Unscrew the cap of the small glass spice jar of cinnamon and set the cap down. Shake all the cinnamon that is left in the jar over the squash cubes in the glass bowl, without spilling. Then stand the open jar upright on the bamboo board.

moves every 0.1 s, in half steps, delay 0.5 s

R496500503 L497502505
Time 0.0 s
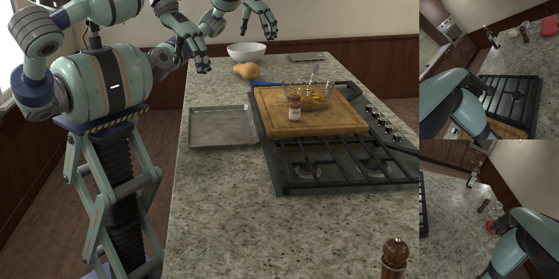C526 R483574512501600500570500429096t515488623i521606624m504606625r487607622e396543486 L534577604500600500430500571096t515512623i521394624m504394625r487393622e497581685

hold
L496502503497500501500
L496504498496502500500e499480493
L498508492495504502500e495478497
L496510486492504502500e492476498
L496512482487504502500e492478498
L496514478485506503500e495482497
L495514475482506504500e494482499
L497518471479506505500e495484497
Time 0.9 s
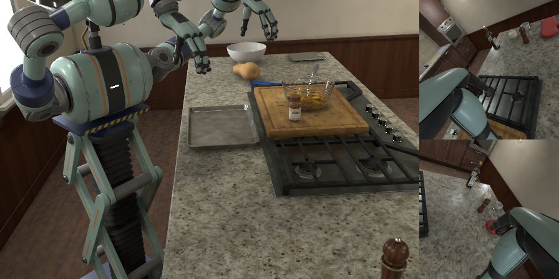C526 R483575512501600500570500429096t515488623i521606624m504606625r487607622e396543486 L535578603500600498430501572096t515512623i521394624m504394625r487393622e497581685

L497516467477506506500e497486496
L496516464474506506500e503490495
L496516464471504507500e506494494
L498516465468502510500e509504496
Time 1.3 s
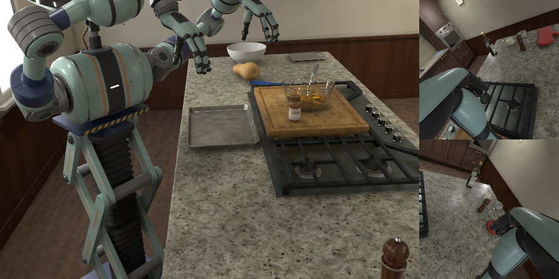C526 R483575512501600500570500429096t515488623i521606624m504606625r487607622e396543486 L535580598498600491433505574096t515512623i521394624m504394625r487393622e494580686

L502514467465500511500e512508495
L505508469462498512500e515508492
L510508473460494511500e514512494
L513506480458490511500e514514496
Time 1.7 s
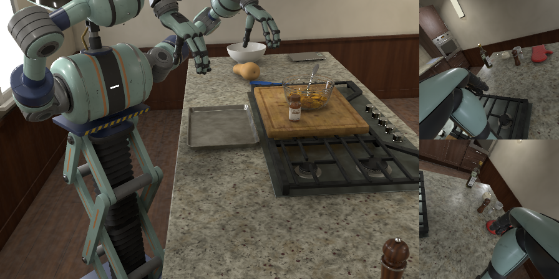C526 R483575512501600500570500429096t515488623i521606624m504606625r487607622e396543486 L535583589492596475436515575096t515512623i521394624m504394625r487393622e491579688

L516504488457488513500e513516498
L521502495456484515500
L529504504456480515500
L535504514456476515500
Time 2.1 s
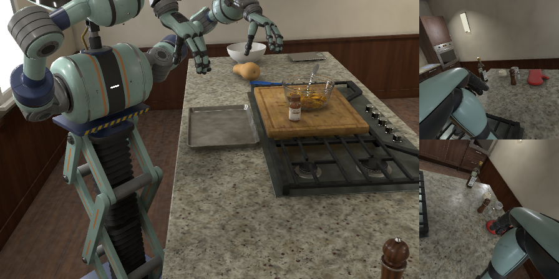C526 R483575512501600500570500429096t515488623i521606624m504606625r487607622e396543486 L535585581486588455434526571096t515512623i521394624m504394625r487393622e487579691

L541508524458472516500
L546512533458470516500
L547516543460466515500
L547522552462464516500e509506496
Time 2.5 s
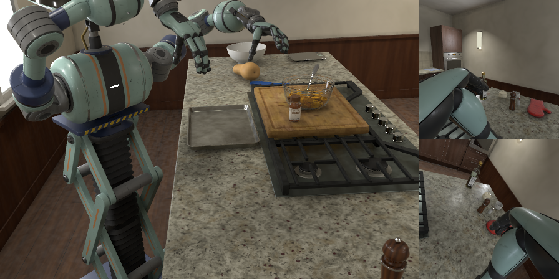C526 R483575512501600500570500429096t515488623i521606624m504606625r487607622e396543486 L540585575483565426425540552096t515512623i521394624m504394625r487393622e484582693

L547530561465462515500e507508499
L546536567466460516500e510512498
L542540570471460516500e514512496
L535544571475460514500e516514495
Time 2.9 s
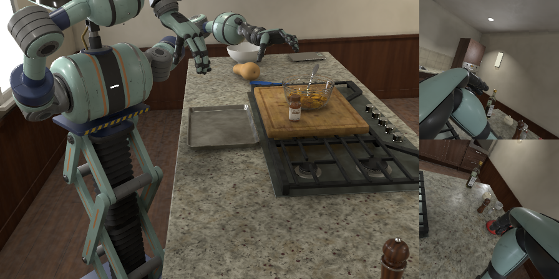C526 R483575512501600500570500429096t515488623i521606624m504606625r487607622e396543486 L550586578494537407412542522096t515512623i521394624m504394625r487393622e481588696

L529548570479462514500e515514497
L524550570481464515500e519516494
L517550566484466514500e518518496
L510548562486468513500e523516492
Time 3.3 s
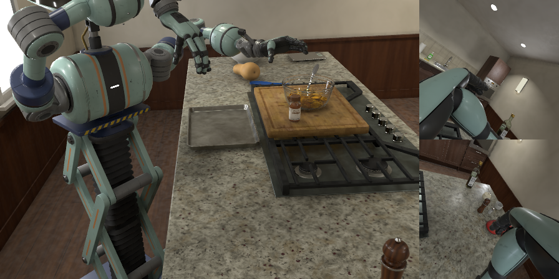C526 R483575512501600500570500429096t515488623i521606624m504606625r487607622e396543486 L559590588514514402407535491096t515512623i521394624m504394625r487393622e477591699

L506546557487470511500e521518495
L503540549491474509500e523516494
L501538541493480510500e524516493
L499528536494484508500e524510493
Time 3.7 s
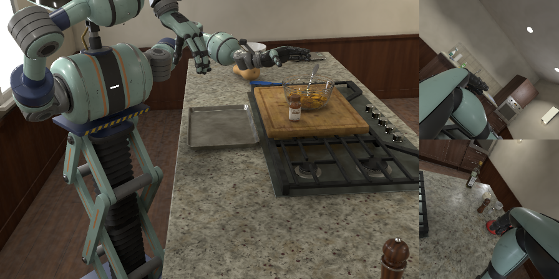C526 R483575512501600500570500429096t515488623i521606624m504606625r487607622e396543486 L569600605544499410412518457096t515512623i521394624m504394625r487393622e474594700

L498522529497486505500e527510492
L497514519498490504500e530506491
L497508510
hold
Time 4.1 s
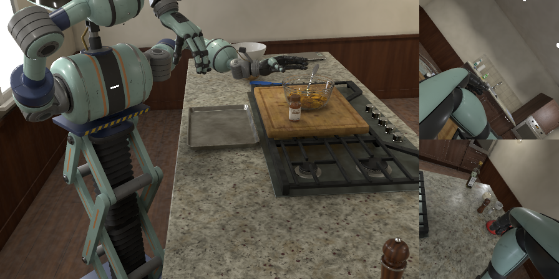C526 R483575512501600500570500429096t515488623i521606624m504606625r487607622e396544486 L571611617562496422422506437096t515512623i521394624m504394625r487393622e472598701

hold
hold
hold
L497498505
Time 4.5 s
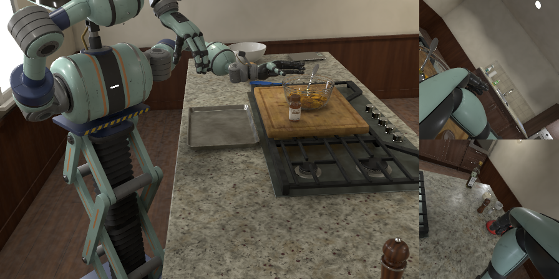C526 R483575512501600500570500429096t515488623i521606624m504606625r487607622e396543486 L572616623570497429429500430096t515512623i521394624m504394625r487393622e471599702

L496498507
hold
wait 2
L492516498502496501500t500498501i500502501m500503500r500503500
L487536495503492504500t500494501i500506501m500506500r500506500
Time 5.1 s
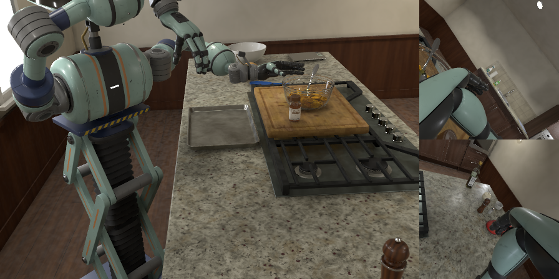C526 R483575512501600500570500429096t515488623i521606624m504606625r487607622e396543486 L572616623571497429429500429096t515512623i521394624m504394625r487393622e470599702

L485554494503490506500t500491501i500509501m500509500r500509500
L487564495505488507500m500510500r500510500
L491572495506486506500t500495500i500505500m500505500r500505500
L497578496505486507500t500495500i500505500m500505500r500505500
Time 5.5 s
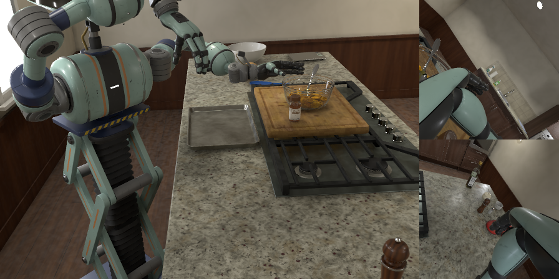C526 R483575512501600500570500429096t515488623i521606624m504606625r487607622e396543486 L571616623571497429429500429096t515512623i521394624m504394625r487393622e470599702

L504576497505486507500t500494501i500503500m500502500
L511572497505488507500t500480501i500510501m500507500r500502500
L519562494504490505500t500498500i500501500m500501500
L525552491503492504500t500491499i500506500m500503500
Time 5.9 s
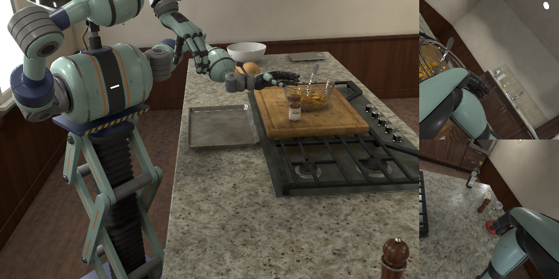C526 R483575512501600500570500429096t515488623i521606624m504606625r487607622e396543486 L569626622575502434434500425085t515503624i521403625m504403625r488403622e476599700

L530540486t500509499i500496499m500498500
L531528485501498503500
L532518483
L530510482
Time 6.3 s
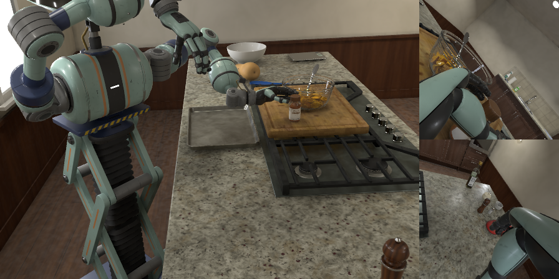C526 R483575512501600500570500429096t515488623i521606624m504606625r487607622e396543486 L570643621581508442442500418069t515493625i521410626m504409625r488408622e488602694

L526504485
L520502488t500501500
L510500494
hold
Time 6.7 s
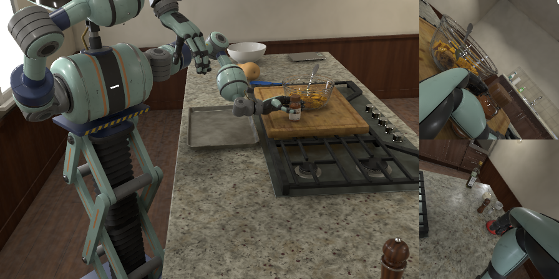C526 R483575512501600500570500429096t515488623i521606624m504606625r487607622e396543486 L577652618583510445445500416070t515495625i521410625m504409625r488408622e499605687

hold
hold
Lt502485500i500515500m500515500r500515500
L499498502t504469500i501513502m499512502r498515501
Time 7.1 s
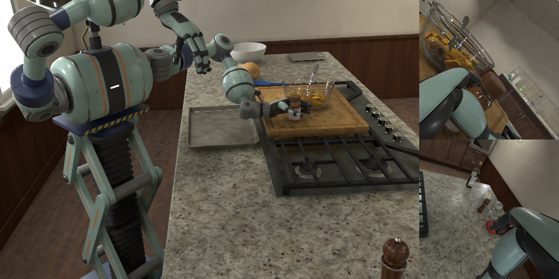C526 R483575512501600500570500429096t515488623i521606624m504606625r487607622e396543486 L583654614583511446445500416074t515498624i521409625m504409625r488408622e503606682

Lt504465498i502519499m499518497r498519498
Lt505459488i501519497m500518495r499518496
Lt506460479i499518496m501517495r501517495
Lt506464474i499517494m501514496r502515495
Lt506470468i499517493m501513496r502513496
Lt505473466m501513495r502512496
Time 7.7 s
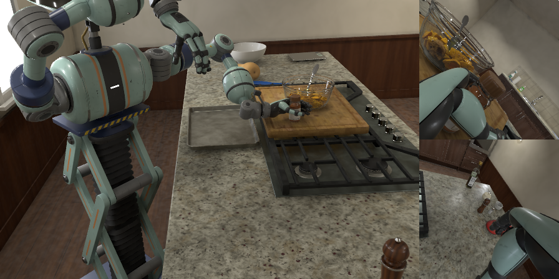C526 R483575512501600500570500429096t515488623i521606624m504606625r487607622e396543486 L583654614583511446445500416049t517484625i521420626m504419626r487419622e504606682

Lt504474466i498517494m500512495r502512496
Lt503477468m500512495r502512495
Lt503479472m501512494r501512495
Lm501511494r501512494
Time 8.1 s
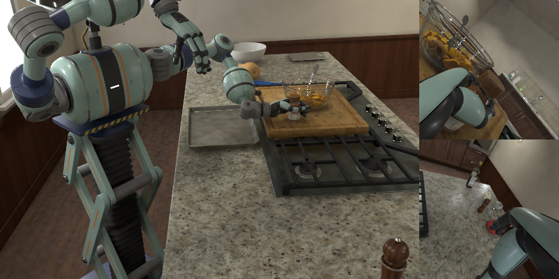C526 R483575512501600500570500429096t515488623i521606624m504606625r487607622e396543486 L584654614583511446445500416000t522443613i522436623m504440621r487441617e504606682

hold
hold
hold
hold
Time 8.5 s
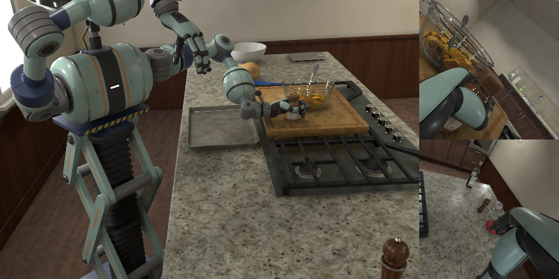C526 R483575512501600500570500429096t515488623i521606624m504606625r487607622e396543486 L584654614583511446445500416000t523438604i523437622m505455615r489452613e504606682

hold
hold
hold
hold
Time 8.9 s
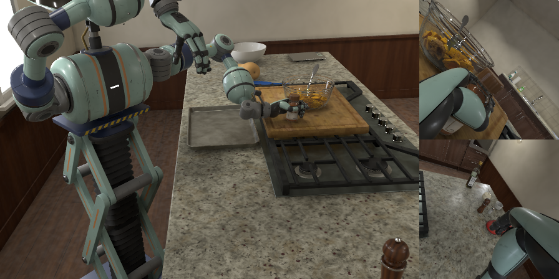C526 R483575512501600500570500429096t515488623i521606624m504606625r487607622e396543486 L584654614583511446445500416000t524438602i522439621m505462612r489459610e504606682

hold
hold
R509504505517518489500t500503501i500497501m500497500r500497500 L496490503
R522508510536536479500t500506501i500494501m500493500r500493500 L497482501
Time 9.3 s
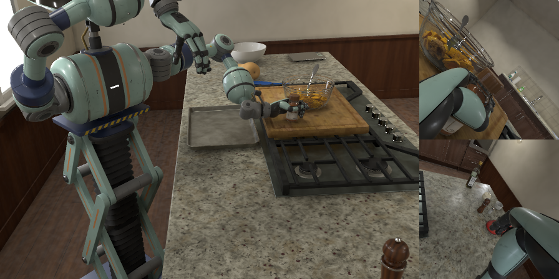C526 R483575512501600500570500429096t515488623i521606624m504606625r487607622e396543486 L584654614583511446445500416000t524438602i522439621m505462612r489460610e504606682

R527510510546546473500t500505501m500495500r500495500 L495476493501502498500
R528510508550552474500t500504500i500495500m500495500r500495500 L492476482502506496500
R528508506552554475500t500502500i500499500m500499500r500496500 L487478466504510497500
R527508505556558475500t500513502i500494501m500496500 L482478452504514497500
R525508504558560476500t500502500i500499500m500499500r500499500 L476480435505518496500
R525508500560564480500t500504500i500498500m500499500r500499500 L469480422508522493500
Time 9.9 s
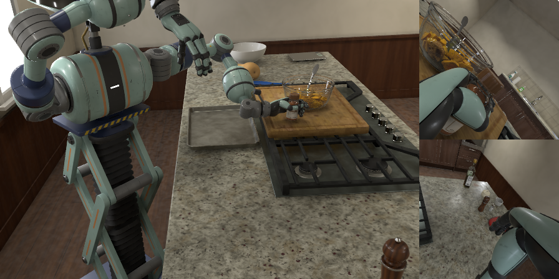C526 R486576513509599512561504421096t515491624i521602625m504603625r488603622e397545485 L583652614583511446445500416000t524438602i522439621m505462612r489460610e503606683

R522510496563566484500t500515500i500492501m500495500 L460482409508528493500
R522512493567570486500t500498500i500501500m500498500e509530480 L455482401508530493500
R518514492567570488500t500493499i500503499 L449484396509532491500
R515516490569572494500 L441484389509534491500e551512434
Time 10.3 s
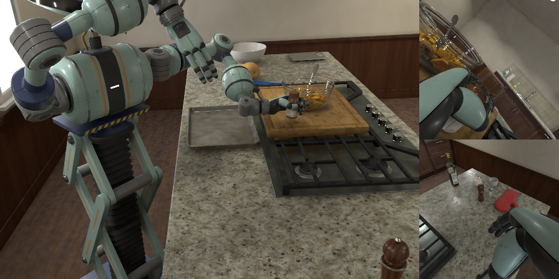C526 R494577515536585539530529409085t515498625i521597626m504599625r488597622e397550481 L581648607580510440440502420000t524438601i522440621m505462612r489460610e504606682

R511522488572574497500m500501500 L433488383509536491500e552510428
R510524485572576500500 L430486381510536490500e552510419
R506530485573576503500 L424492383512538490500
R500534487576576506500 L420492383512538490500
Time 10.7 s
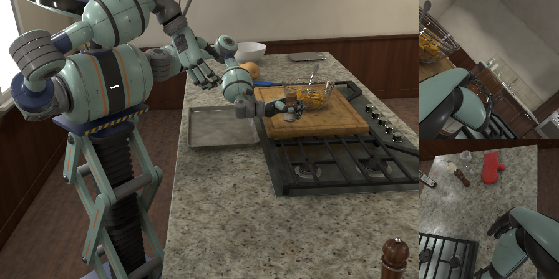C526 R500579514567557547495567426070t515508626i521591626m504594625r488597622e397554476 L574644587568510427427510433000t524438601i522440621m505462612r489460610e509607677

R497538489577574509500 L415494387512538490500
R496540491578574512500 L412494389510538490500e539506405
R495542493577574516500 L411496394510538490500e536500403
R493544496578572519500 L412496401510536490500e530498405
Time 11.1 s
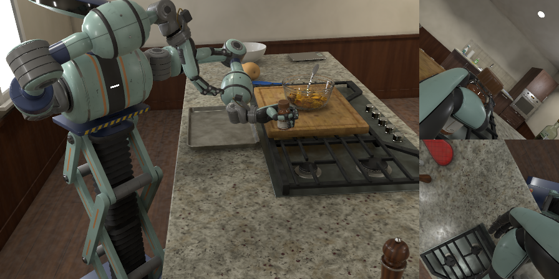C526 R505582511590535528470593479083t515498624i521596625m504596625r488596622e397559472 L560642562549512413413519454000t524438602i522440621m505462611r489460610e517609666

R489546499578570519500 L414498411512534490500
R490542502577568521500 L418496420511532492500
R490542506576564523500e500528487 L424496430508530493500
R489540508577562525500e500528487 L429496437508526493500
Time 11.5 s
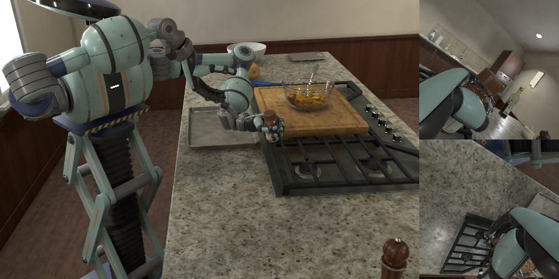C526 R505590506594534495472583548084t515498624i521596625m504596625r488596622e394564468 L542641537524517404406529481000t524438601i522440621m505462611r489460610e524611651

R490536510575558524500e502528488 L437496448508522493500
R493536510575556524500 L446496457506520494500
R494532511573554525500 L460498469505516496500
R496526512570550526500 L468498479504512497500
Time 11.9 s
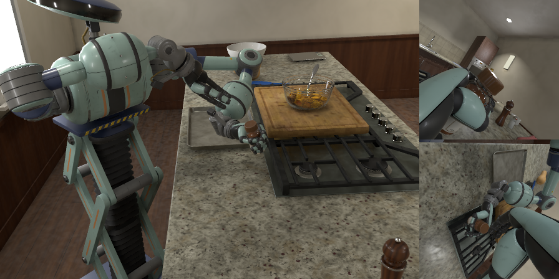C526 R504601504579556475501540592084t515498624i521596625m504596625r488596622e392568465 L524641517502523403407536507000t524438601i522440621m505462611r489460610e529611635

R497520510566546524500 L482496491
R497518510561542521500 L489498499
R496510507539526512500 L496498503501502498500
hold
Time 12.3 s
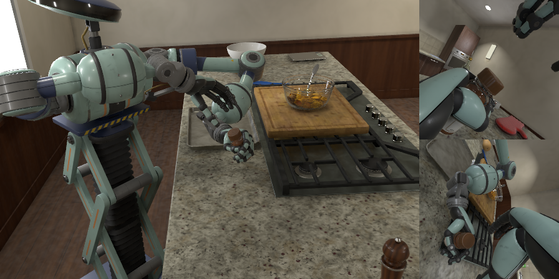C526 R502610506558580484539490591084t515498624i521596625m504596625r488596622e389570463 L511641505486528405411539524000t524438601i522440621m505462611r489460610e530610623

hold
hold
hold
R497498505
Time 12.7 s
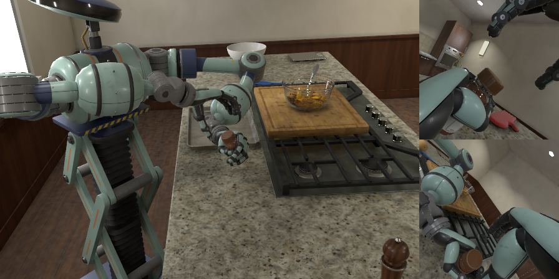C526 R501616508541591510571461559084t515498624i521596625m504596625r488596622e387571462 L506641501482530406413540529000t524438601i522440621m505462611r489460610e530609620

R496496507
R495496509
hold
hold
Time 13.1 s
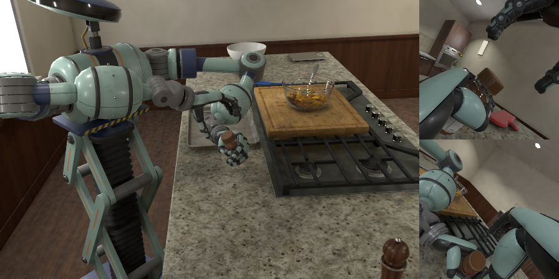C526 R501616508540590515573459554084t515498624i521596625m504596625r488596622e386571462 L506641501481530407414540531000t524438601i522440621m505462611r489460610e530609620

hold
R504514505501500503500t500504500i500496500m500497500r500497500
R513528505502498505500t500507500i500493500m500494500r500494500
R517534507501498507500t500510500i500490500m500491500r500491500
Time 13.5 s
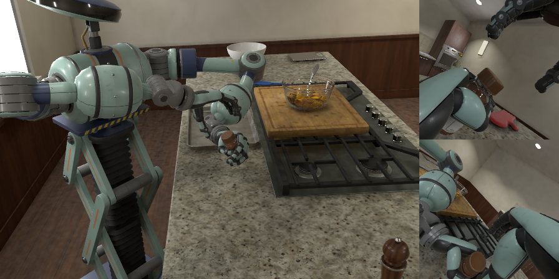C526 R500616509540590515573459554084t515498624i521596625m504596625r488596622e386571462 L506641501481530407414540530000t524438601i522440621m505462611r489460610e530609620

R517530507t500510500i500490500m500490500r500490500
R511528508501500503500t500505500i500494500m500495500r500495500
R507524508t500504500i500495500m500495500r500495500
R503516506t500503500m500499500r500496500
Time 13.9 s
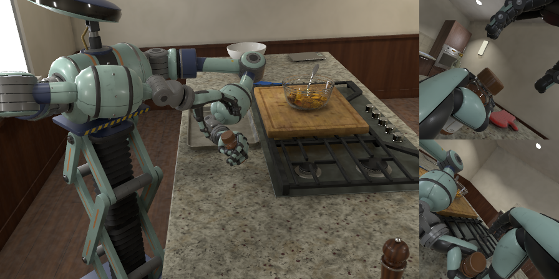C526 R501617509540591515573459554082t515499624i521595625m504595625r488596622e387571462 L506641501481530407414540530000t524438601i522440621m505462611r489460610e530609620

R502510505t501518498i500490499m500495499
Rt500501500i500499500m500498500
Rt500497500
R497498505
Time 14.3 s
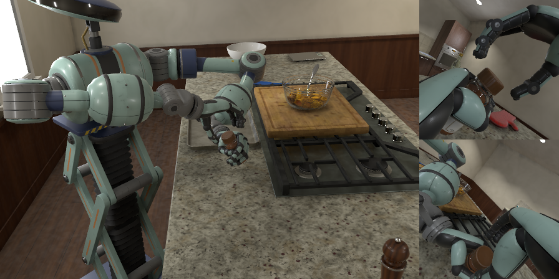C526 R505624510536592516574461554059t515510624i521583625m504584625r488585622e392575462 L507641501481530407414540530000t524438601i522440621m505462611r489460610e530609620

hold
Rt500502500i500498500m500498500r500498500
Rt500505500i500495500m500495500r500495500
Rm500495500r500495500
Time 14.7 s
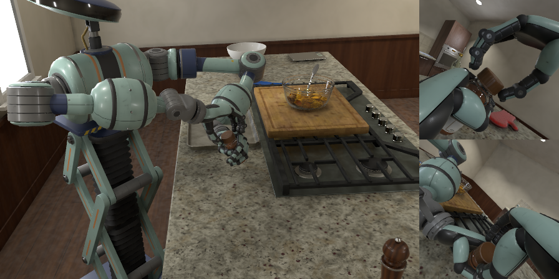C526 R506627510536592516574461554044t516519624i521576625m504581625r488581622e394576463 L506641501481530407414540530000t524438601i522440621m505462611r489460610e530609620

Rt500504500i500496500m500495500r500495500
Rt500504500i500496500m500495500r500495500
Ri500496500m500495500r500495500
Rt500499500i500496500m500495500r500495500
Ri500496500m500495500r500495500
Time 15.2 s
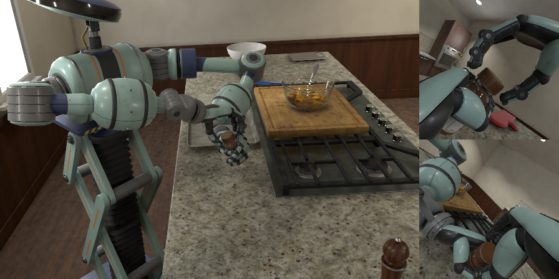C526 R506627510536592516574461554048t515515624i521577625m504579625r488579622e394576463 L506641501481530407414540530000t524438601i522440621m505462611r489460610e530609620

Ri500496500m500495500r500495500
Ri500498500m500495500r500495500
Rt500504500m500500499
Rt500509499i500497499m500499499
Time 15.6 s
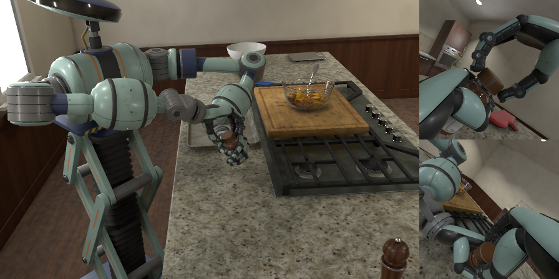C526 R506627510536592516574461554038t515519624i521572625m504572625r488572622e394576463 L506641501481530407414540530000t524438601i522440621m505462611r489460610e530609620

Rt501513498i500495498m500498498
Rm500496499
Ri500493499m500495499r500498500
hold
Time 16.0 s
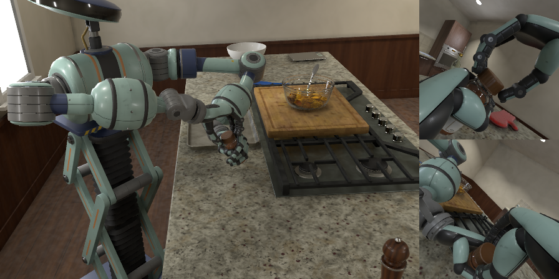C526 R506627510536592516574461554036t515517624i521569625m504567626r488566622e394576463 L506641501481530407414540531000t524438601i522440621m505462611r489460610e530609620

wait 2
Rt501511498
Rt502521495i499488496m500492497
R498500504t503532490i499482494m500489496
R498500504496496498500i499482494
R497498505489474494500t503534489i499480494m501488496r500499500
R497496505482452491500t504538486i499477492m501487495
R496498503481444490500t502534489i499480494m501488496
R496498503481446490500t499537486i499476491m501487495
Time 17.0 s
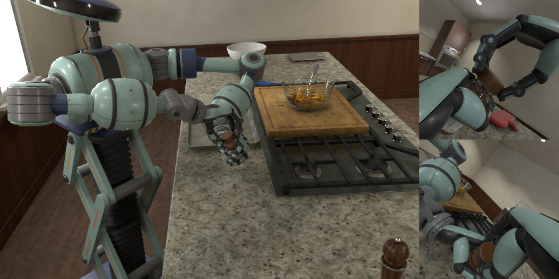C526 R506627510536592516574461554032t515521624i521568625m504567625r488562622e394576463 L506641501481530407414540530000t524438601i522440621m505462611r489460610e530609620

R495498504481454492500t496540484i499473490m502487495
R496498507481458492500t494541482i499471488m502487494
R494498506484460492500t492540482
R494498503484460492500t490541482 Lm499490505r499495502
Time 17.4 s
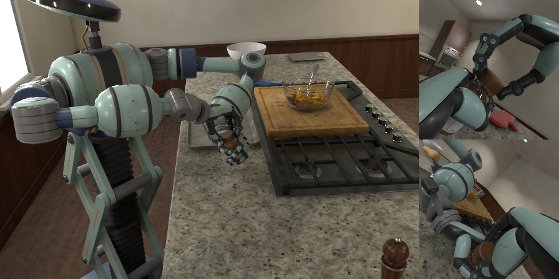C526 R506627510536592516559464573030t520523624i521568625m503566625r488561622e396586461 L506641502481530406414540530000t524438601i522440621m505463611r489460610e530609620

R495498502483460493500 L499500502502502501500i498514494m499489505r499491504
R495498502483460493500t488540482 L499500502i498515494m500489505r500489505
R495498502481456492500 Li499517493m500496502
R495498502479454493500t485540481i501470488m502488495 Li499517493m500502500r501500501
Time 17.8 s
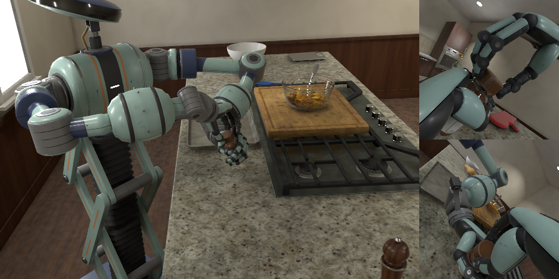C526 R506628511536592516530472591028t525524624i520569625m504565625r488561622e403593463 L506641501482530406413541529000t523437600i522439621m505465610r490462609e530610620

R495498502484468496500 Lm500504498r500506498
hold
R496498500494494499500
Ri505469487 Lm500501500r500504498
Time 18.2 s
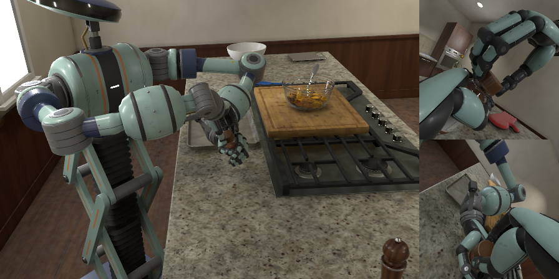C526 R506628511536591517502481598027t527524624i519569625m503564624r488561622e409595466 L506641501483530406413541528000t522435600i521438621m505453616r489452613e530610619

Lr500505496
R496498500496498500500 Lr501506495
Rt482540481i499472489 Lr501505496
Ri496475490 Lr500502499
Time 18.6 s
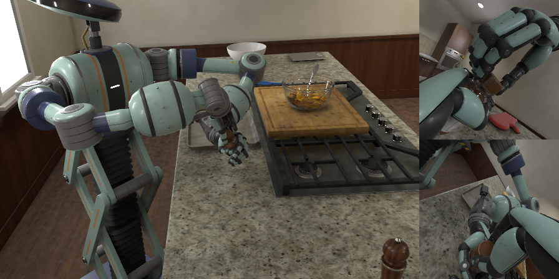C526 R505628511536592517485487598026t529525623i515569625m503564624r488561622e414594470 L506641501484530406413541528000t522435600i521438621m505456614r489456612e530610619

Li499516493r500499502
hold
hold
Lr500498501
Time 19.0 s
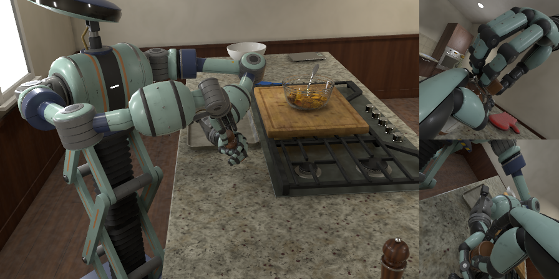C526 R505628511536592517485487598026t528525624i524567625m503564624r488561622e415594470 L506641501484530406413541528000t522435600i521438621m505457614r490461608e530610619

hold
hold
R497496501492490498500 Lr499499501
R497496501488476496500 Li499516493
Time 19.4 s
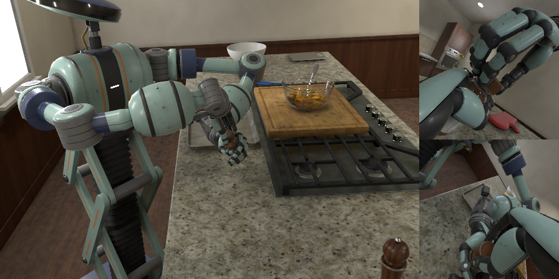C526 R505628511536592517485488598027t526525624i521568625m503565625r488561622e414594470 L506641501483530406413541528000t522435600i521438620m505457614r490460610e530610619

R496496503485468494500
R496496503483466493500
R495498502485468494500t484540481i500473490
R495498502485470494500
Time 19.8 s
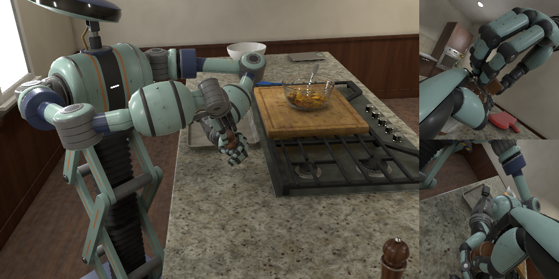C526 R505628511536592517484488598027t526525624i521568625m503565625r488561622e414594470 L506641501483530406413540529000t522435600i521438620m505457614r490458611e530610619

R495496502488478496500
R496496503492488498500
R498496504t488540481i499474490m502483494
Rt495540482i498476491m501479492r500495498
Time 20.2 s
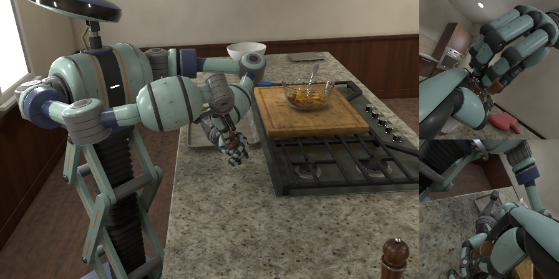C526 R505628511536592517467495594026t527526623i520568625m503565625r488561622e419593473 L507640501484530406413541528000t522434600i520438620m505457614r489457611e530610619

hold
R498494504490476493500t501533488i498484494m500484495r500494498
R497496501474436484500t502528491i498488496m500486496r500495498
R499496502464410479500t503525493i498490497m500487496r501496499e562466576
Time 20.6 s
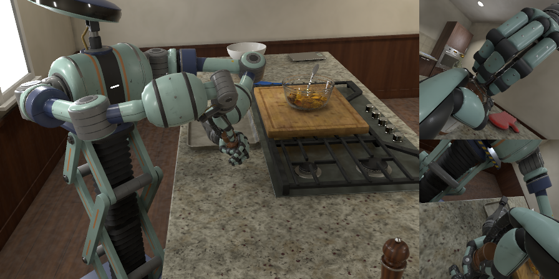C526 R505628510535592517453502589029t511525623i522566625m504571626r488562622e422592476 L507640502482530406413540529000t522434600i520438620m505457614r489457611e530609620

R503494504461402479500t505522494i498492497m500486495r501496499e554456581
R504492505461400479500t505521495m500485495r501497499
R503492504461400479500t505519496m500486496
R503494504459400478500t504518496i499491498
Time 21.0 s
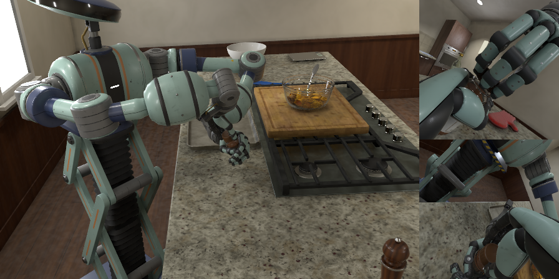C526 R504628509536592517442508581029t504524623i523564625m505571626r487563622e423591478 L507640501481530406413539530000t522434600i520438620m505457614r489457611e530609621

R503494506459400478500
R503494506461400479500t503517496i499491497
R502494508461400479500t503517496r500499500
R502494510462400478500t503516496
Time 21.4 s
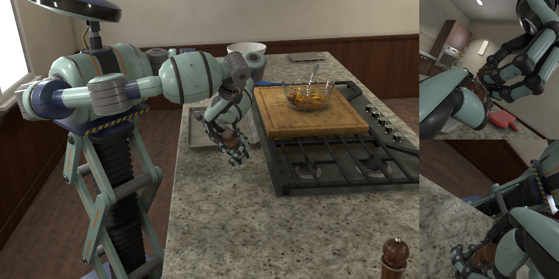C526 R506628509537591518409531529030t507523623i522566625m506571626r487562622e431582489 L507641502481530406413540530000t522434600i520438620m505457614r489457611e530609621

R500494509462400478500
R500494509461400479500
R499496511461400479500t504516497m500487496
R498496512463400480500
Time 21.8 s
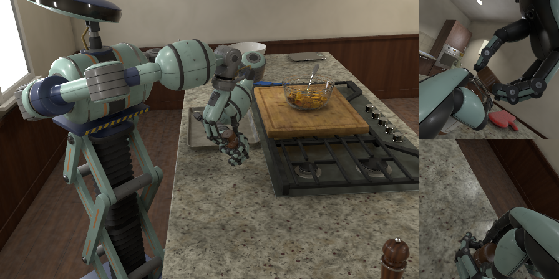C526 R507627509537591519427541445031t511523624i523566625m505571626r487561621e430575491 L507641502481530407413539530000t522434600i520438620m505457614r489457611e530609621

R496496512463400480500
R494498511464400479500
R493498510466400479500
R490500510465400481500i498492498m500489496
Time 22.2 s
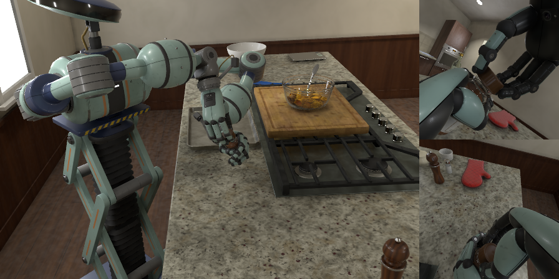C526 R507626511536591520491525404031t512523624i523566625m505570626r487561622e422570485 L507641502481530407413540530000t522434600i520438620m505457614r489457611e530609621

R491500509463400480500e442534451
R489500508466410482500t503517496m500489496e453522466
R490498506472424485500e466504482
R490498506477432488500 Lr501502499
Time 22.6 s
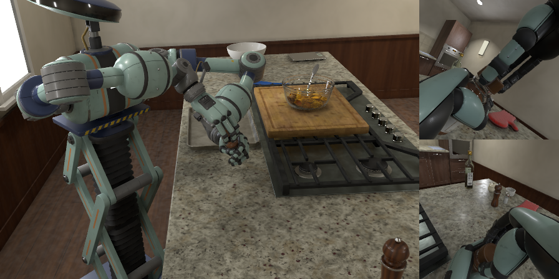C526 R507626512535592520553499415031t513522624i523566625m505570626r487561622e410569475 L507641502481530406413540530000t522434600i520438620m505457614r489457611e530609621

R490496506484448492500 Lr501503498
R493496505494474494500 Lr501504497
Li500516493r500503497
R494502506500500500500
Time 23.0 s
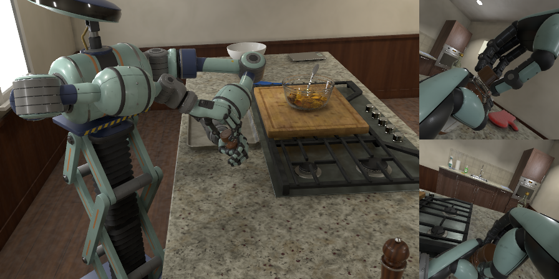C526 R505626513533592519593471479031t514522624i521566625m504569626r487561622e398573465 L506641502481530406413540530000t522435600i520438620m505457614r489457612e530610620

Lr500501499
hold
hold
Lr500498502
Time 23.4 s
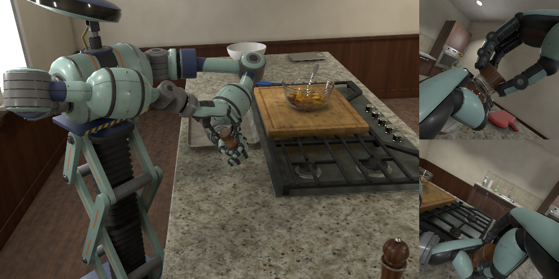C526 R504625513533592519593464511031t515522624i521566625m504569626r487561622e393570465 L506641502482530406413540530000t522435600i520438620m505457614r489459610e530610620

hold
R494500506 Lr500498502
R493494505 Li501516493r499500501
R491488504
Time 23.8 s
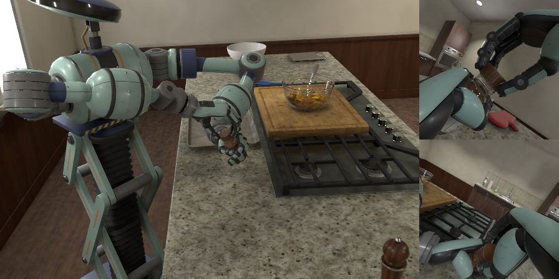C526 R504625513533592519593464511031t515522624i521566625m504569626r487561622e393570465 L506641501482530406413540530000t521435599i519439619m505457614r490460609e530610620

R487480502 Lr500502500
R484474500501502503500
R487474495503508504500t501515497i499493498m501491497
R489476492505516503500t500512498i499495499m501492498 L500496504
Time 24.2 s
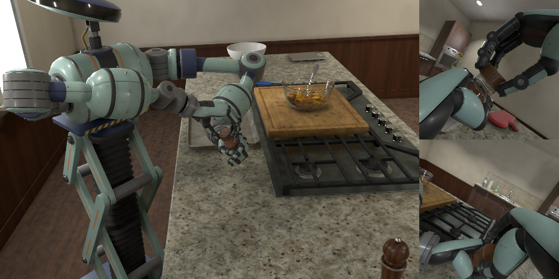C526 R504625512533592519593464511031t515522624i521566625m504569626r487561622e393570465 L506641501482530406413540530000t521435599i519439619m505457614r490457611e530610620

R490480488507520504500 L507494513500498500500e501490498
R491480486507522504500 L516490525501494498500
R492482485508524506500 L528486537502490496500
R492484485508528506500 L538482552505488496500
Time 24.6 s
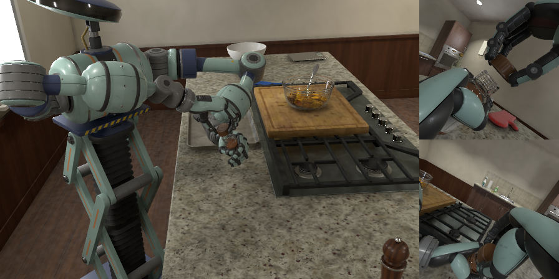C526 R503620511533592519593465510031t516522624i521566625m504569626r487561622e390566466 L506641501481530407413540530000t521435599i519439619m505457614r489458612e530610620

R493488483509528505500 L547478566505486496500
R496494482509528505500 L556474577503482495500
R498500478508528506500 L566472589503480495500e481486587
R502508479507528508500 L571470597506478494500e474482595
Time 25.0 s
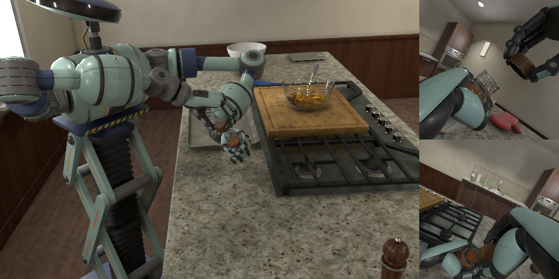C526 R501616508533592519594467494032t516521625i521567625m504568626r487561622e387564466 L509640504484531406413540528000t521435599i519439619m505457614r489458612e530608622

R502516479506528510500 L578470609506476492500e461490604
R503524481505526512500 L583470621506474492500
R505532482501524514500 L587472630506472492500
R507540483499522515500 L588472637506470492500
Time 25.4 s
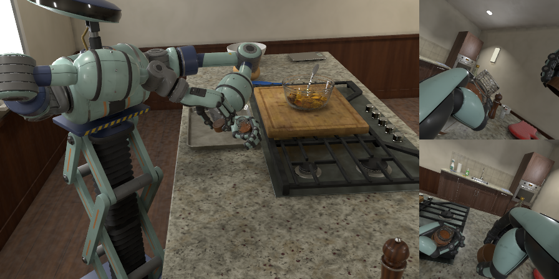C526 R501614504533592519593472475032t516521625i521567625m504568626r487561622e386562466 L519636516494533406412542520000t521435599i519439619m505457614r489458612e528606638

R507548483496518516500e549512515 L589478643506470492500
R507554483496514516500e551516516 L591482648506470492500e421522576
R508560486493512517500 L590488654507468490500e425518560
R507566490492508516500 L587492655507468490500e436514543
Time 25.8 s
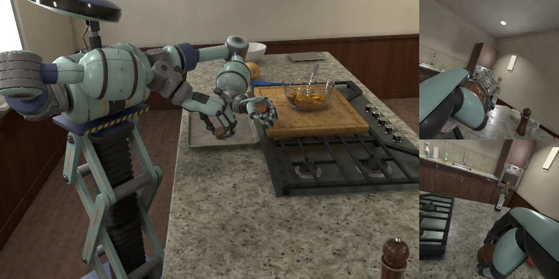C526 R502618498530594517587481454032t516521625i521567625m504568626r487561622e389561468 L538630542515537408412546505000t521435599i519439619m505457614r489458612e518604664

R506570492491504513500 L584496658506468492500e445512532
R506574492491502513500 L580496656505468491500e456512522
R504576493492500514500 L575498653506470492500e472494514
R503576495493500512500e544566498 L570498649506472492500e487486507
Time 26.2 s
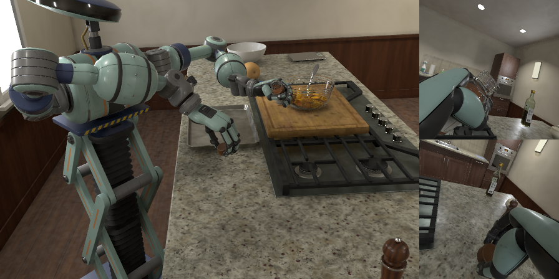C526 R504629494520597512582490444032t516521625i521567625m504568626r487561622e397561471 L558626572536539415415551488000t521435599i519439619m505457614r489458612e497608687

R502574496493500510500e539578491 L565496646506472492500e495494504
R503570499494500508500e532582490 L558494637506472492500e503504499
R502566501496500507500e529580493 L553494630506474494500e509506496
R500562500497500505500e524568497 L547494620504476493500
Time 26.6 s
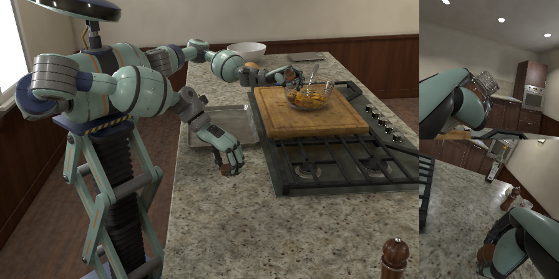C526 R505644491510599505581495442032t516521625i521567625m504568626r487561622e406566474 L576625605557540428423558472000t521435599i519439619m505457614r489458612e479612698

R497556501 L540492607504480493500
R497550501 L533494595505482496500
R496542503 L526494579504484497500
R496536503e512550499 L520496565504488497500
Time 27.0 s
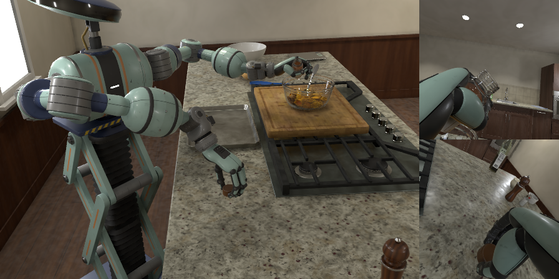C526 R506660490502600501582499442032t516521625i521567625m504568626r487561622e412578473 L590625636571539442433563460000t521435599i519439619m505457614r489458612e471613701

R498528504e508552498 L514496546502492496500
R497522501e507544499 L507496529501494498500
R497512501e506530501 L501498514
L499498506500498500500
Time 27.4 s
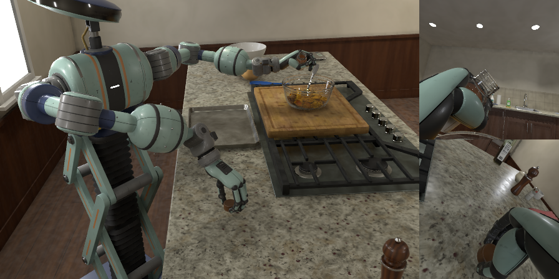C526 R506672490500600500582500442032t516521625i521567625m504568626r487561622e416587472 L599624658580538454442566453000t521435599i519439619m505457614r489458612e469615701

Rt499513497
hold
hold
hold
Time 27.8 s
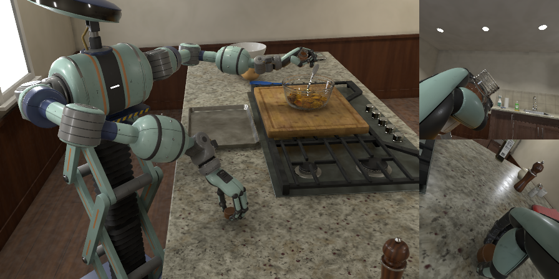C526 R506678490500600500582500442032t516521625i521567625m504568626r487561622e416594471 L602624666583537459445568451000t521435599i519439619m505457614r489458612e470616701

hold
R496498500
hold
hold
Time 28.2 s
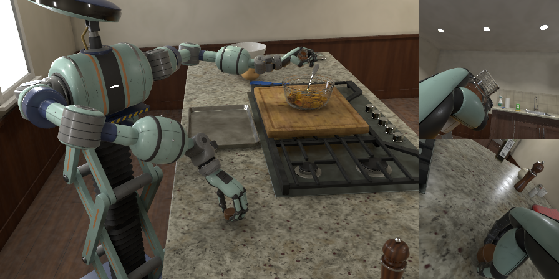C526 R506678490500600500582500443031t515521624i521567625m504568626r487561622e416595471 L602623666583537459446568450000t521435599i519439619m505457614r489458612e470616701

hold
R496502503
R496506503
R496510503
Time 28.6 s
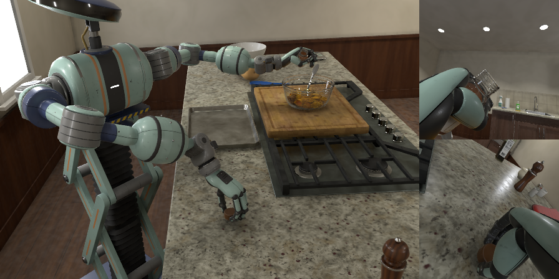C526 R506678489500600500582500442032t515521624i521567625m504568626r487561622e416595471 L602624666583537459446568450000t521435599i519439619m505457614r489458612e470616701

R498510504
R498510504
R497508501
R497510501
R496510503
R496510503
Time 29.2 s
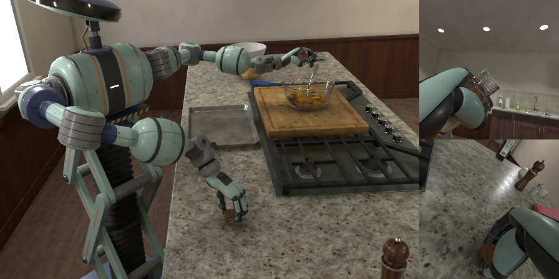C526 R506680490500600500582500442032t515521624i521567625m504568626r487561622e416596471 L602624666583537459446568451000t521435599i519439619m505457614r489458612e470616701

R496498503t500515497i500494499m501491497
Rt500516496i500493498
hold
Ri499494498
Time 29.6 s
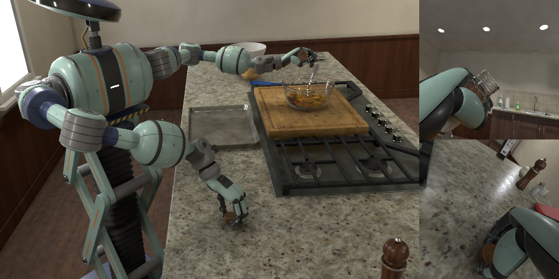C526 R506682489500600500582500443032t515521624i521567625m504568626r487561622e416598471 L602624666583537459446568450000t521435599i519439619m505457614r489458612e470616701

hold
L496498503
Rt500513498i499495499m500493498
R496498503t500506499i500498499m500497499 L499500502507500499500
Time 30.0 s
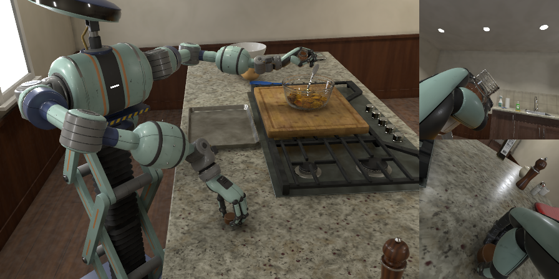C526 R506682490500600500582500443031t515521624i522566625m504568626r487561622e417598471 L602624666583537459446568450000t521435599i519439619m505457614r489458612e470616701

Rt500499500i501500500m501500500 L501502498516498500500
Ri500501500m500501500r500501500 L503504495530496500500
Rr500502500 L504506493544496498500
Rt500499500i499501500m500501500r500502500 L504508500564494498500
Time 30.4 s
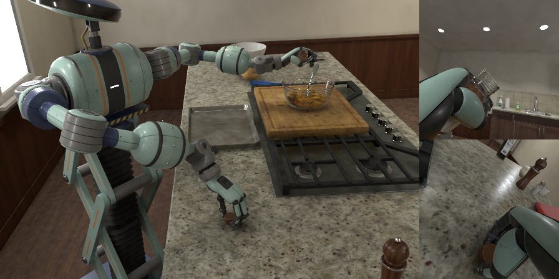C526 R506682490500600500582500443031t515521624i521566625m505568626r487561622e417598471 L602623666583537459446568450000t521435599i519439619m505457614r489458612e470616701

Rt500498500i500502500m500502500r500503500 L501510512581492498500e537448490
R496490503t500494500i500508500m500508500r500507500 L500510518591490499500e535450489
R496478503t500492500i500511500m500510499r500512500 L497508519590492501500
R497458501t500491500i500512500m500512499r500516500 L496502516583494501500
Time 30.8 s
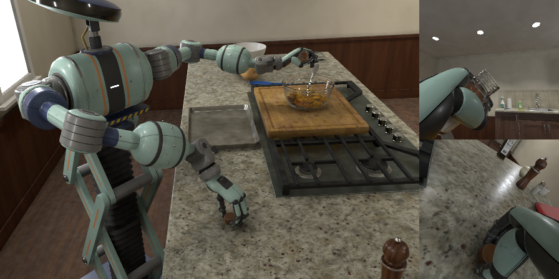C526 R506682490500600500582500443035t515519624i522568625m504570626r487561622e416598471 L603625666584543467447575461000t521435599i519439619m505457614r489458612e471613701

R495452502t500491500i500511500m500510499r500515500 L495504513575494504500
R496438503t500490500i500511500m500510500r500516500 L497498510569494503500
R496434503t500494500 L497498510562496503500
R498428504 L497496505560498502500
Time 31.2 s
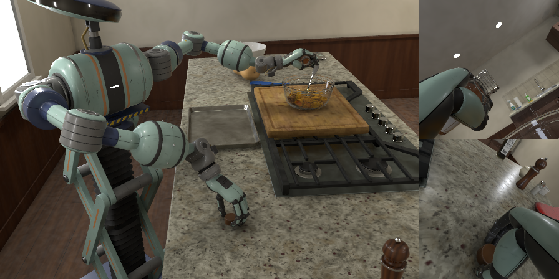C526 R506681490500600500582500443044t515515624i521573625m504575626r487567622e416598471 L604627669586552501448585506000t521435599i519439619m505457614r489458612e474604701

R498428504 L496494498555498502500
R496434503 L496494491554498501500
R495440502 L497492489551498502500e536486479
R496452503 L498492490549498501500e534488479
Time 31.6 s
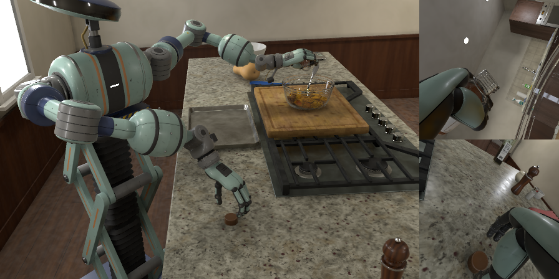C526 R506672490500600500582500443067t515505624i521586625m504587625r487585622e415592470 L603627672584546529446572543000t521435599i519439619m505457614r489458612e476593699

R498464504t500501500 L498490492545500501500
R498478504 L497490496540500501500
R497490501 L496490503533500502500
L495474509521500500500
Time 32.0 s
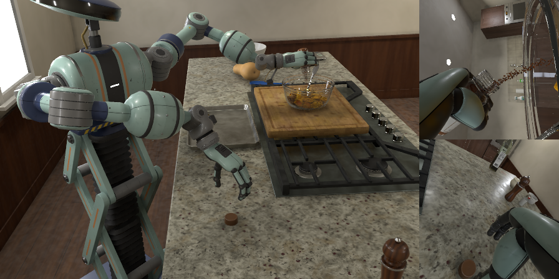C526 R506656490500600500582500442073t515502624i521590625m504591625r487591622e412583470 L603626672582529548443544570000t521435599i519439619m505457614r489458612e479586697

L496450516
L496478507500500500500
L498528495
L500522496e532524492
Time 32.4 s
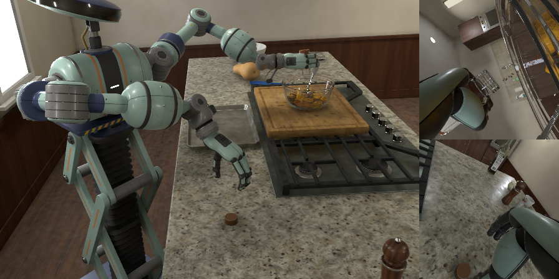C526 R506650490500600500582500442073t515503624i521590625m504591625r487591622e411579471 L603624670582514556442519580000t521435599i519439619m505457614r489458612e481581694

L500474513
L497478510500500500500
L494524494
L496516495
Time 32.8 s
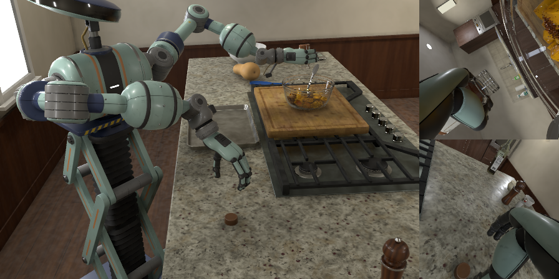C526 R506650490500600500582500442072t515503624i521590625m504591625r487591622e411579471 L603619671582510557442514581000t521435599i519439619m505457614r489458612e480577694

L499470511
L499478511
L496522495
L497536489e540532489
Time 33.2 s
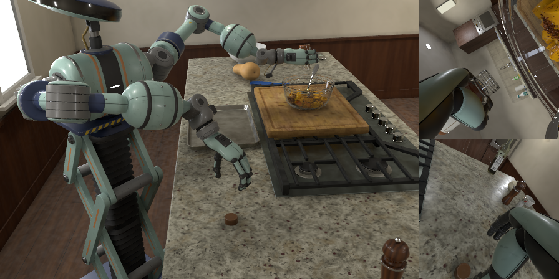C526 R506650490500600500582500442072t515503624i521590625m504591625r487591622e411579471 L603620671582511557442514581000t521435599i519439619m505457614r489458612e480578694

hold
hold
hold
hold
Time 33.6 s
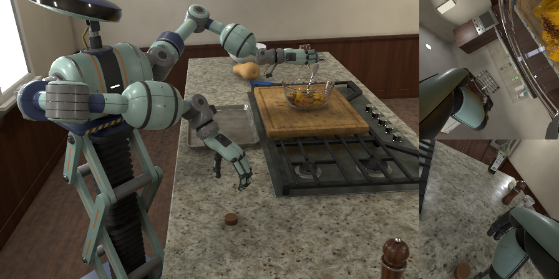C526 R506650490500600500582500442072t515503624i521590625m504591625r487591622e411579471 L603620671582511557442514581000t521435599i519439619m505457614r489458612e480577694

hold
hold
hold
L496498503
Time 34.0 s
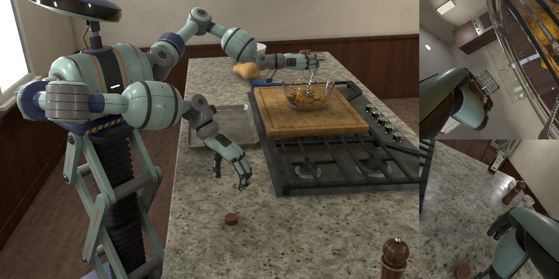C526 R507650490500600500582500442072t515503624i521590625m504591625r487591622e411579471 L603624670582510557442514581000t521435599i519439619m505457614r489458612e482580694

L495498504
hold
hold
L495498493479500498500
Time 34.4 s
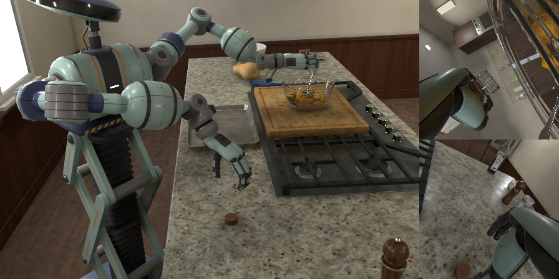C526 R506650490500600500582500442072t515503624i521590625m504591625r487591622e411579471 L603623670582510557442514581000t521435599i519439619m505457614r489458612e482580694

L491496484456500497500
L484496471438502497500
L480494465429502496500
L474494455422504497500e508544506
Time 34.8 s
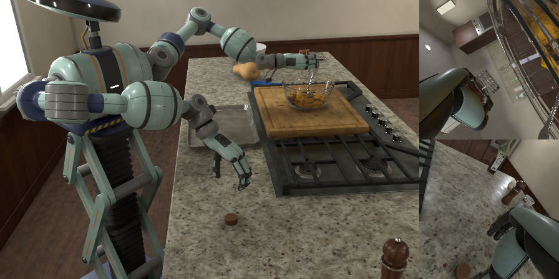C526 R506650490500600500582500442072t515503624i521590625m504591625r487591622e411579471 L603623670582510557442514581000t521435599i519439619m505457614r489458612e482580694

L470494446418506497500
L465492434413508497500
L460492427411508500500
L456492420408510503500
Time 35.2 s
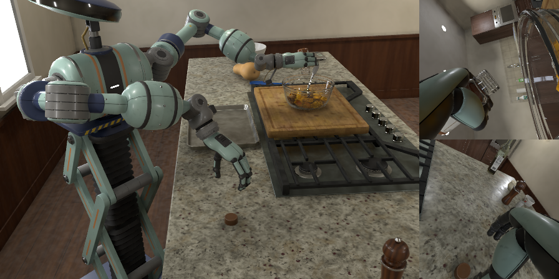C526 R506650490500600500582500442072t515503624i521590625m504591625r487591622e411579471 L602624666582523552443536574000t521435599i519439619m505457614r489458612e480583696

R496498503 L453492418408510503500e526548494
L450494419407510505500
L451496422408512507500
L454500428409512508500
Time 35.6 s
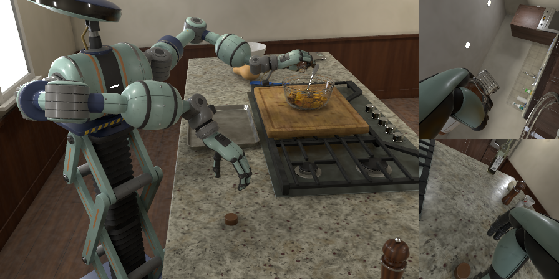C526 R506650490500600500582500442072t515503624i521590625m504591625r487591622e411579471 L595624651585548522447577537000t521435599i519439619m505457614r489458612e477590699

Re510512503 L458504435411510509500e545538479
L460508443415510511500e546536477
L466512453417510510500e547530475
L471518464422508511500
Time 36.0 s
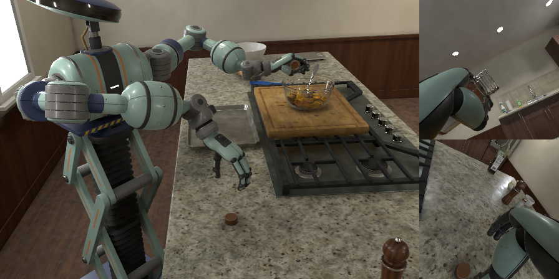C526 R506650490500600500582500442072t515503624i521590625m504591625r487591622e411579471 L585623632584551481446583484000t521435599i519439619m505457614r489458612e476598700

L477524472426508511500
L481536481436506509500
L486542488448506509500
L489550494469504506500
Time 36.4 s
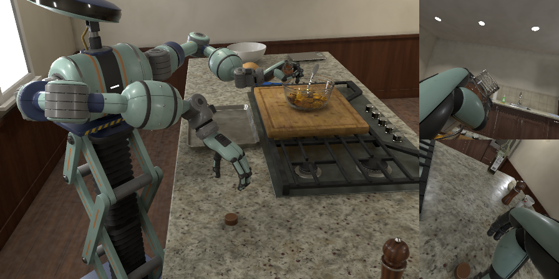C526 R506650490500600500582500442072t515503624i521590625m504591625r487591622e411579471 L577624617578533447439555443000t521435599i519439619m505457614r489458612e479606698

L493556496
L496562498502500501500e571482456
L496560500e574478451
L496558500e569486451
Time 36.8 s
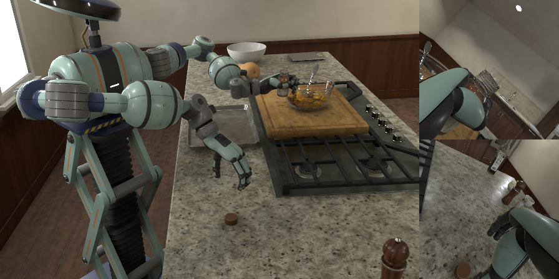C526 R506650490500600500582500442072t515503624i521590625m504591625r487591622e411579471 L572629610574507433433517427000t521435599i519439619m505457614r489458612e484610696

L497546501
L499528502
L498508504
hold
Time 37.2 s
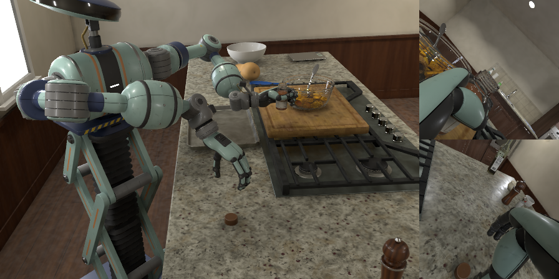C526 R506650490500600500582500442072t515503624i521590625m504591625r487591622e411579471 L572641609573503432432510427000t521435599i519439619m505457614r489458612e491608692

hold
hold
L499504502
L499508502
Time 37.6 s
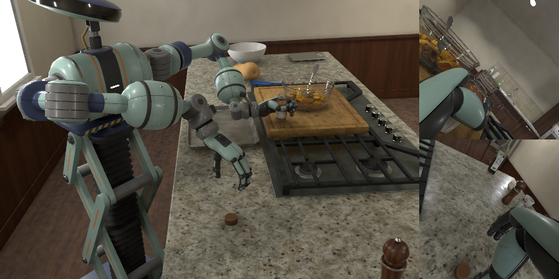C526 R506650490500600500582500442072t515503624i521590625m504591625r487591622e411579471 L572650609574503432432511427000t521435599i519439619m505457614r489458612e499606686

L498510504
L498510504
L496512503
L497510501
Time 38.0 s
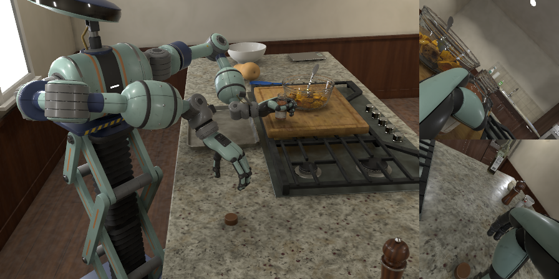C526 R506650490500600500582500442072t515503624i521590625m504591625r487591622e411579471 L572650609574503432433511427000t521435599i519439619m505457614r489458612e499606686

L499510502499502502500
L497498501500500500500
hold
L499498502500500500500
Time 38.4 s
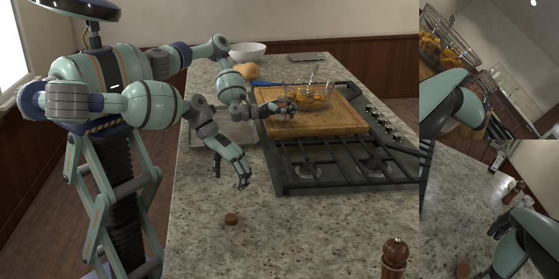C526 R506650490500600500582500442072t515503624i521590625m504591625r487591622e411579471 L572652609574503432433511427000t521435599i519439619m505457614r489458612e500607685

L501498503
hold
hold
R496498503
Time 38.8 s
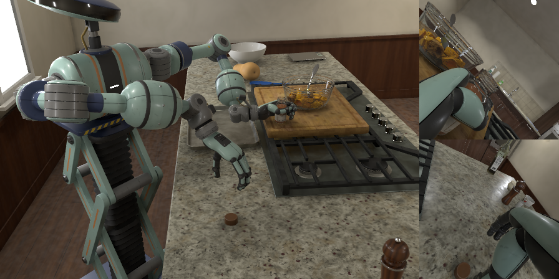C526 R506650490500600500582500442072t515503624i521590625m504591625r487591622e411579471 L571653609574503432433511427000t521435599i519439619m505457614r489458612e501607685

hold
hold
hold
hold
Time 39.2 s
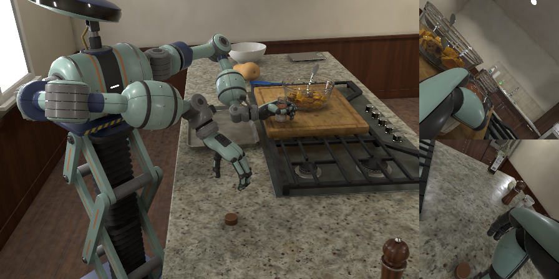C526 R506650490500600500582500442072t515503624i521590625m504591625r487591622e411579471 L572653609573503432432510427000t521435599i519439619m505457614r489458612e501607685

hold
hold
hold
hold
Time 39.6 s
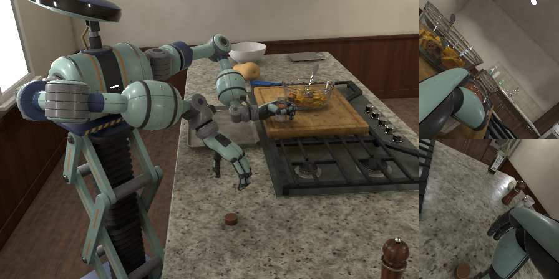C526 R506650490500600500582500442072t515503624i521590625m504591625r487591622e411579471 L572653609573503432432510427000t521435599i519439619m505457614r489458612e501607685

hold
hold
hold
Lt498501503i499495498m499487509r499487508
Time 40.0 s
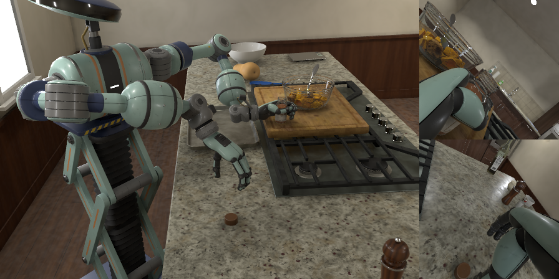C526 R506650490500600500582500442072t515503624i521590625m504591625r487591622e411579471 L572653609573503432432510427000t521435599i519439619m505457614r489458612e501607685

Lt490531521i498492498m500485508r500485508
Lt490537521i498488501m500485507r500483507
Lt492537515i497483503m500483506r501482506
Lt494532506i500483502m500483505r500482505
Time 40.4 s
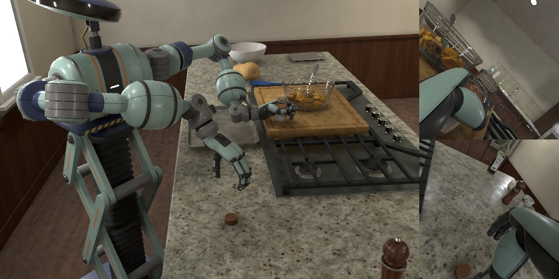C526 R506650490500600500582500442072t515503624i521590625m504591625r487591622e411579471 L572653609573503432432511427000t521435599i519439619m505457614r489458612e501607685

Lt496525504i502487502m500484503r500481503
Lt497518502i503496502m500486500r499484500
Lt498514501i502501503m500486500r499485499
Lt498513499i501501502m500486499r499486498
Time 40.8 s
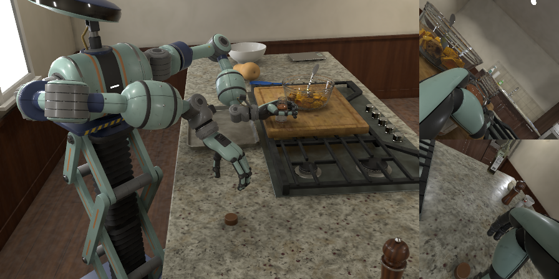C526 R506650490500600500582500442072t515503624i521590625m504591625r487591622e411579471 L572653609573503432432511427007t514458617i518430618m505442623r489443620e501607685

Lt499509499i501499502m500486498r499486497
Lt499504500i501497502m500488498r499490498
Li500497501
Li500495501
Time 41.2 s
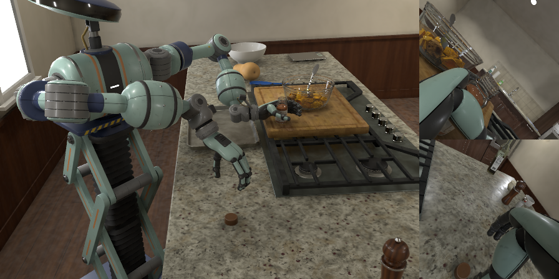C526 R506650490500600500582500442072t515503624i521590625m504591625r487591622e411579471 L572653609573503432432511427061t508493624i519413622m504421628r489419625e501607685

Li500495501
Li500495500
L499500502i500494500
Li500494500
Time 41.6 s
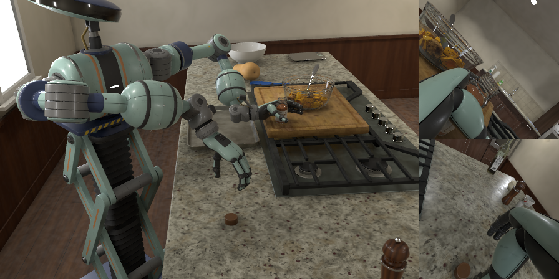C526 R506650490500600500582500442072t515503624i521590625m504591625r487591622e411579471 L572653609573503432432511427083t506505623i521412625m504403626r488401622e501607685

hold
hold
hold
L493496510i500499499
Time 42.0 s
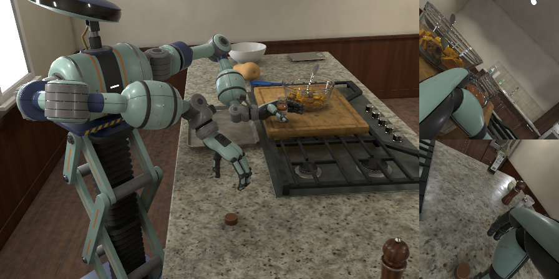C526 R506650490500600500582500442072t515503624i521590625m504591625r487591622e411579471 L572653609573503432432511427088t506505624i521405626m504400625r487400622e501607685

L486492518
L481482524i500500499
L478472524i500501500e490490510
L482458522
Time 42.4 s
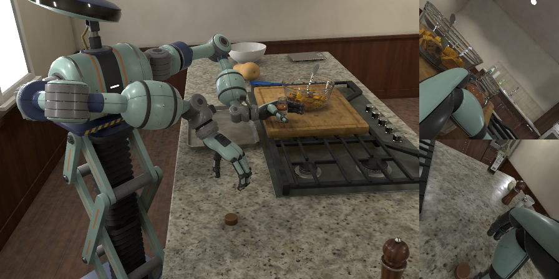C526 R506650490500600500582500442072t515503624i521590625m504591625r487591622e411579471 L572653609573503432432511427090t505505624i521400626m504400625r487400622e501607685

L485444519
L492426516
L495414513
L498402508
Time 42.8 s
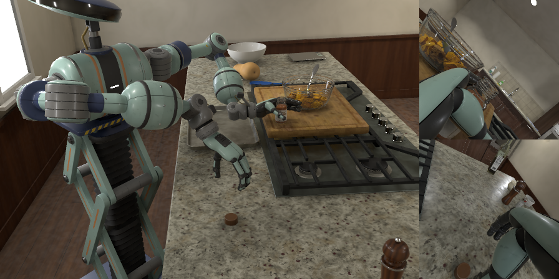C526 R506650490500600500582500442072t515503624i521590625m504591625r487591622e411579471 L569650612574503432432510427090t505505624i521400625m504400625r487400622e497606687

L502398505
L505402503
L506414501e504506497
L504446502
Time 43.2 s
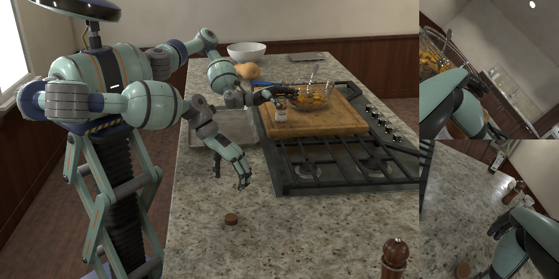C526 R506650490500600500582500442072t515503624i521590625m504591625r487591622e411579471 L567638615573503432432510427090t505505624i521400625m504400625r487400622e488602694

hold
hold
hold
L499500502
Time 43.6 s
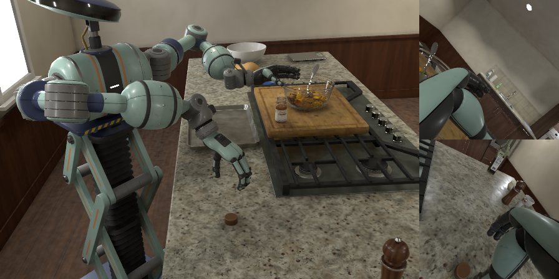C526 R506650490500600500582500442072t515503624i521590625m504591625r487591622e411579471 L567617615573504432432510427090t505505624i521400625m504400625r487400622e477598699

hold
hold
hold
hold
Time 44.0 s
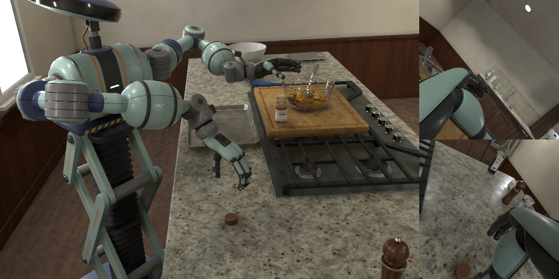C526 R506650490500600500582500442072t515503624i521590625m504591625r487591622e411579471 L568613615573503432432510428090t505505624i521400625m504400625r487400622e475599700

hold
hold
hold
hold
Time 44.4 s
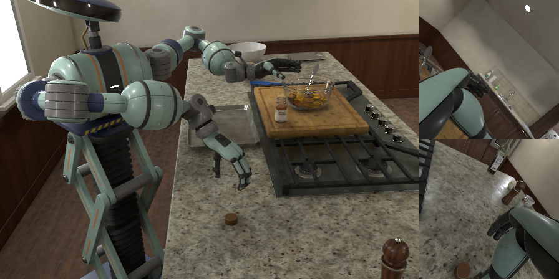C526 R506650490500600500582500442072t515503624i521590625m504591625r487591622e411579471 L568613615573503432432510428090t505505624i521400625m504400625r487400622e475599700

hold
hold
hold
hold
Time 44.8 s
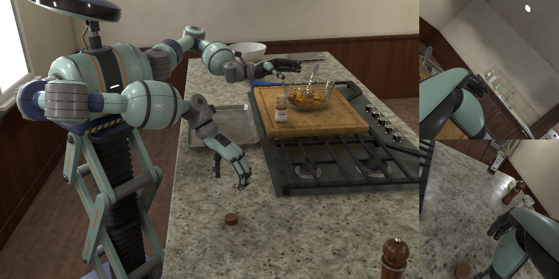C526 R506650490500600500582500442072t515503624i521590625m504591625r487591622e411579471 L568613615573503432432510428090t505505624i521400625m504400625r487400622e475599700

done
